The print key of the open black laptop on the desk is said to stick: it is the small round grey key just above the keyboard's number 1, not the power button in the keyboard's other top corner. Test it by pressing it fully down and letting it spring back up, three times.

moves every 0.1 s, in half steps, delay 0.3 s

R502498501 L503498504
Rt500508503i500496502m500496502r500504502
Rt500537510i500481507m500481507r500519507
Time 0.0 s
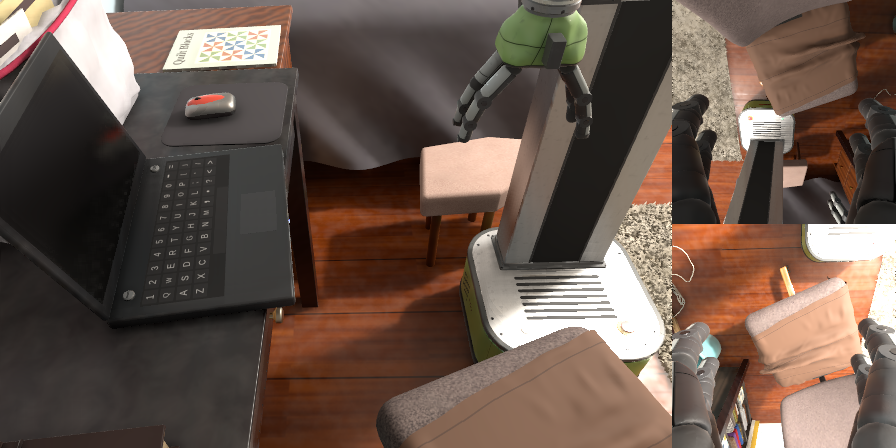C545 R557593387500600500600500499126t518426647i518574647m482574647r482426647e596553449 L609561308500600500400500501126t518574647i518426647m482426647r482574647e649508373

R503498504t500569507i500458510m500458510r500542510
Rt500591489i500447507m500447507r500553507
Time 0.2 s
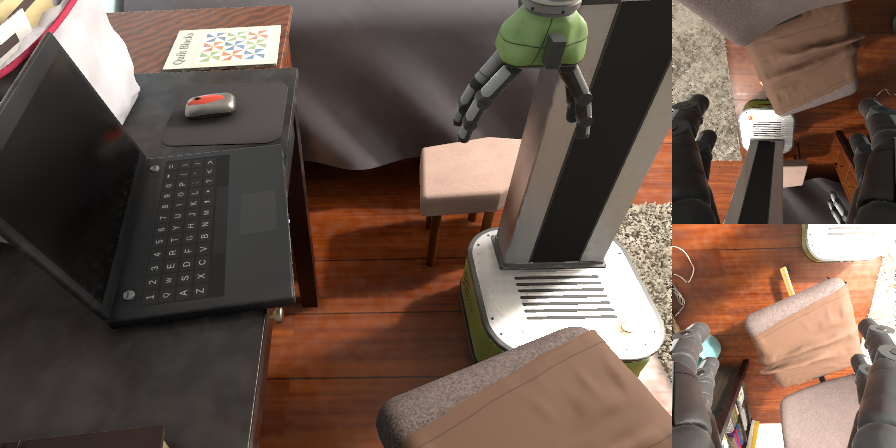C545 R557593387501600500600499499126t518426647i518574647m482574647r482426647e596553449 L609561308500600500400500501126t518574647i518426647m482426647r482574647e649508373

Rt500578476i500451502m500451502r500549502
Rt500545479i500470499m500470499r500530499
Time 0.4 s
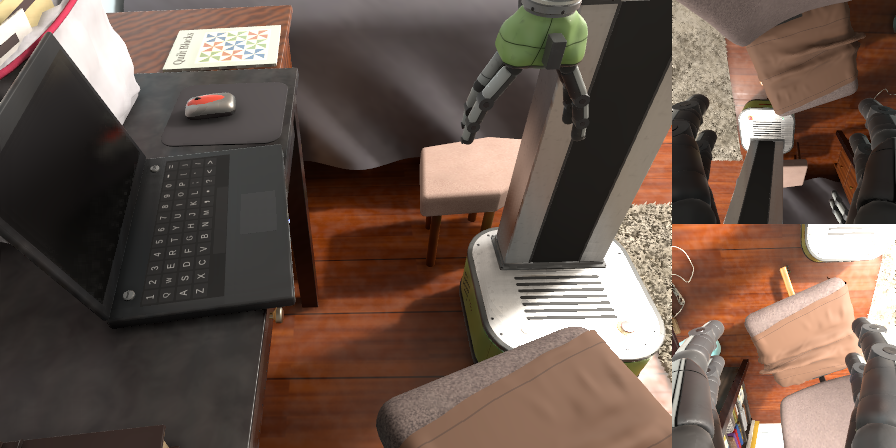C545 R557593387501600500600499499100t518448654i518564651m482564651r482436651e596553449 L609561308500600500400500501126t518574647i518426647m482426647r482574647e649508373

Ri500489499m500494500r500506500
Rt499515489i500481498m500498499r500502499
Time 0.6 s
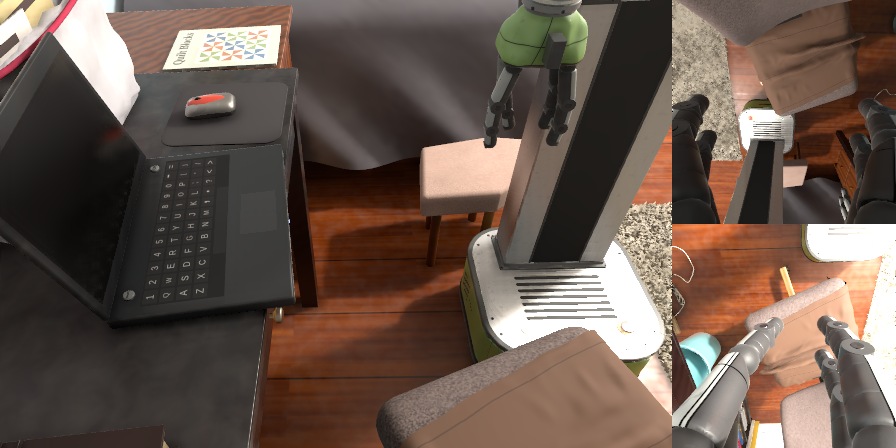C545 R557593387501600500600499499007t518508651i518531657m482531657r482469657e596553449 L609561308500600500400500501126t518574647i518426647m482426647r482574647e649508373

Rt496504495i500475490m500495492r500505492
Rt488488502i500475472m500492474r500508474
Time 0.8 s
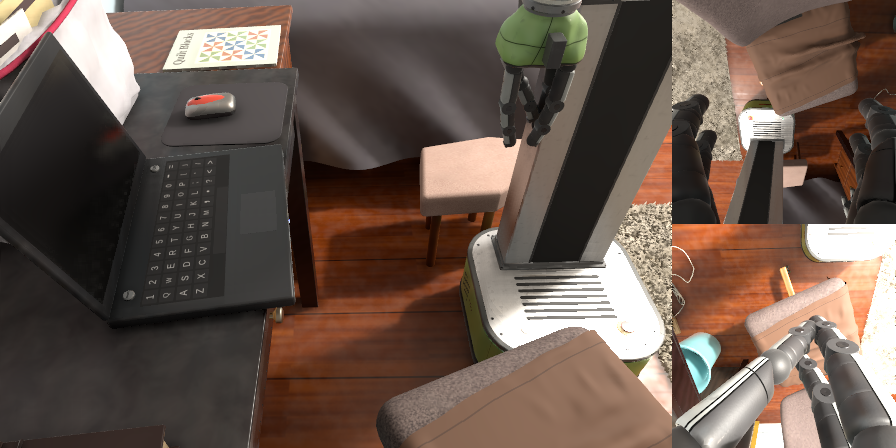C545 R557593387501600500600499499000t518523644i518532658m482513656r482487656e596553449 L609561308500600500400500501126t518574647i518426647m482426647r482574647e649508373

Rt484479501i500480457m500499458r500501458
Rt486478502i500487458m500504463r500496463
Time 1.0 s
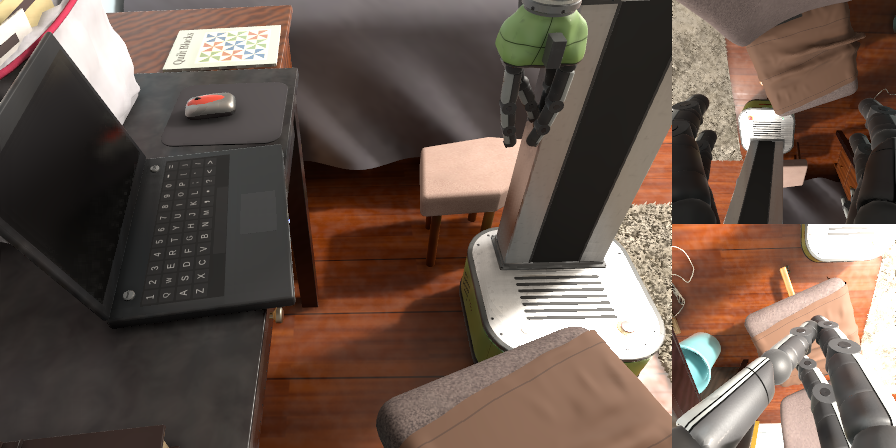C545 R557593387501600500600499499000t518523644i518532658m482513656r482487656e596553449 L609561308500600500400500501126t518574647i518426647m482426647r482574647e649508373

Rt494487500i500496472m500502476r500498476
Rt497495500i500504490m500502493r500498493
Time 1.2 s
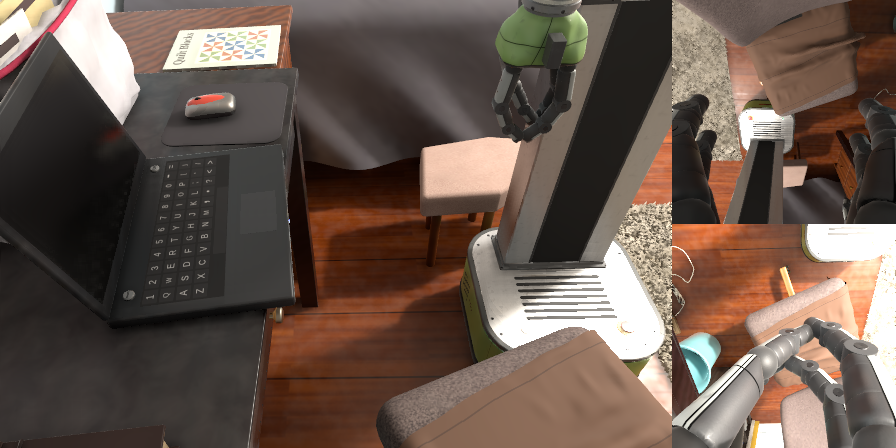C545 R557593387501600500600499499000t511517644i518523648m482506641r482494641e596553449 L609561308500600500400500501126t518574647i518426647m482426647r482574647e649508373

Ri500502497m500503497r500497497
Rt500501500i500501498m500503498r500497498
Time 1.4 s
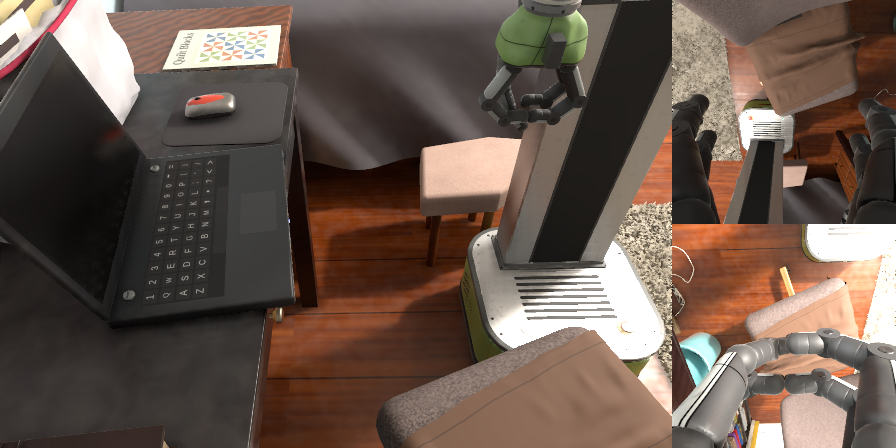C545 R557593387501600500600499499000t501499646i518511613m482509612r482491612e596553449 L609561308500600500400500501126t518574647i518426647m482426647r482574647e649508373

R492496498501496503500t500501500i500500499
R474494493503488506500i500499499
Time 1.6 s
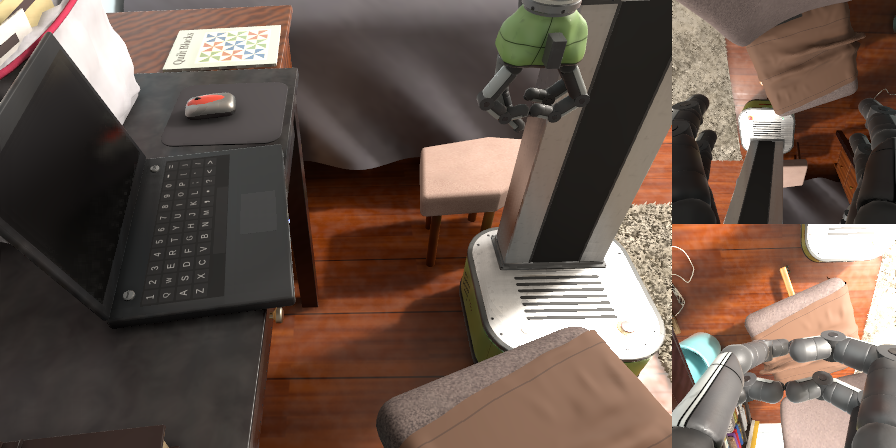C545 R557593387501600500600499499000t500499646i518512611m482509611r482491611e596553449 L609561308500600500400500501126t518574647i518426647m482426647r482574647e649508373

R457490487506478510500t500501500
R441486483510470512500i500499499
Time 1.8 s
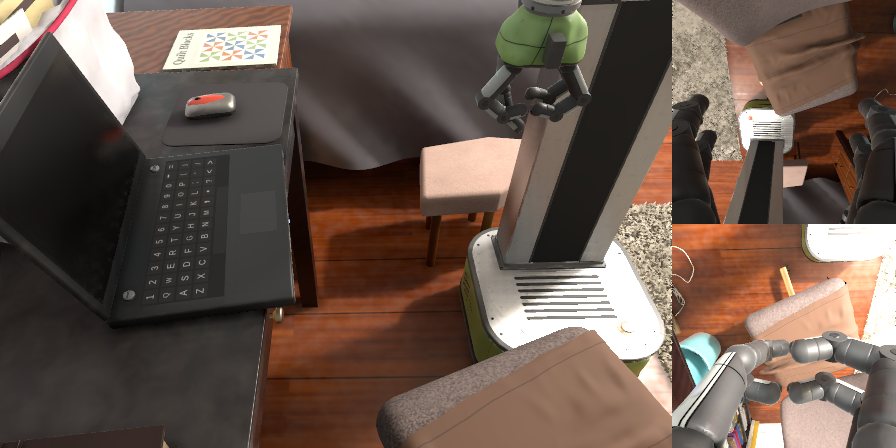C545 R557593387500600500600500499000t500499646i518513610m482511609r482489609e596553449 L609561308500600500400500501126t518574647i518426647m482426647r482574647e649508373

R432482478510468514500t500500501i500499499
R431480477510466514500
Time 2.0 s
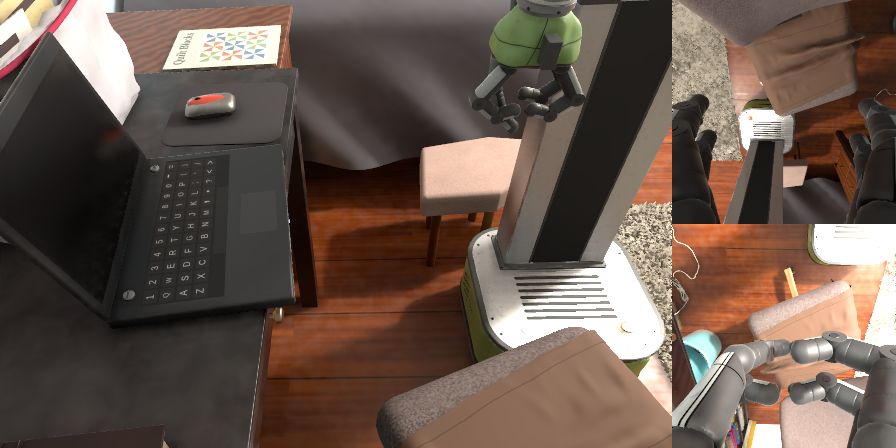C545 R553593386498600502600502505000t500500646i518512609m482511609r482489609e595553448 L609561308500600500400500501126t518574647i518426647m482426647r482574647e649508373

R431480480510466514500
R431480480510466516500
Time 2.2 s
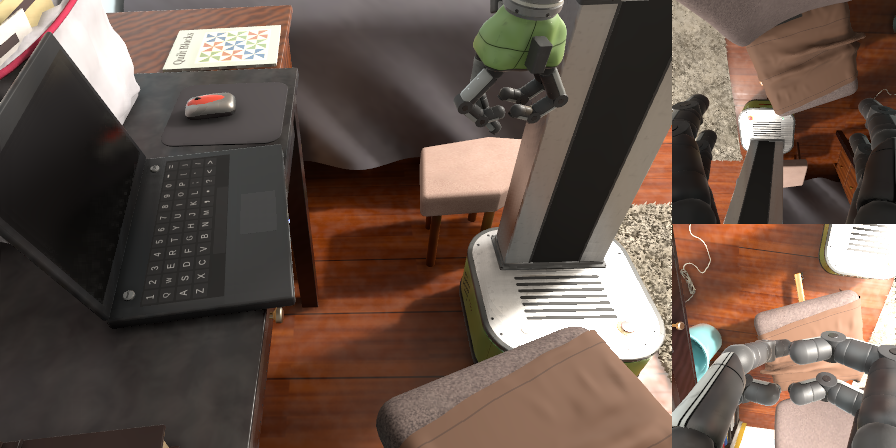C545 R544591383492599506598507519000t500500646i518512609m482511609r482489609e591550441 L609561308500600500400500501126t518574647i518426647m482426647r482574647e649508373

R431482480510466516500
R430482479510466516500
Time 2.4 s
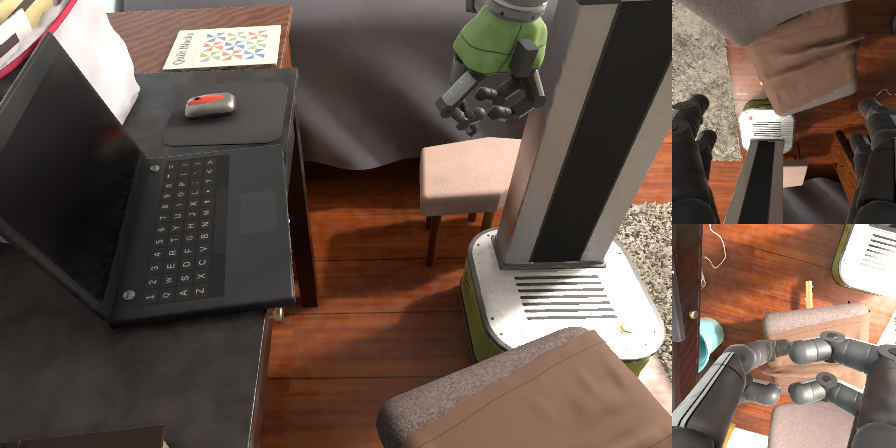C545 R539590381488599508595510529000t500500647i518511608m482511609r482489609e589550438 L609561308500600500400500501126t518574647i518426647m482426647r482574647e649508373

R431482480510466516500
R431482480510466516500
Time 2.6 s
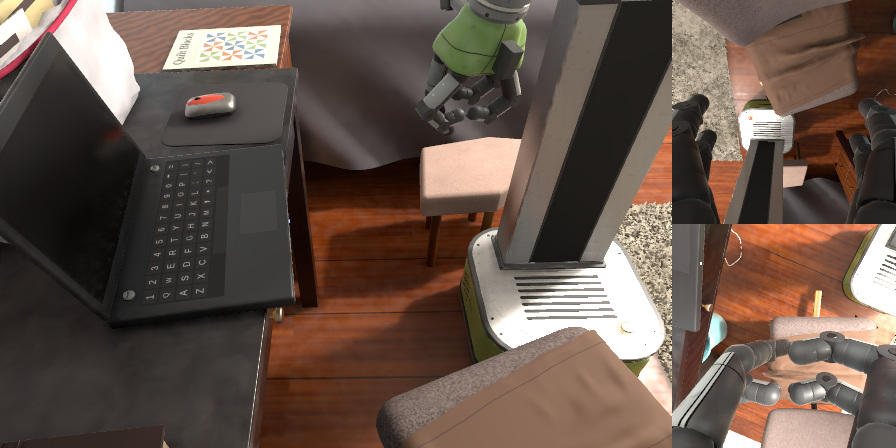C545 R531588379481598510590513541000t500500647i518511608m482511609r482489609e586548434 L609561308500600500400500501126t518574647i518426647m482426647r482574647e649508373

R431482480510464516500
R432482478510464516500 L504498505
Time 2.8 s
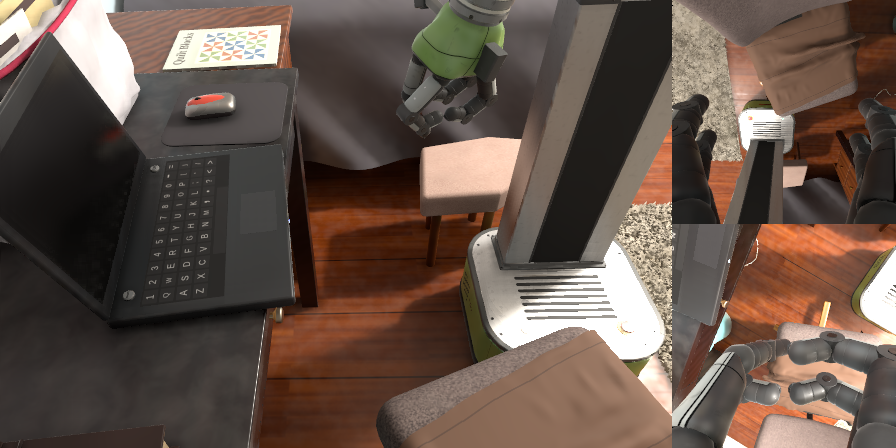C545 R523586376475596511584516552000t500500647i518511608m482512609r482489609e583548430 L609561308500600500400500501126t518574647i518426647m482426647r482574647e649508373

R430482479510466516500
R431482480508466515500
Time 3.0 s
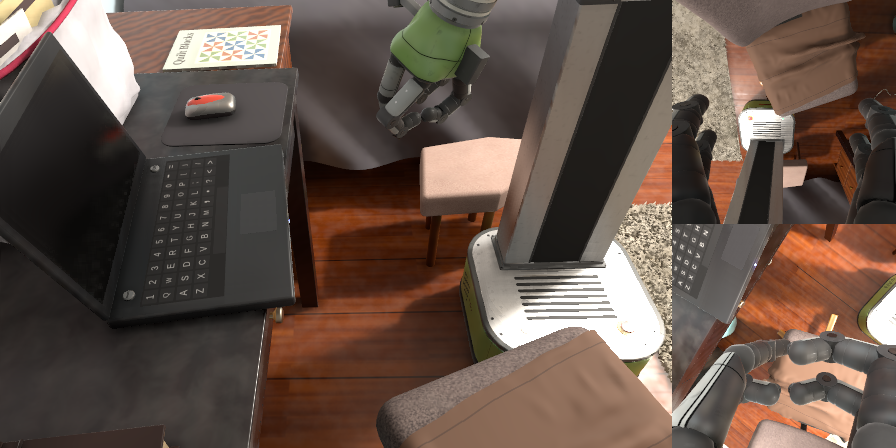C545 R515585374469594511576518563000t500500647i518511608m482512609r482489609e580547427 L609561308500600500400500501126t518574647i518426647m482426647r482574647e649508373

R431482480510466516500
R431482480510464516500
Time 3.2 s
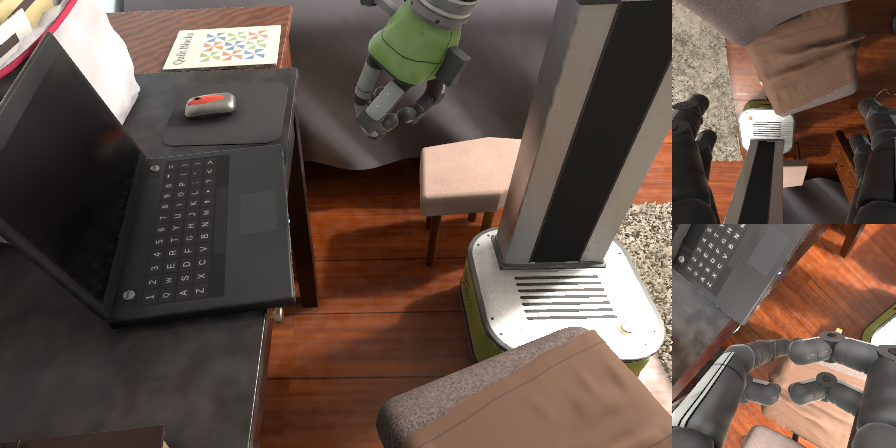C545 R508583371463592510566519573000t500500647i518511608m482512609r482489609e578546424 L609561308500600500400500501126t518574647i518426647m482426647r482574647e649508373

R431482480510464516500
R431482480508464515500
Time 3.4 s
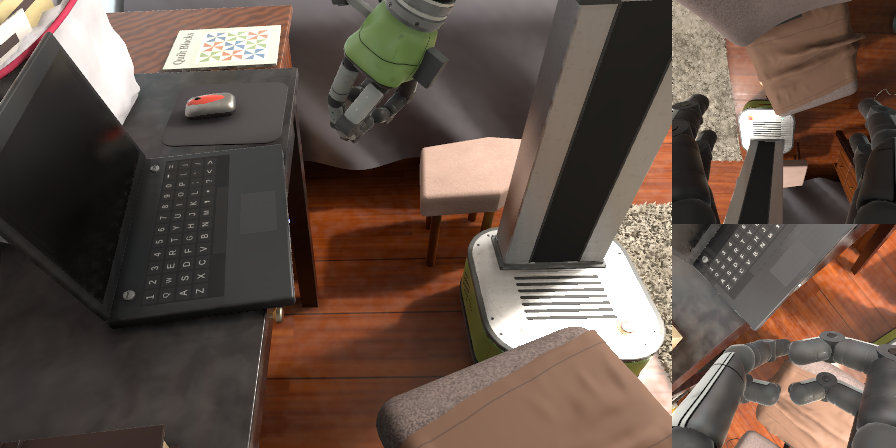C545 R500581369457590508556519581000t500500647i518511608m482512609r482489609e575546422 L609561308500600500400500501126t518574647i518426647m482426647r482574647e649508373

R431482480508466515500
R431482482510466516500
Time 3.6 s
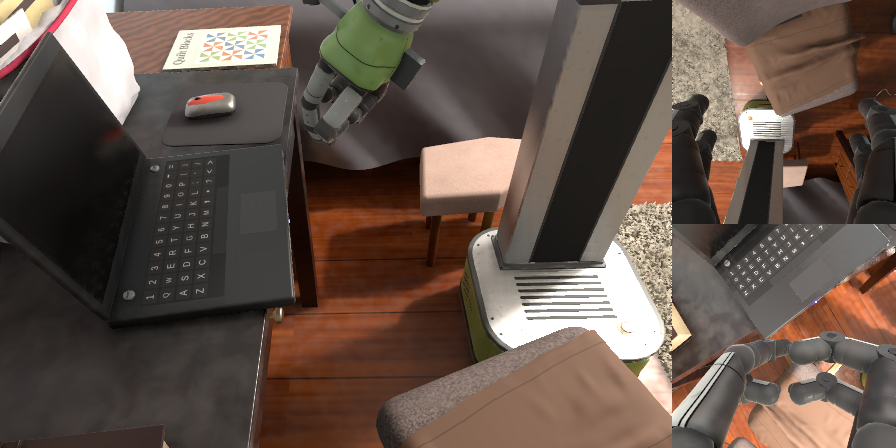C545 R492579367452587506544518588000t500500647i518511608m482512609r482489609e572545420 L609561308500600500400500501126t518574647i518426647m482426647r482574647e649509373

R431482482510464516500
R431482480510464516500
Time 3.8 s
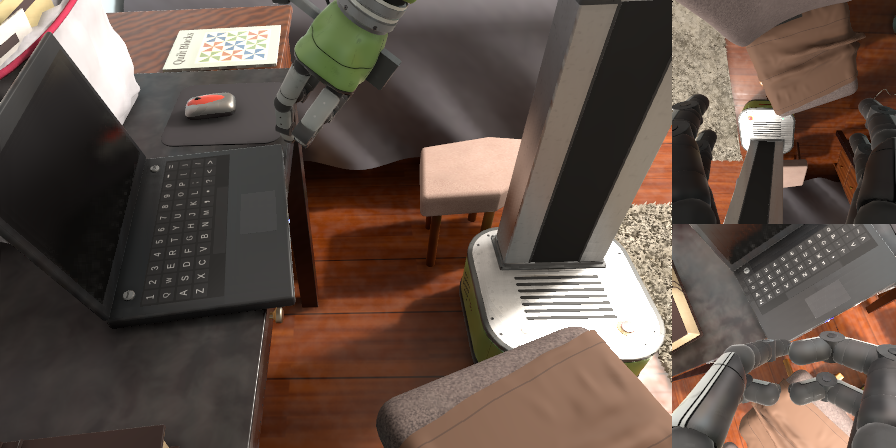C545 R482577364446584502529516594000t500500647i518511608m482512609r482489609e568544417 L609561308500600500400500501126t518574647i518426647m482426647r482574647e649509373

R431482480508466515500
R431482480508466515500
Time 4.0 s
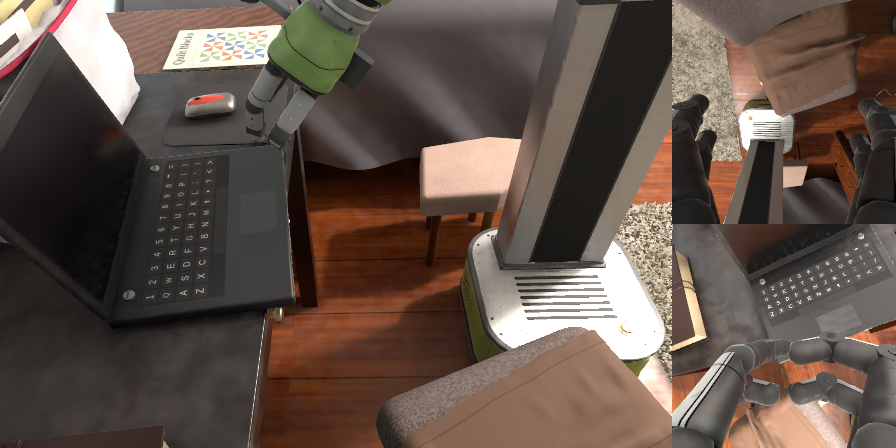C545 R477576362442582500519514597000t500500647i518511608m482512609r482489609e566544416 L609561308500600500400500501126t518574647i518426647m482426647r482574647e649509373

R429482481510464516500
R431482482510464516500
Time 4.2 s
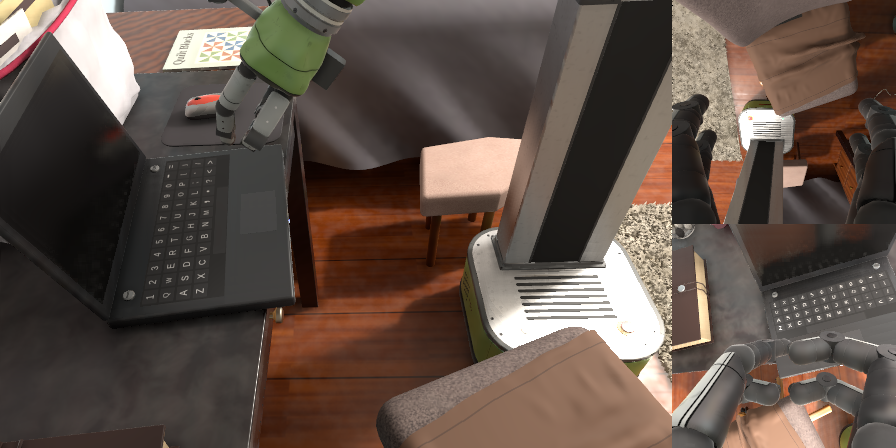C545 R469574359438579495506511599000t500500647i518511608m482512609r482489609e563543415 L609561308500600500400500501126t518574647i518426647m482426647r482574647e649509373

R440484485506470514500
R456488488503476511500
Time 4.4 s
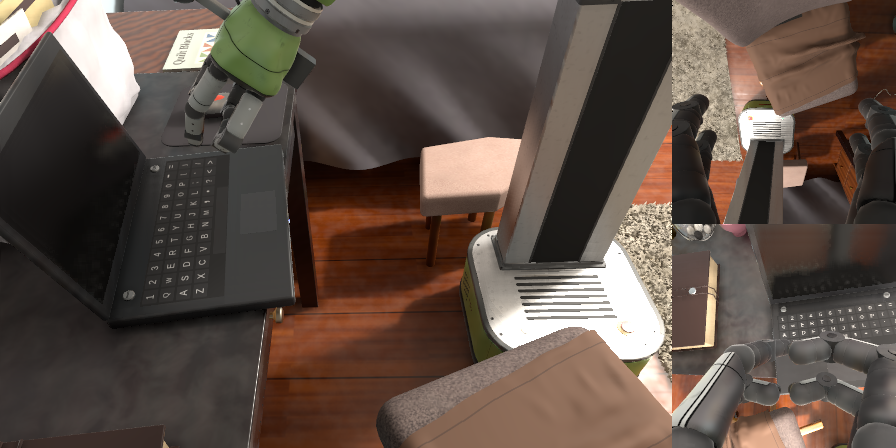C545 R461573357436576490493507600000t500500647i518511608m482512609r482489609e559541414 L609561308500600500400500501126t518574647i518426647m482426647r482574647e649509373

R476492494502486505500
R494494499501494503500
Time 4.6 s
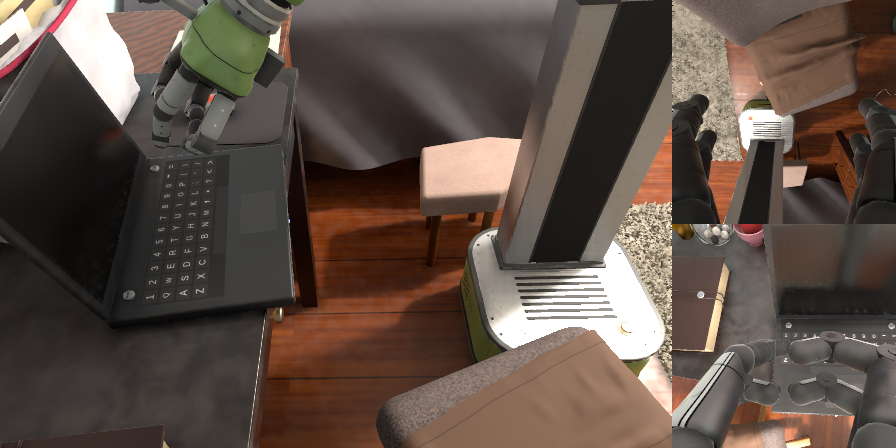C545 R453571355433573485480502598000t500500647i518511608m482512609r482489609e555540413 L609561308500600500400500501126t518574647i518426647m482426647r482574647e649509373

hold
hold
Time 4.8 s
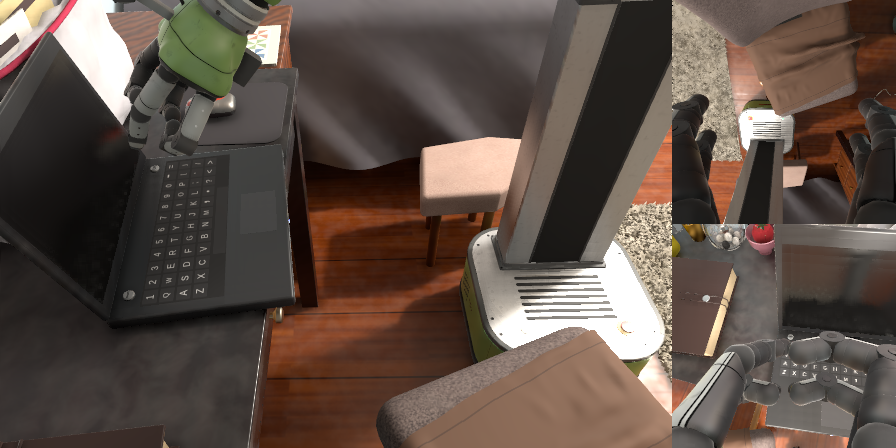C545 R449570353432571481473500596000t500500647i518511608m482512609r482489609e552538412 L609561308500600500400500501126t518574647i518426647m482426647r482574647e649509373

hold
hold
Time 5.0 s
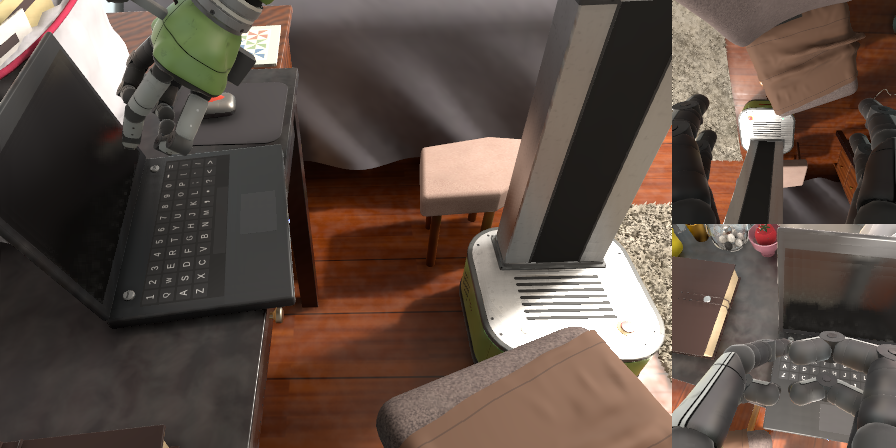C545 R449570353432571481472500596000t500500647i518511608m482512609r482489609e552538412 L609561308500600500400500501126t518574647i518426647m482426647r482574647e649509373

hold
R503496504
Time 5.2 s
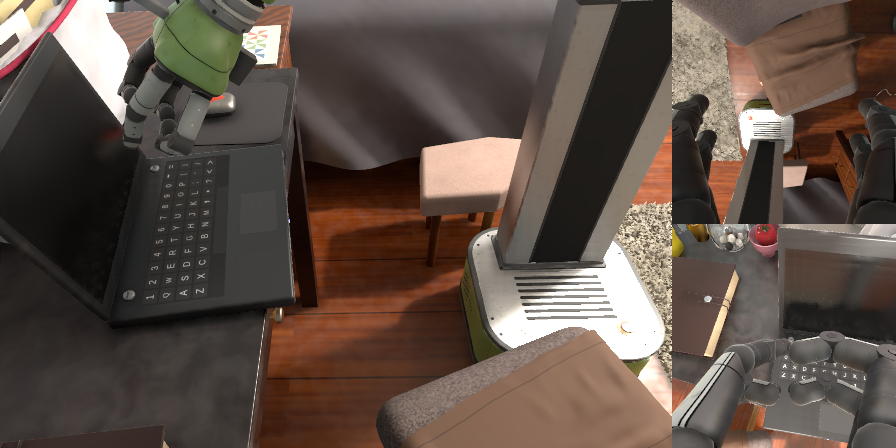C545 R449570353432571480472500596000t500500647i518511608m482512609r482489609e552538412 L609561308500600500400500501126t518574647i518426647m482426647r482574647e649509373

R504496505
hold
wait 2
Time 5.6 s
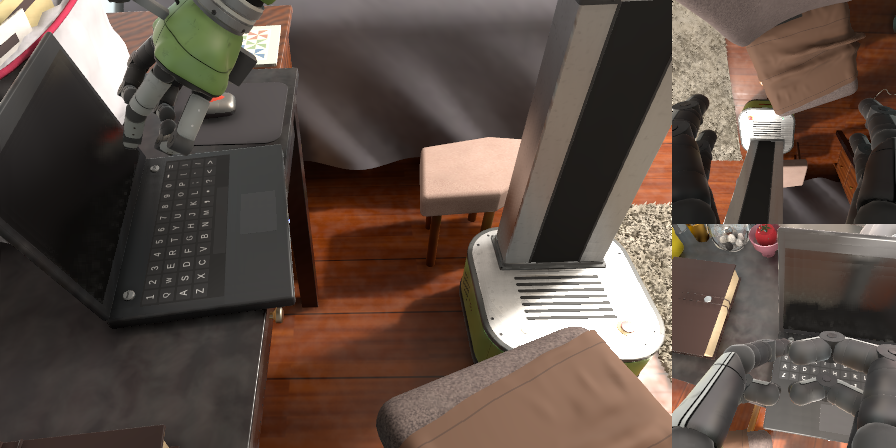C545 R449570353432571480472500596000t500500647i518511608m482512609r482489609e552538412 L609561308500600500400500501126t518574647i518426647m482426647r482574647e649509373

R504500502 L504502505
R503510504e498508499 L504510505e498508499
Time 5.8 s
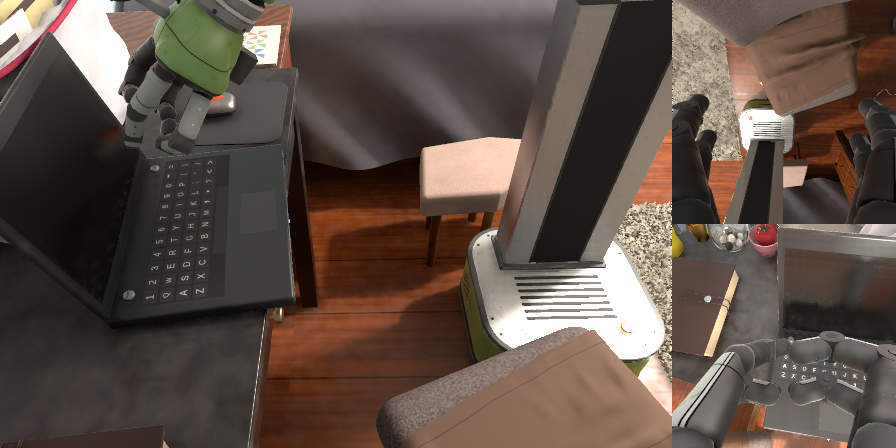C545 R449570353432571480472500596000t500500647i518511608m482512609r482489609e552538412 L609561308500600500400500501126t518574647i518426647m482426647r482574647e649509373

R501522503e498522499 L504522505e498522499
R501536503e496536498 L504534505e498534499
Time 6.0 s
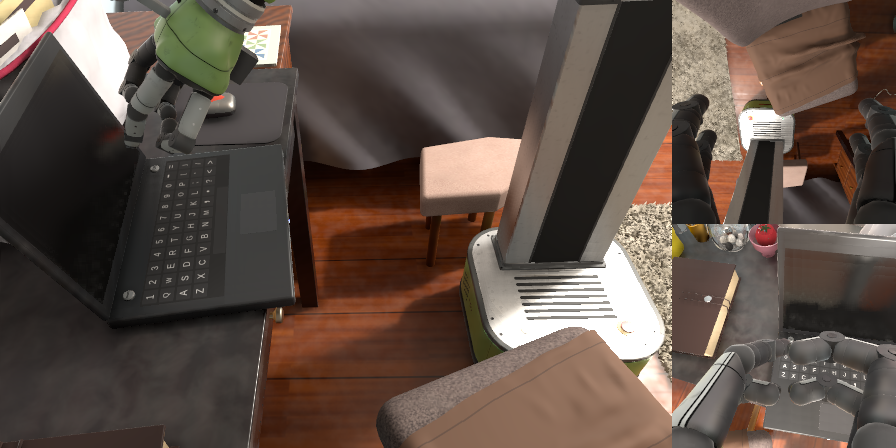C545 R449570353432571480472500596000t500500647i518511608m482512609r482489609e552538412 L609561308500600500400500501126t518574647i518426647m482426647r482574647e649509373

R502544501e499544497 L503544504e498538499
R504554502e501548498 L503554504e500544500
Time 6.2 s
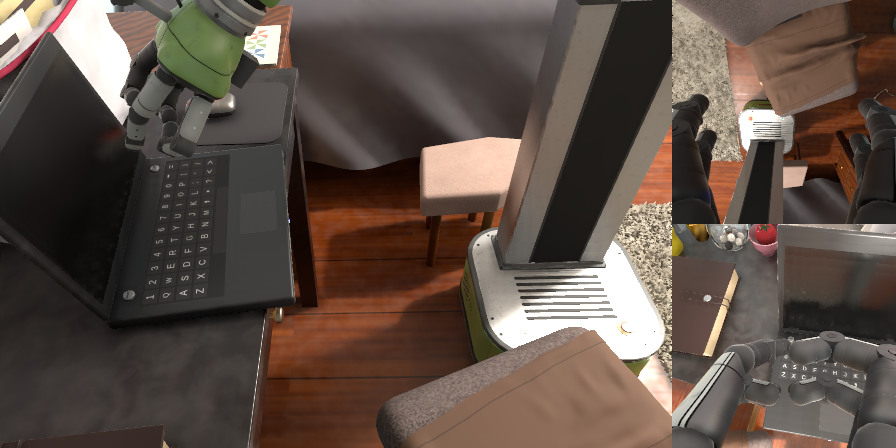C545 R449571353432571480472500596000t500500647i518511608m482512609r482489609e552539412 L609563308500600500400500501126t518574647i518426647m482426647r482574647e649510373

R504554502e500548500 L503554504e500544500
R504548502e498546499 L504546505e500542500
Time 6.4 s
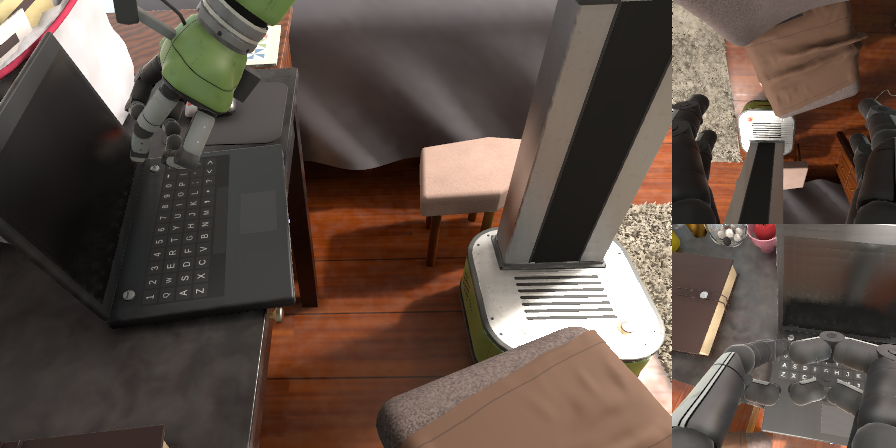C545 R449576353432571480472500596000t500500647i518511608m482512609r482489609e552543412 L609567308500600500400500501126t518574647i518426647m482426647r482574647e649514373

R503540504e498544499 L504540505e500540500
R503538504e496542498 L504540505e498540499
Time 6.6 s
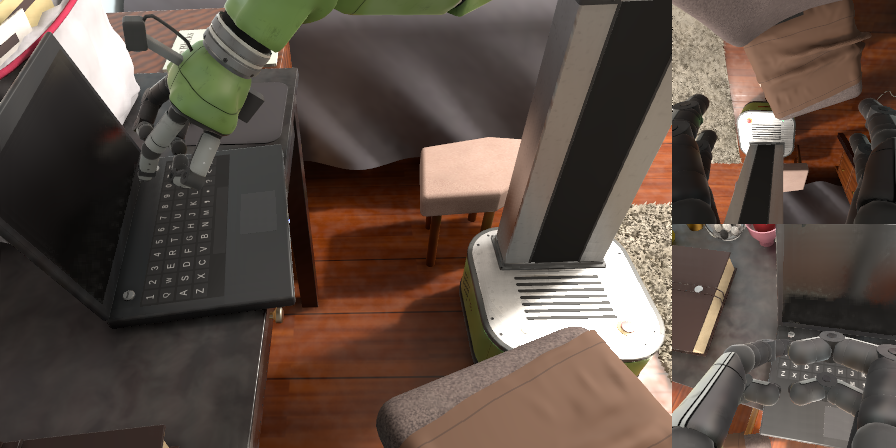C545 R449582353432571480472500596000t500500647i518511608m482512609r482489609e552548412 L609574308500600500400500501126t518574647i518426647m482426647r482574647e649519373

R503544504e498544499 L503544506e498540499
R502540501e497542496 L504540505e500538500
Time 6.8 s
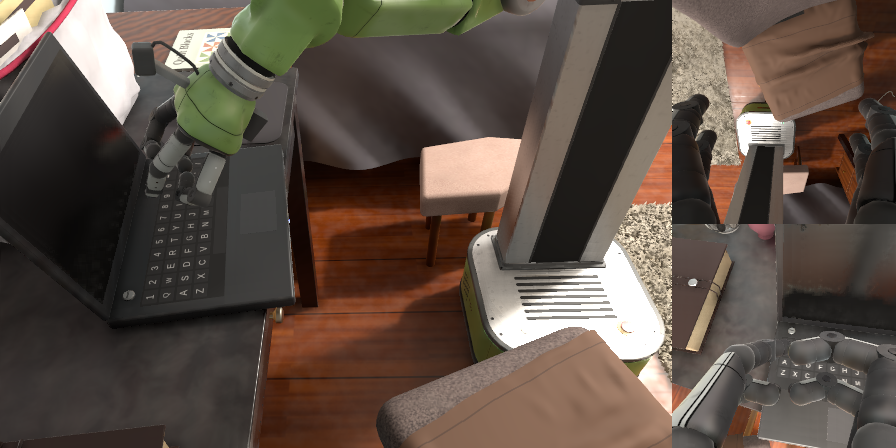C545 R449587353432571480472500596000t500500647i518511608m482512609r482489609e552553413 L609578308500600500400500501126t518574647i518426647m482426647r482574647e649524373

R502536501e497540496 L504538505e500536500
R504536502e499538497 L504538505e498534499
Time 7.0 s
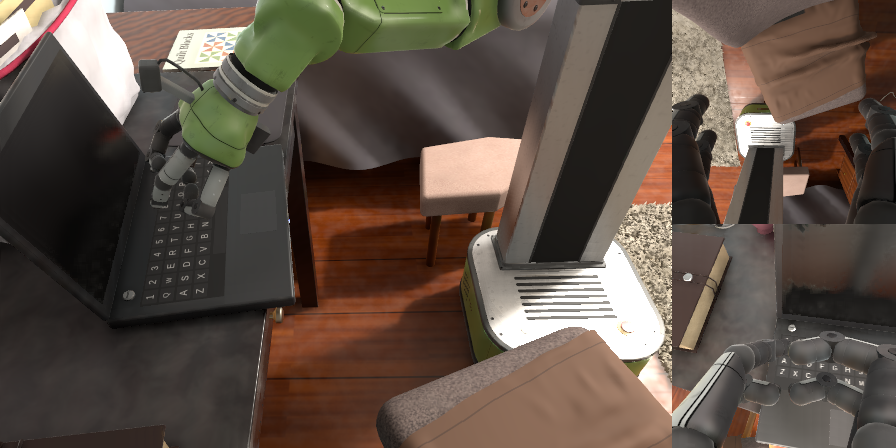C545 R449592353432571480472500596000t500500647i518511608m482512609r482489609e552558413 L609583308500600500400500501126t518574647i518426647m482426647r482574647e649529373

R504536502e498538499 L504538505e498532499
R503534504e498536499 L504534505e498532499
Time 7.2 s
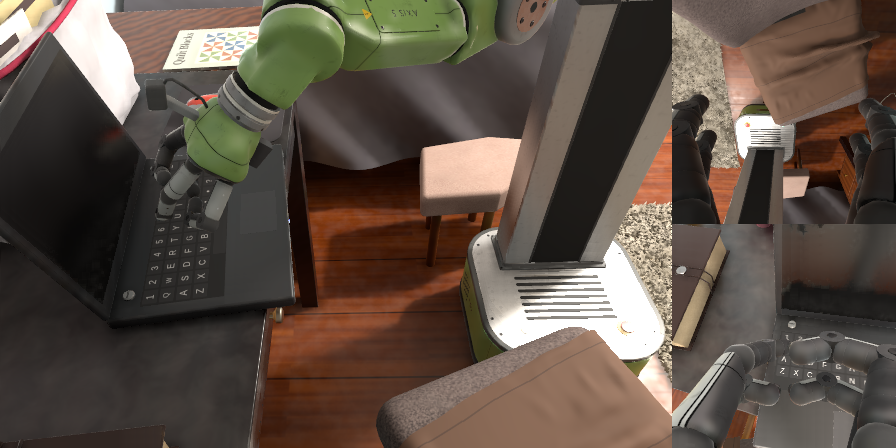C545 R449596353432571480472500596000t500500647i518511608m482512609r482489609e552563413 L609588308500600500400500501126t518574647i518426647m482426647r482574647e649533374

R501534503e496536498 L503534504e498534499
R501538503e496540498 L503538504e498536499
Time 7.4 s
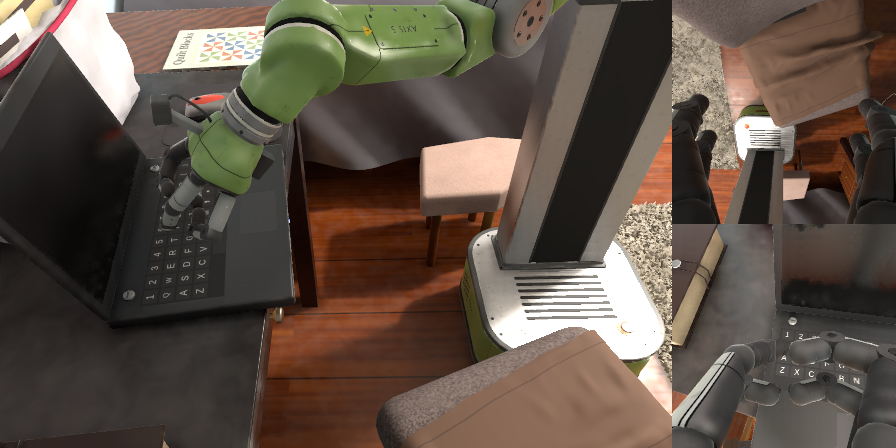C545 R449601353432571480472500596000t500500647i518511608m482512609r482489609e552567412 L609592308500600500400500501126t518574647i518426647m482426647r482574647e650538374

R502536501e497540496 L503536504e498536499
R504526502e497536496 L503526504e498532499
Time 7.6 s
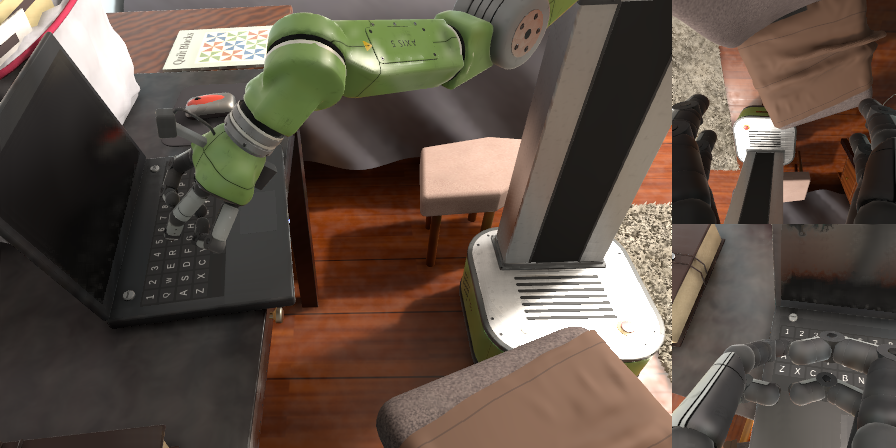C545 R449604353432571480472500596000t500500647i518511608m482512609r482489609e552571413 L609596308500600500400500501126t518574647i518426647m482426647r482574647e650541373

R504514502e499524497 L504514505
hold
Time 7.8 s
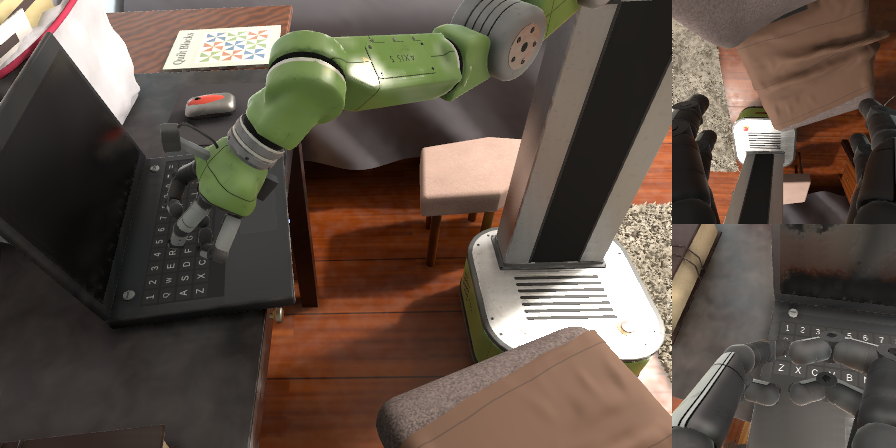C545 R449609353432571480472500596000t500500647i518511608m482512609r482489609e552575412 L609600308500600500400500501126t518574647i518426647m482426647r482574647e649546373

hold
hold
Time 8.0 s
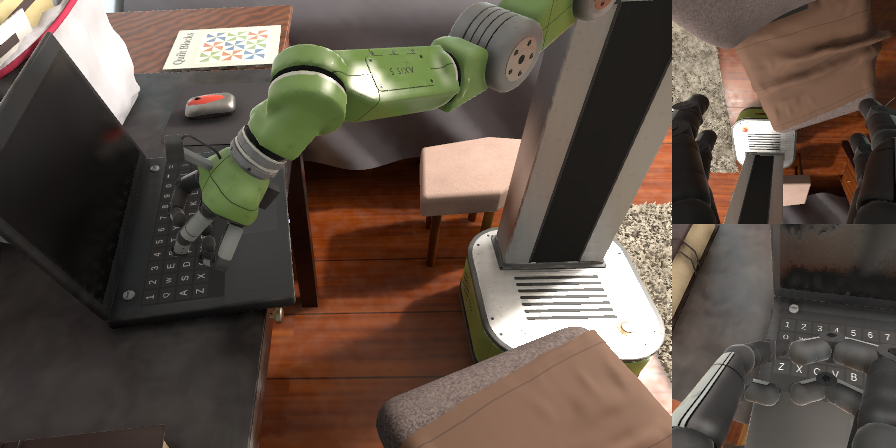C545 R449612353432571480472500596000t500500647i518511608m482512609r482489609e552579412 L609603308500600500400500501126t518574647i518426647m482426647r482574647e649550373

hold
hold
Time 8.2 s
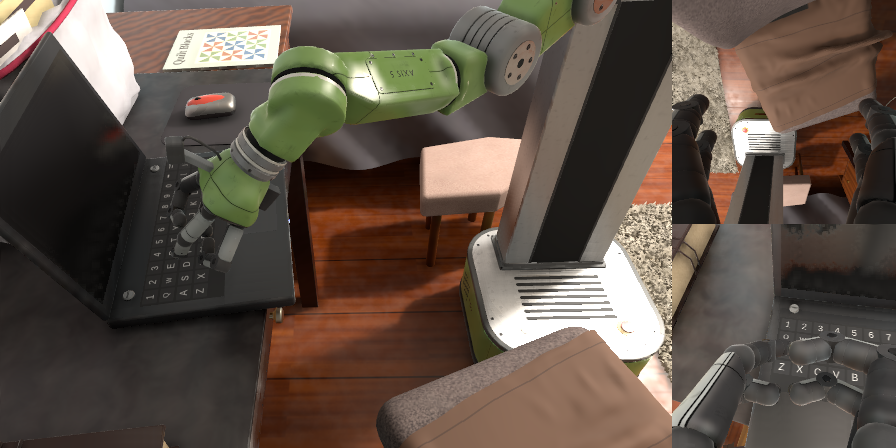C545 R449612353432571480472500596000t500500647i518511608m482512609r482489609e552580412 L609603308500600500400500501126t518574647i518426647m482426647r482574647e649551373

R479504501
R458512498501500498500
R441520496499500497500
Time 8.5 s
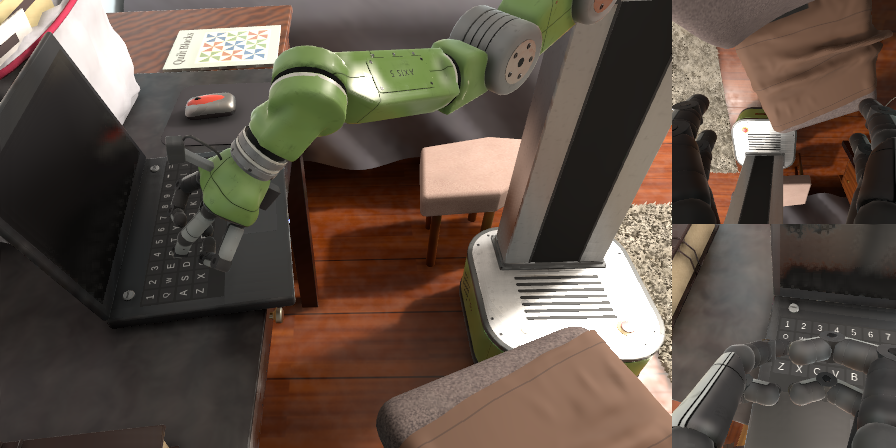C545 R449612353432571480472500596000t500500647i518511608m482512609r482489609e552580412 L609603308500600500400500501126t518574647i518426647m482426647r482574647e649551373

R432528496499500497500
R436532498499500497500
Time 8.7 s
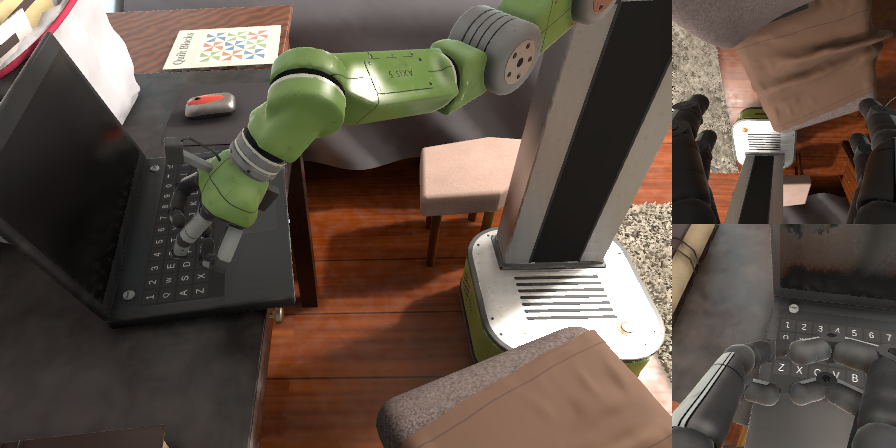C545 R447612353432571480472500596000t500500647i518511608m482512609r482489609e551580412 L609603308500600500400500501126t518574647i518426647m482426647r482574647e649551373

R447532497501498498500
R466532500 L504498505
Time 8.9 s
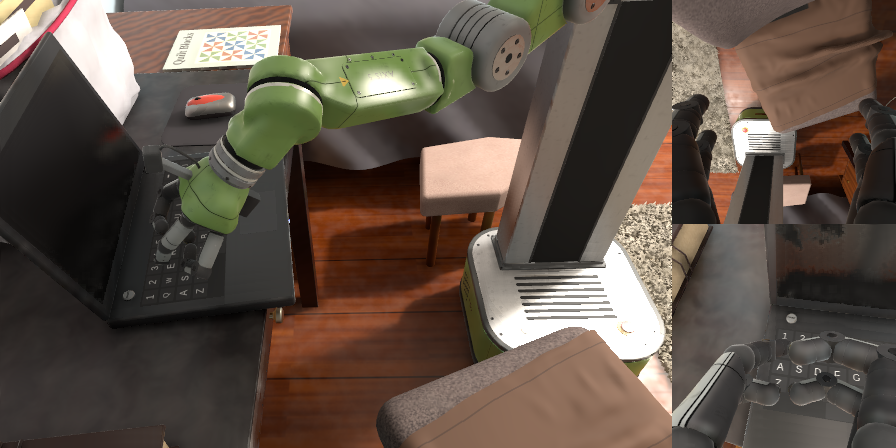C545 R441615352433572481472500596000t500500647i518511608m482512609r482489609e546577410 L609603308500600500400500501126t518574647i518426647m482426647r482574647e649551373

R481526501
R493524501
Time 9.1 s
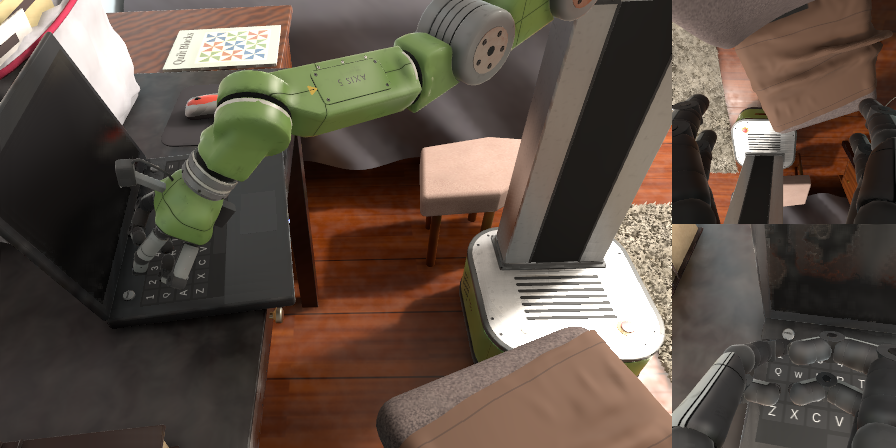C545 R434619352434573481472500596000t500500647i518511608m482512609r482489609e539572408 L609603308500600500400500501126t518574647i518426647m482426647r482574647e649551373

R497522501
R501522503
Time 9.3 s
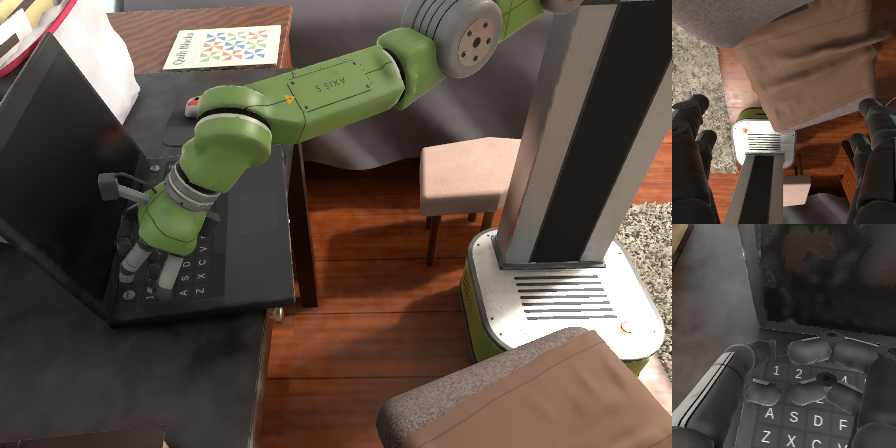C545 R429622352435573481472500596000t500500647i518511608m482512609r482489609e535569406 L609603308500600500400500501126t518574647i518426647m482426647r482574647e649551373

R503520504
R505512503
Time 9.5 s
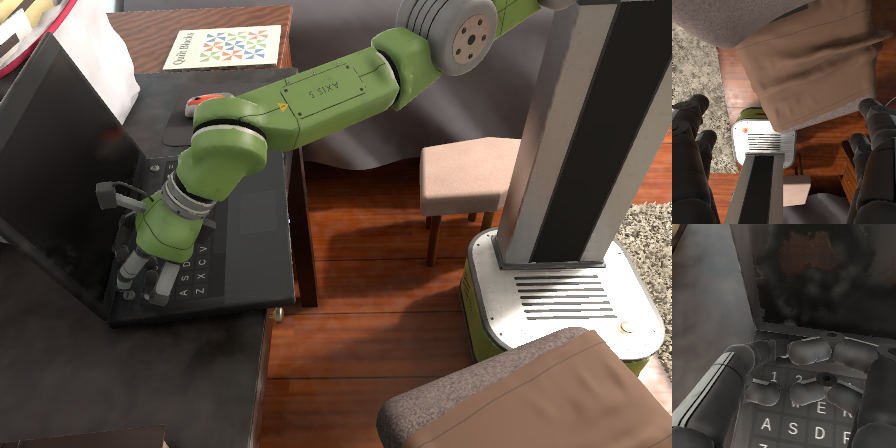C545 R428625351435573481472500596000t500500647i518511608m482512609r482489609e534568405 L609603308500600500400500501126t518574647i518426647m482426647r482574647e649551373

hold
hold
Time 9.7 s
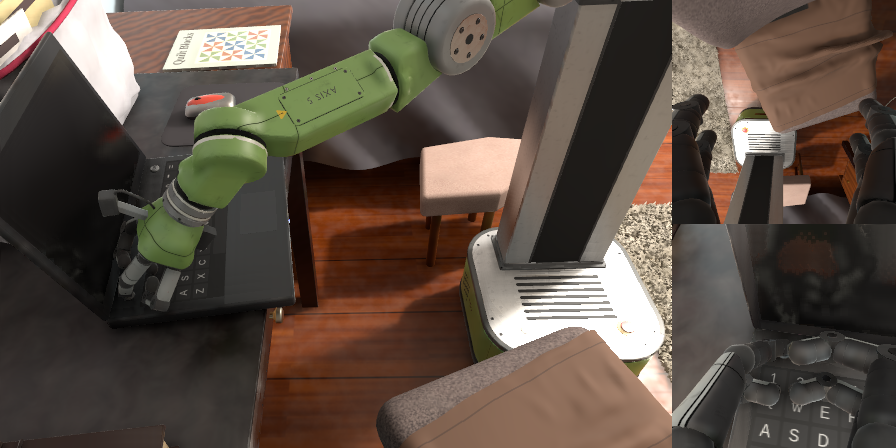C545 R428628351434573481472500596000t500500647i518511608m482512609r482489609e533568405 L609603308500600500400500501126t518574647i518426647m482426647r482574647e649551373

R504510505
R504508505t498498501
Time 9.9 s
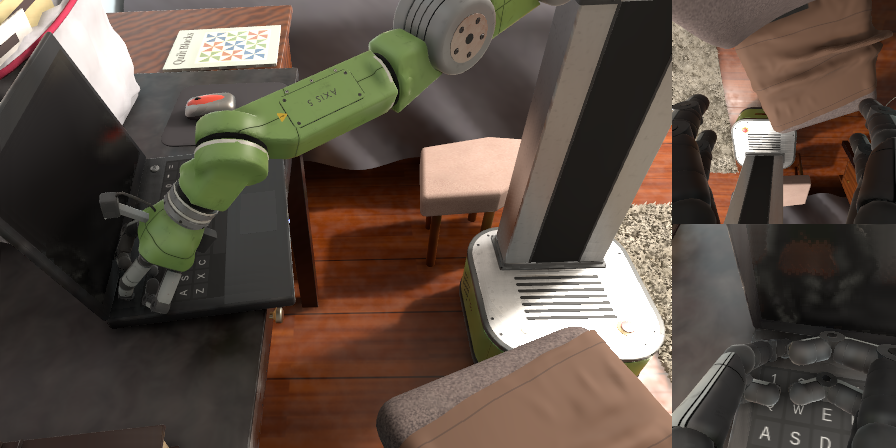C545 R428628351434572480472500596000t501501646i518511608m482512609r482489609e533568405 L609603308500600500400500501126t518574647i518426647m482426647r482574647e649551373

R503492506t498497501
R503478506
R504474505t499497501
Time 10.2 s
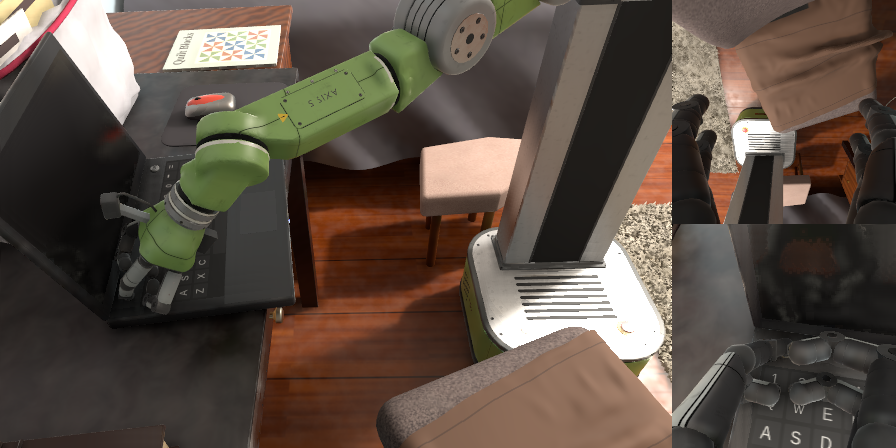C545 R428628351434572480471500596000t501502646i518511608m482512609r482489609e533568405 L609603308500600500400500501126t518574647i518426647m482426647r482574647e649551373

R505480503
R505498503t501500500
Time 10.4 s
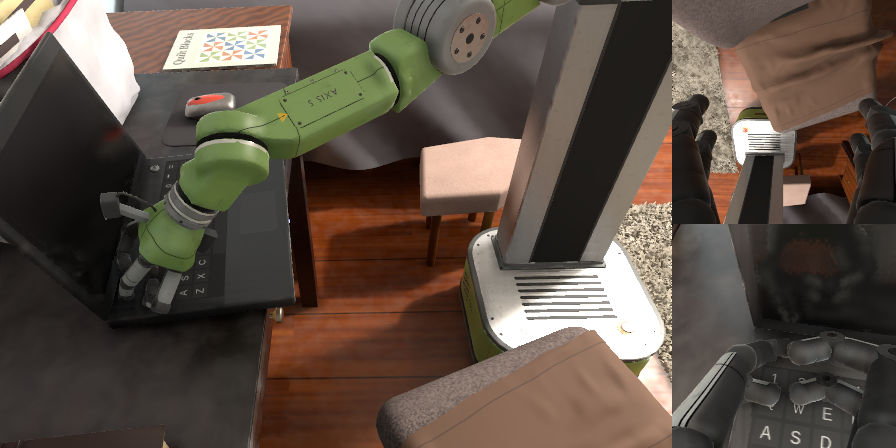C545 R428628351434573481472500596000t500501647i518511608m482512609r482489609e533568405 L609603308500600500400500501126t518574647i518426647m482426647r482574647e649551373

R504512502t501502499
R504522502
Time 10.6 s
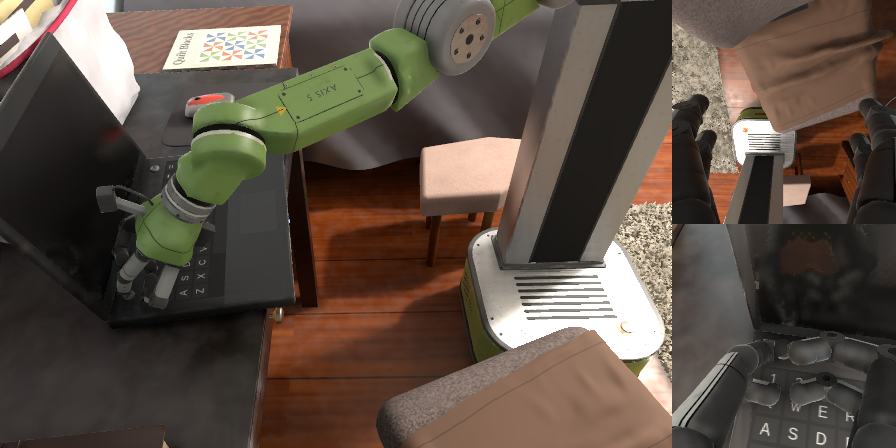C545 R428625351434573481472500596000t499498647i518511608m482512609r482489609e534568405 L609603308500600500400500501126t518574647i518426647m482426647r482574647e649551373

R504522502
R504516505
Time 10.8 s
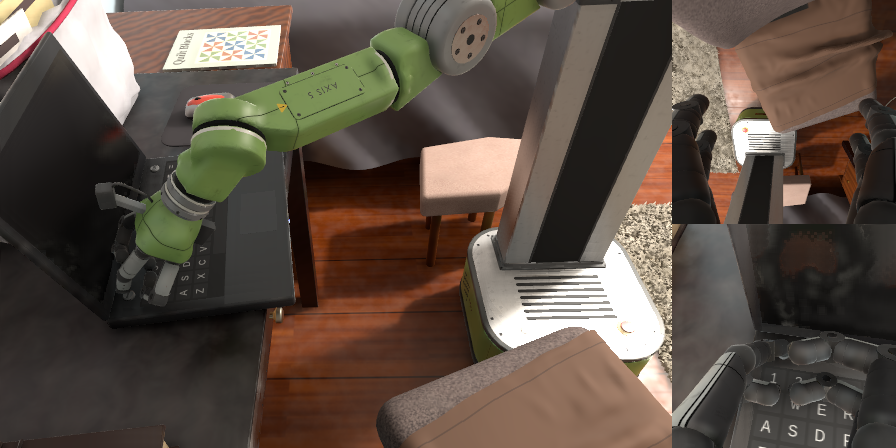C545 R428625351434573481472500596000t500498648i518511608m482512609r482489609e534568405 L609603308500600500400500501126t518574647i518426647m482426647r482574647e649551373

R503510506
R503494506t499498501
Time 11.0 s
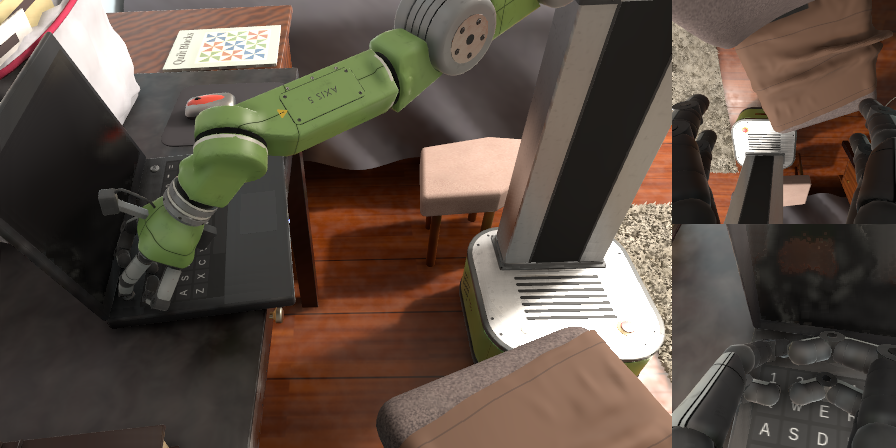C545 R428628351434573481472500596000t500500647i518511608m482512609r482489609e533568405 L609603308500600500400500501126t518574647i518426647m482426647r482574647e649551373

R503478506
R503472504
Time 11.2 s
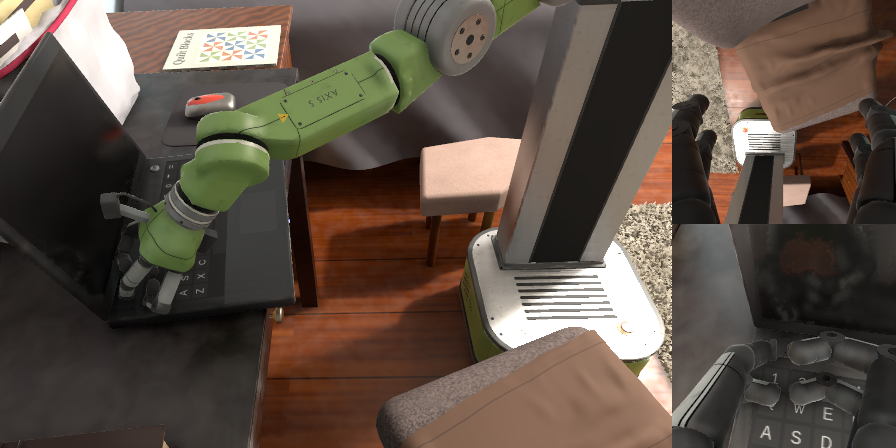C545 R428628351434572480471500596000t501501646i518511608m482512609r482489609e533568405 L609603308500600500400500501126t518574647i518426647m482426647r482574647e649551373

R504478502
R504496502
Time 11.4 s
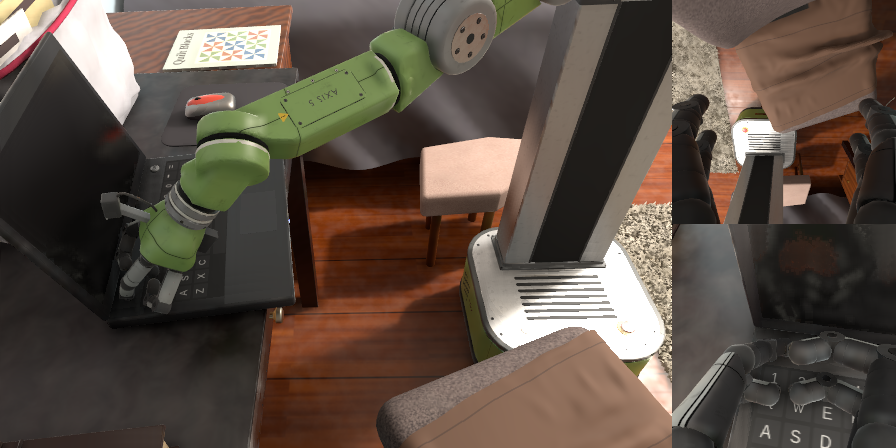C545 R428628351434573481472500596000t501501647i518511608m482512609r482489609e533568405 L609603308500600500400500501126t518574647i518426647m482426647r482574647e649551373

R505514503
R504524502
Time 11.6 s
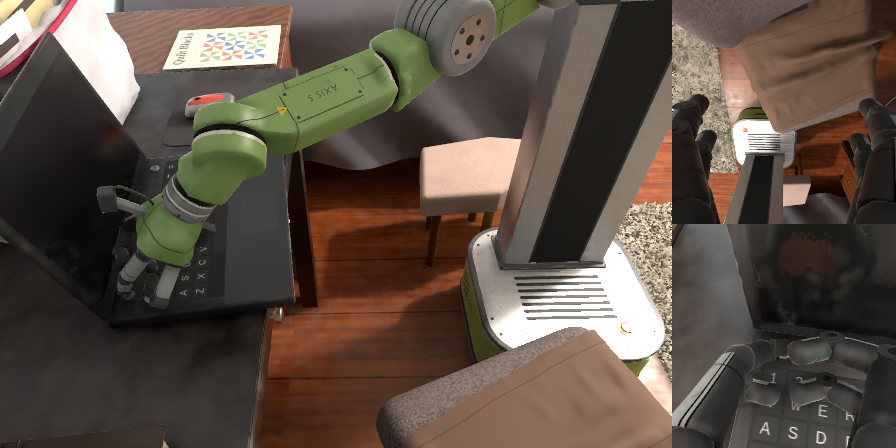C545 R428626351434573481472500596000t500500647i518511608m482512609r482489609e534568405 L609603308500600500400500501126t518574647i518426647m482426647r482574647e649551373

R503524504
R503516504
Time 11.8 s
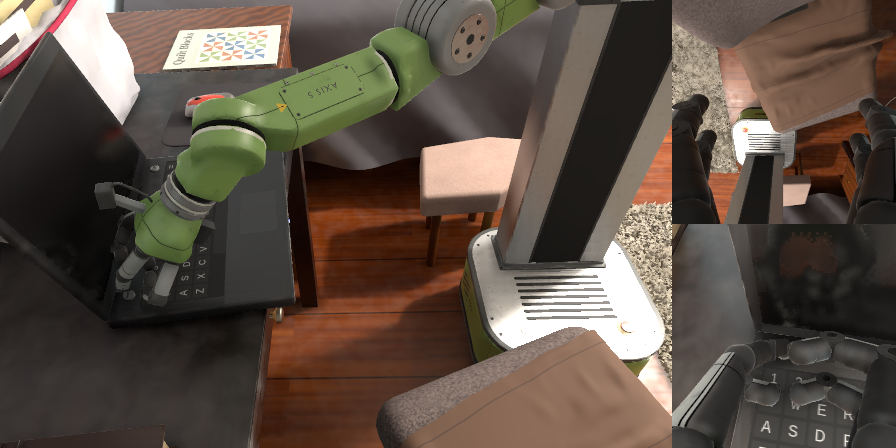C545 R428625351434573481472500596000t500500647i518511608m482512609r482489609e533568405 L609603308500600500400500501126t518574647i518426647m482426647r482574647e649551373

Rt500499500
hold
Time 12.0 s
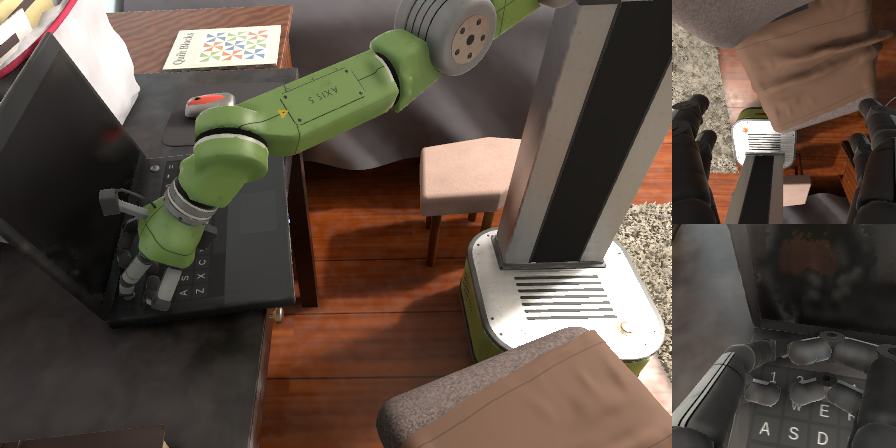C545 R428628351434573481472500596000t500500647i518511608m482512609r482489609e533568405 L609603308500600500400500501126t518574647i518426647m482426647r482574647e649551373

Rt499498501
R503508506
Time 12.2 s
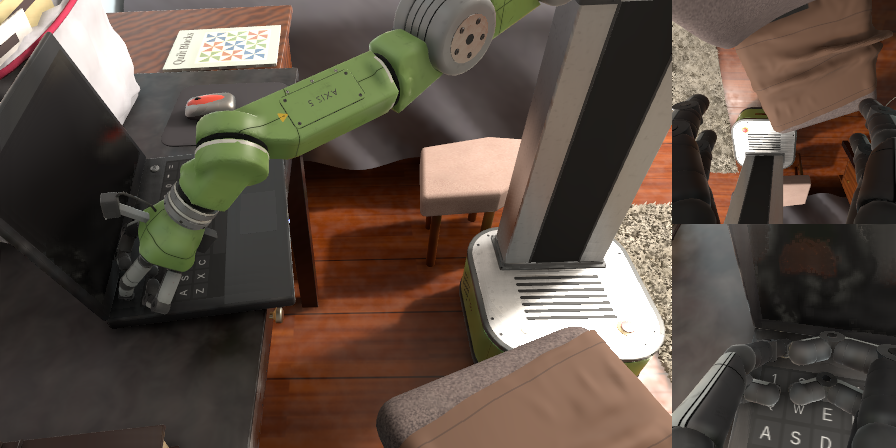C545 R428628351434572480471500596000t501501646i518511608m482512609r482489609e533568405 L609603308500600500400500501126t518574647i518426647m482426647r482574647e649551373

R505492507
R506474505t498497501
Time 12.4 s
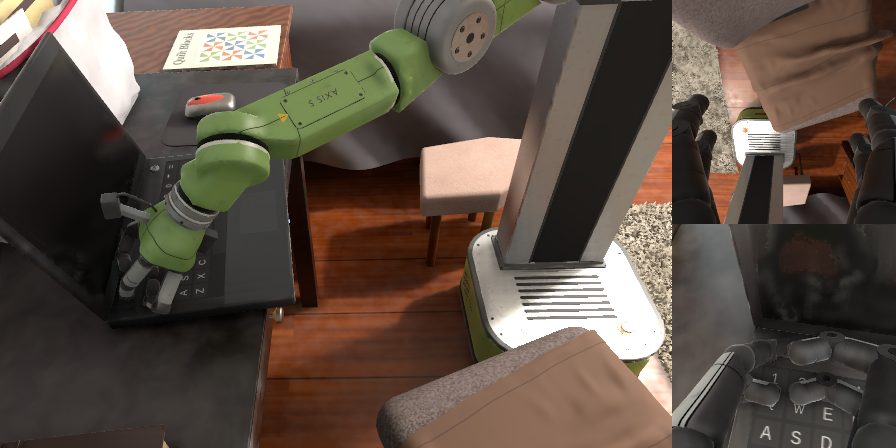C545 R428628351434572480471500596000t501501646i518511608m482512609r482489609e533568405 L610603308500600500400500501126t518574647i518426647m482426647r482574647e649551373

R513448505
R529430506
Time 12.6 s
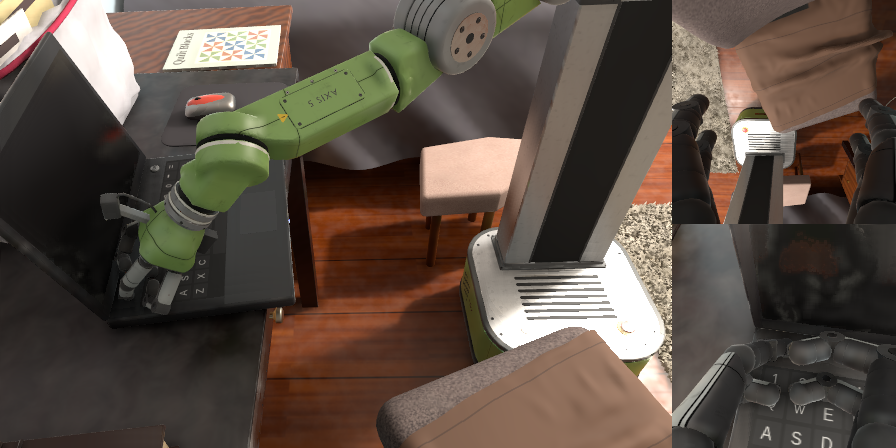C545 R428628351434572480471500596000t501502646i518511608m482512609r482489609e533568405 L609603308500600500400500501126t518574647i518426647m482426647r482574647e649551373

R548420507t501502499
R566418507t501501500
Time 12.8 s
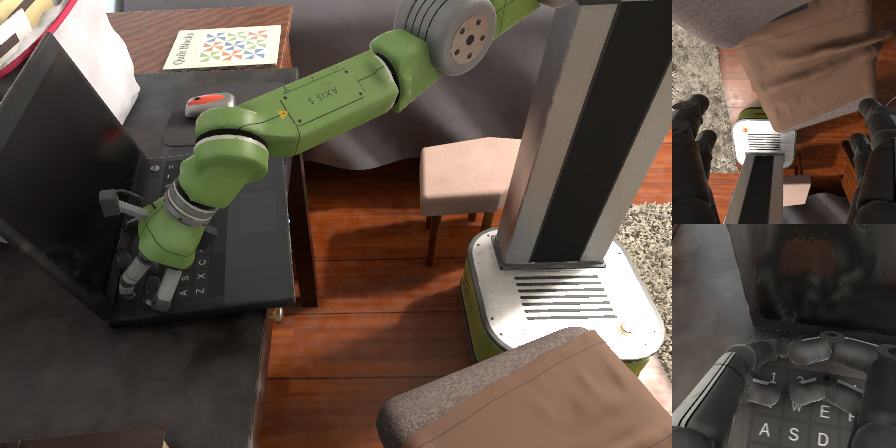C545 R428625351434573481472500596000t500499647i518511608m482512609r482489609e534569406 L609603308500600500400500501126t518574647i518426647m482426647r482574647e649551373

R577424509500502500500t501501500
R583434510
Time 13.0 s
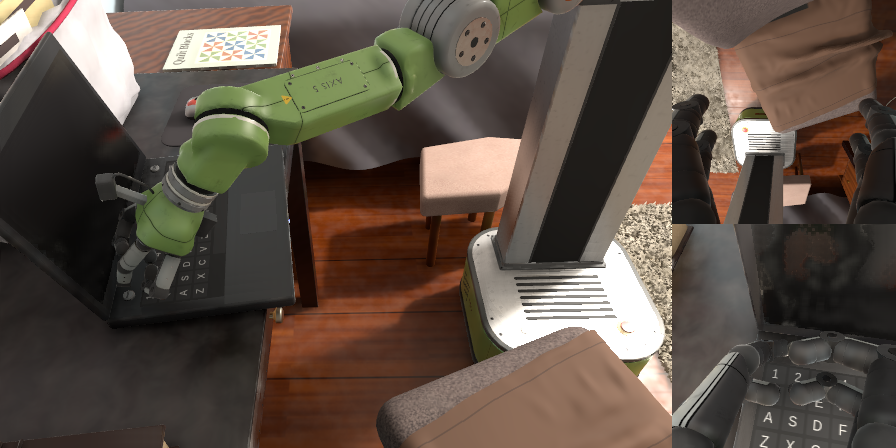C545 R430620352434573481471500596000t499499647i518511608m482512609r482489609e536570407 L609603308500600500400500501126t518574647i518426647m482426647r482574647e649551373

R579444508
R571456508
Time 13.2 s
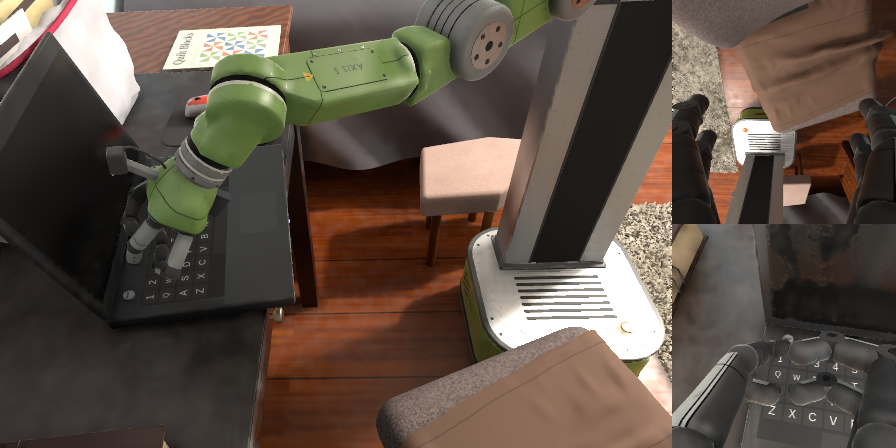C545 R437611352434573480471500596000t500500647i518511608m482512609r482489609e542572409 L609603308500600500400500501126t518574647i518426647m482426647r482574647e649551373

R554470505501500498500
R537480506
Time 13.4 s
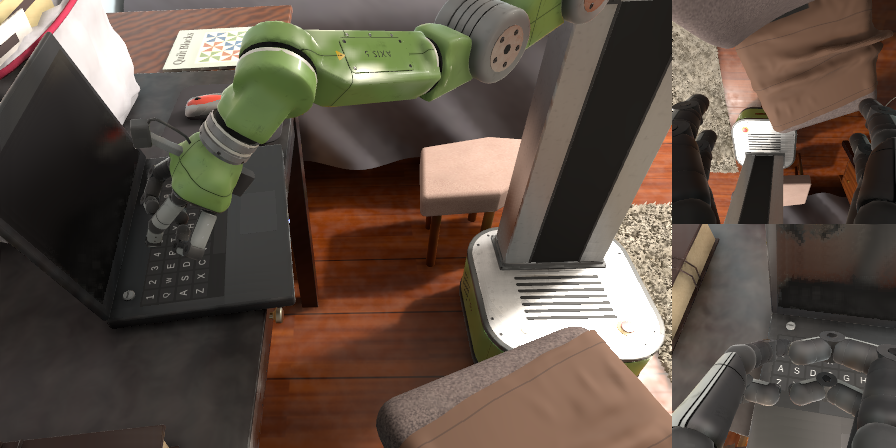C545 R445604353434572480472500596000t500500647i518511608m482512609r482489609e548575410 L609603308500600500400500501126t518574647i518426647m482426647r482574647e649551373

R521488502
hold
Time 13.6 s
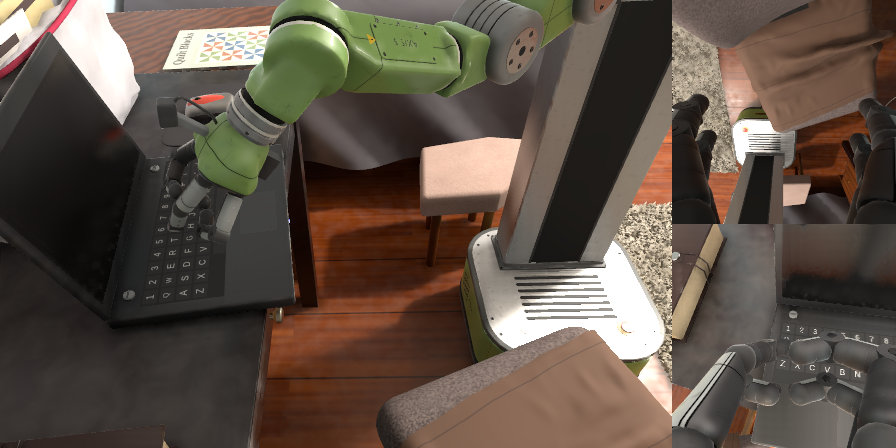C545 R453600354434572480472500596000t500500647i518511608m482512609r482489609e552576412 L609603308500600500400500501126t518574647i518426647m482426647r482574647e649551373

hold
hold
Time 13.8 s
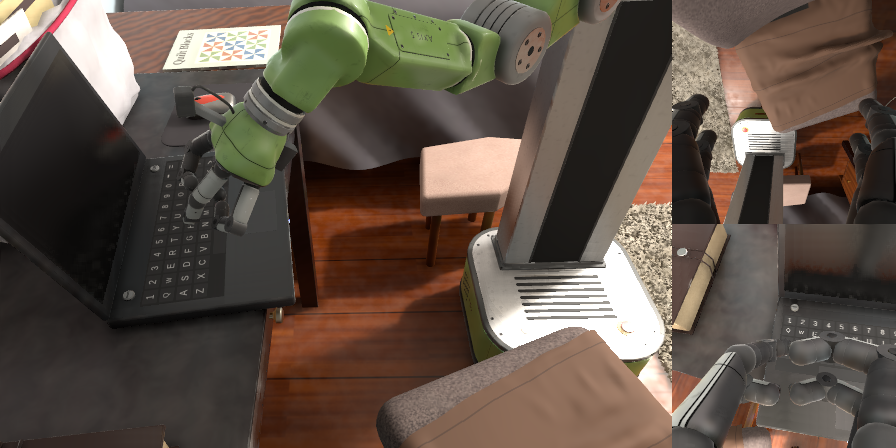C545 R457598354434573480472500596000t500500647i518511608m482512609r482489609e555577413 L609603308500600500400500501126t518574647i518426647m482426647r482574647e649551373

hold
hold
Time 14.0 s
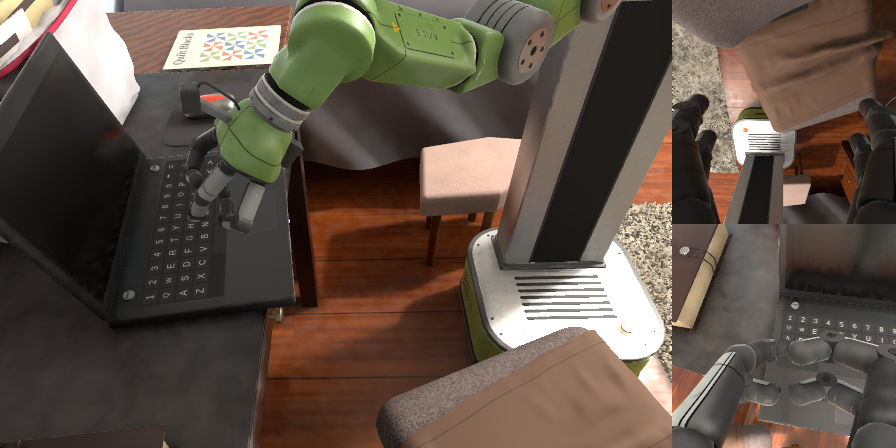C545 R457597354434573481472500596000t500500647i518511608m482512609r482489609e555577413 L609603308500600500400500501126t518574647i518426647m482426647r482574647e649551373

hold
hold
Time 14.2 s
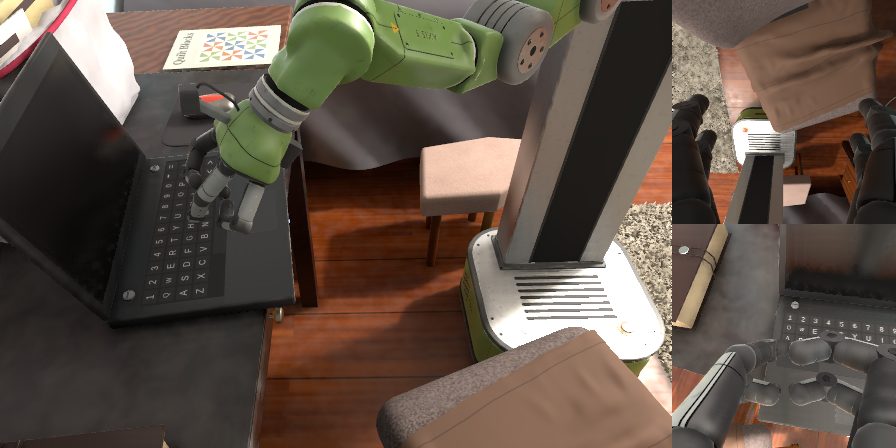C545 R457597354434573481472500596000t500500647i518511608m482512609r482489609e555577413 L609603308500600500400500501126t518574647i518426647m482426647r482574647e649551373

hold
hold
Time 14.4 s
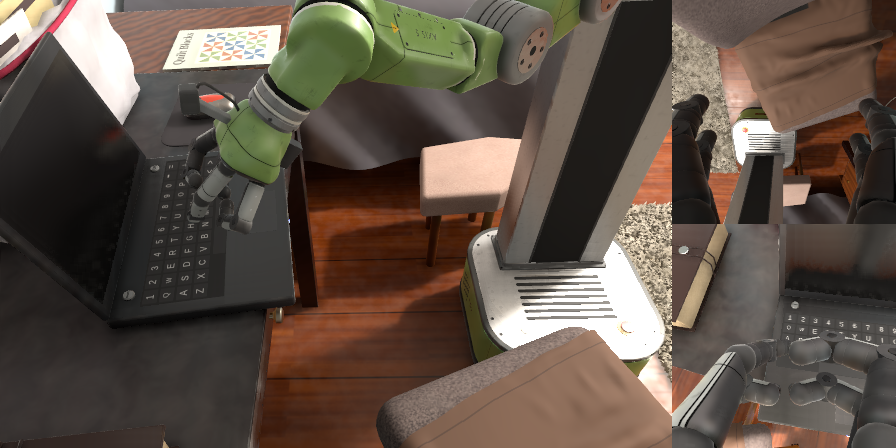C545 R457597354434573481472500596000t500500647i518511608m482512609r482489609e555577413 L609603308500600500400500501126t518574647i518426647m482426647r482574647e649551373

hold
hold
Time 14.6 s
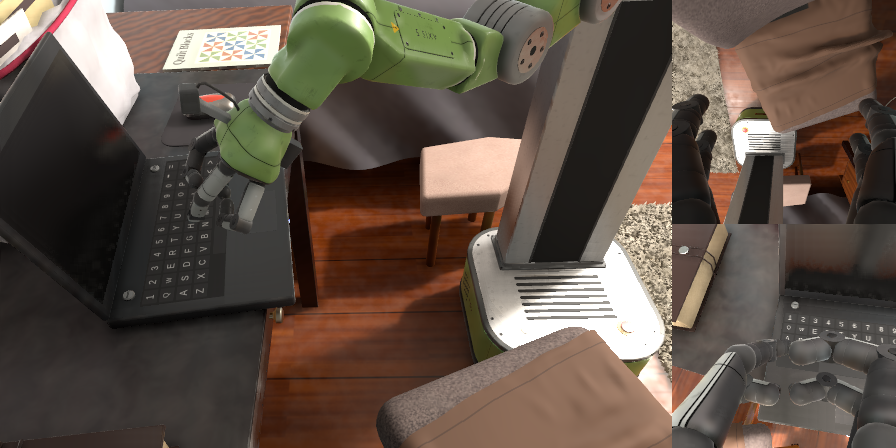C545 R457597354434573481472500596000t500500647i518511608m482512609r482489609e555577413 L609603308500600500400500501126t518574647i518426647m482426647r482574647e649551373

hold
hold
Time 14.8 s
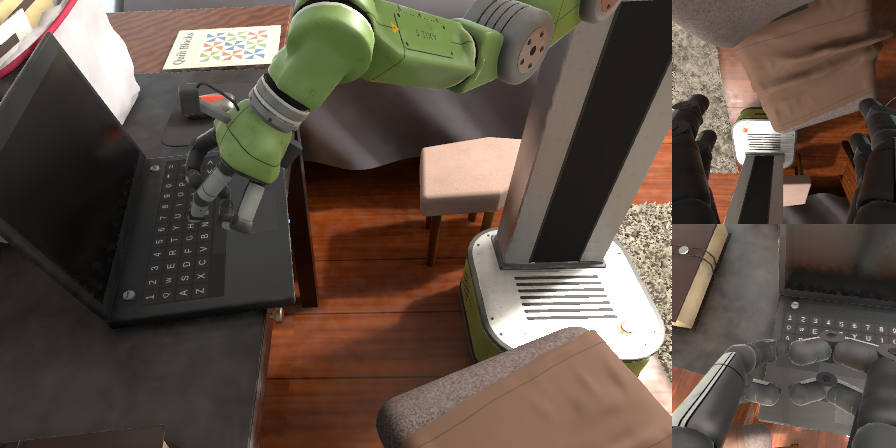C545 R457597354434573481472500596000t500500647i518511608m482512609r482489609e555577413 L609603308500600500400500501126t518574647i518426647m482426647r482574647e649551373

done
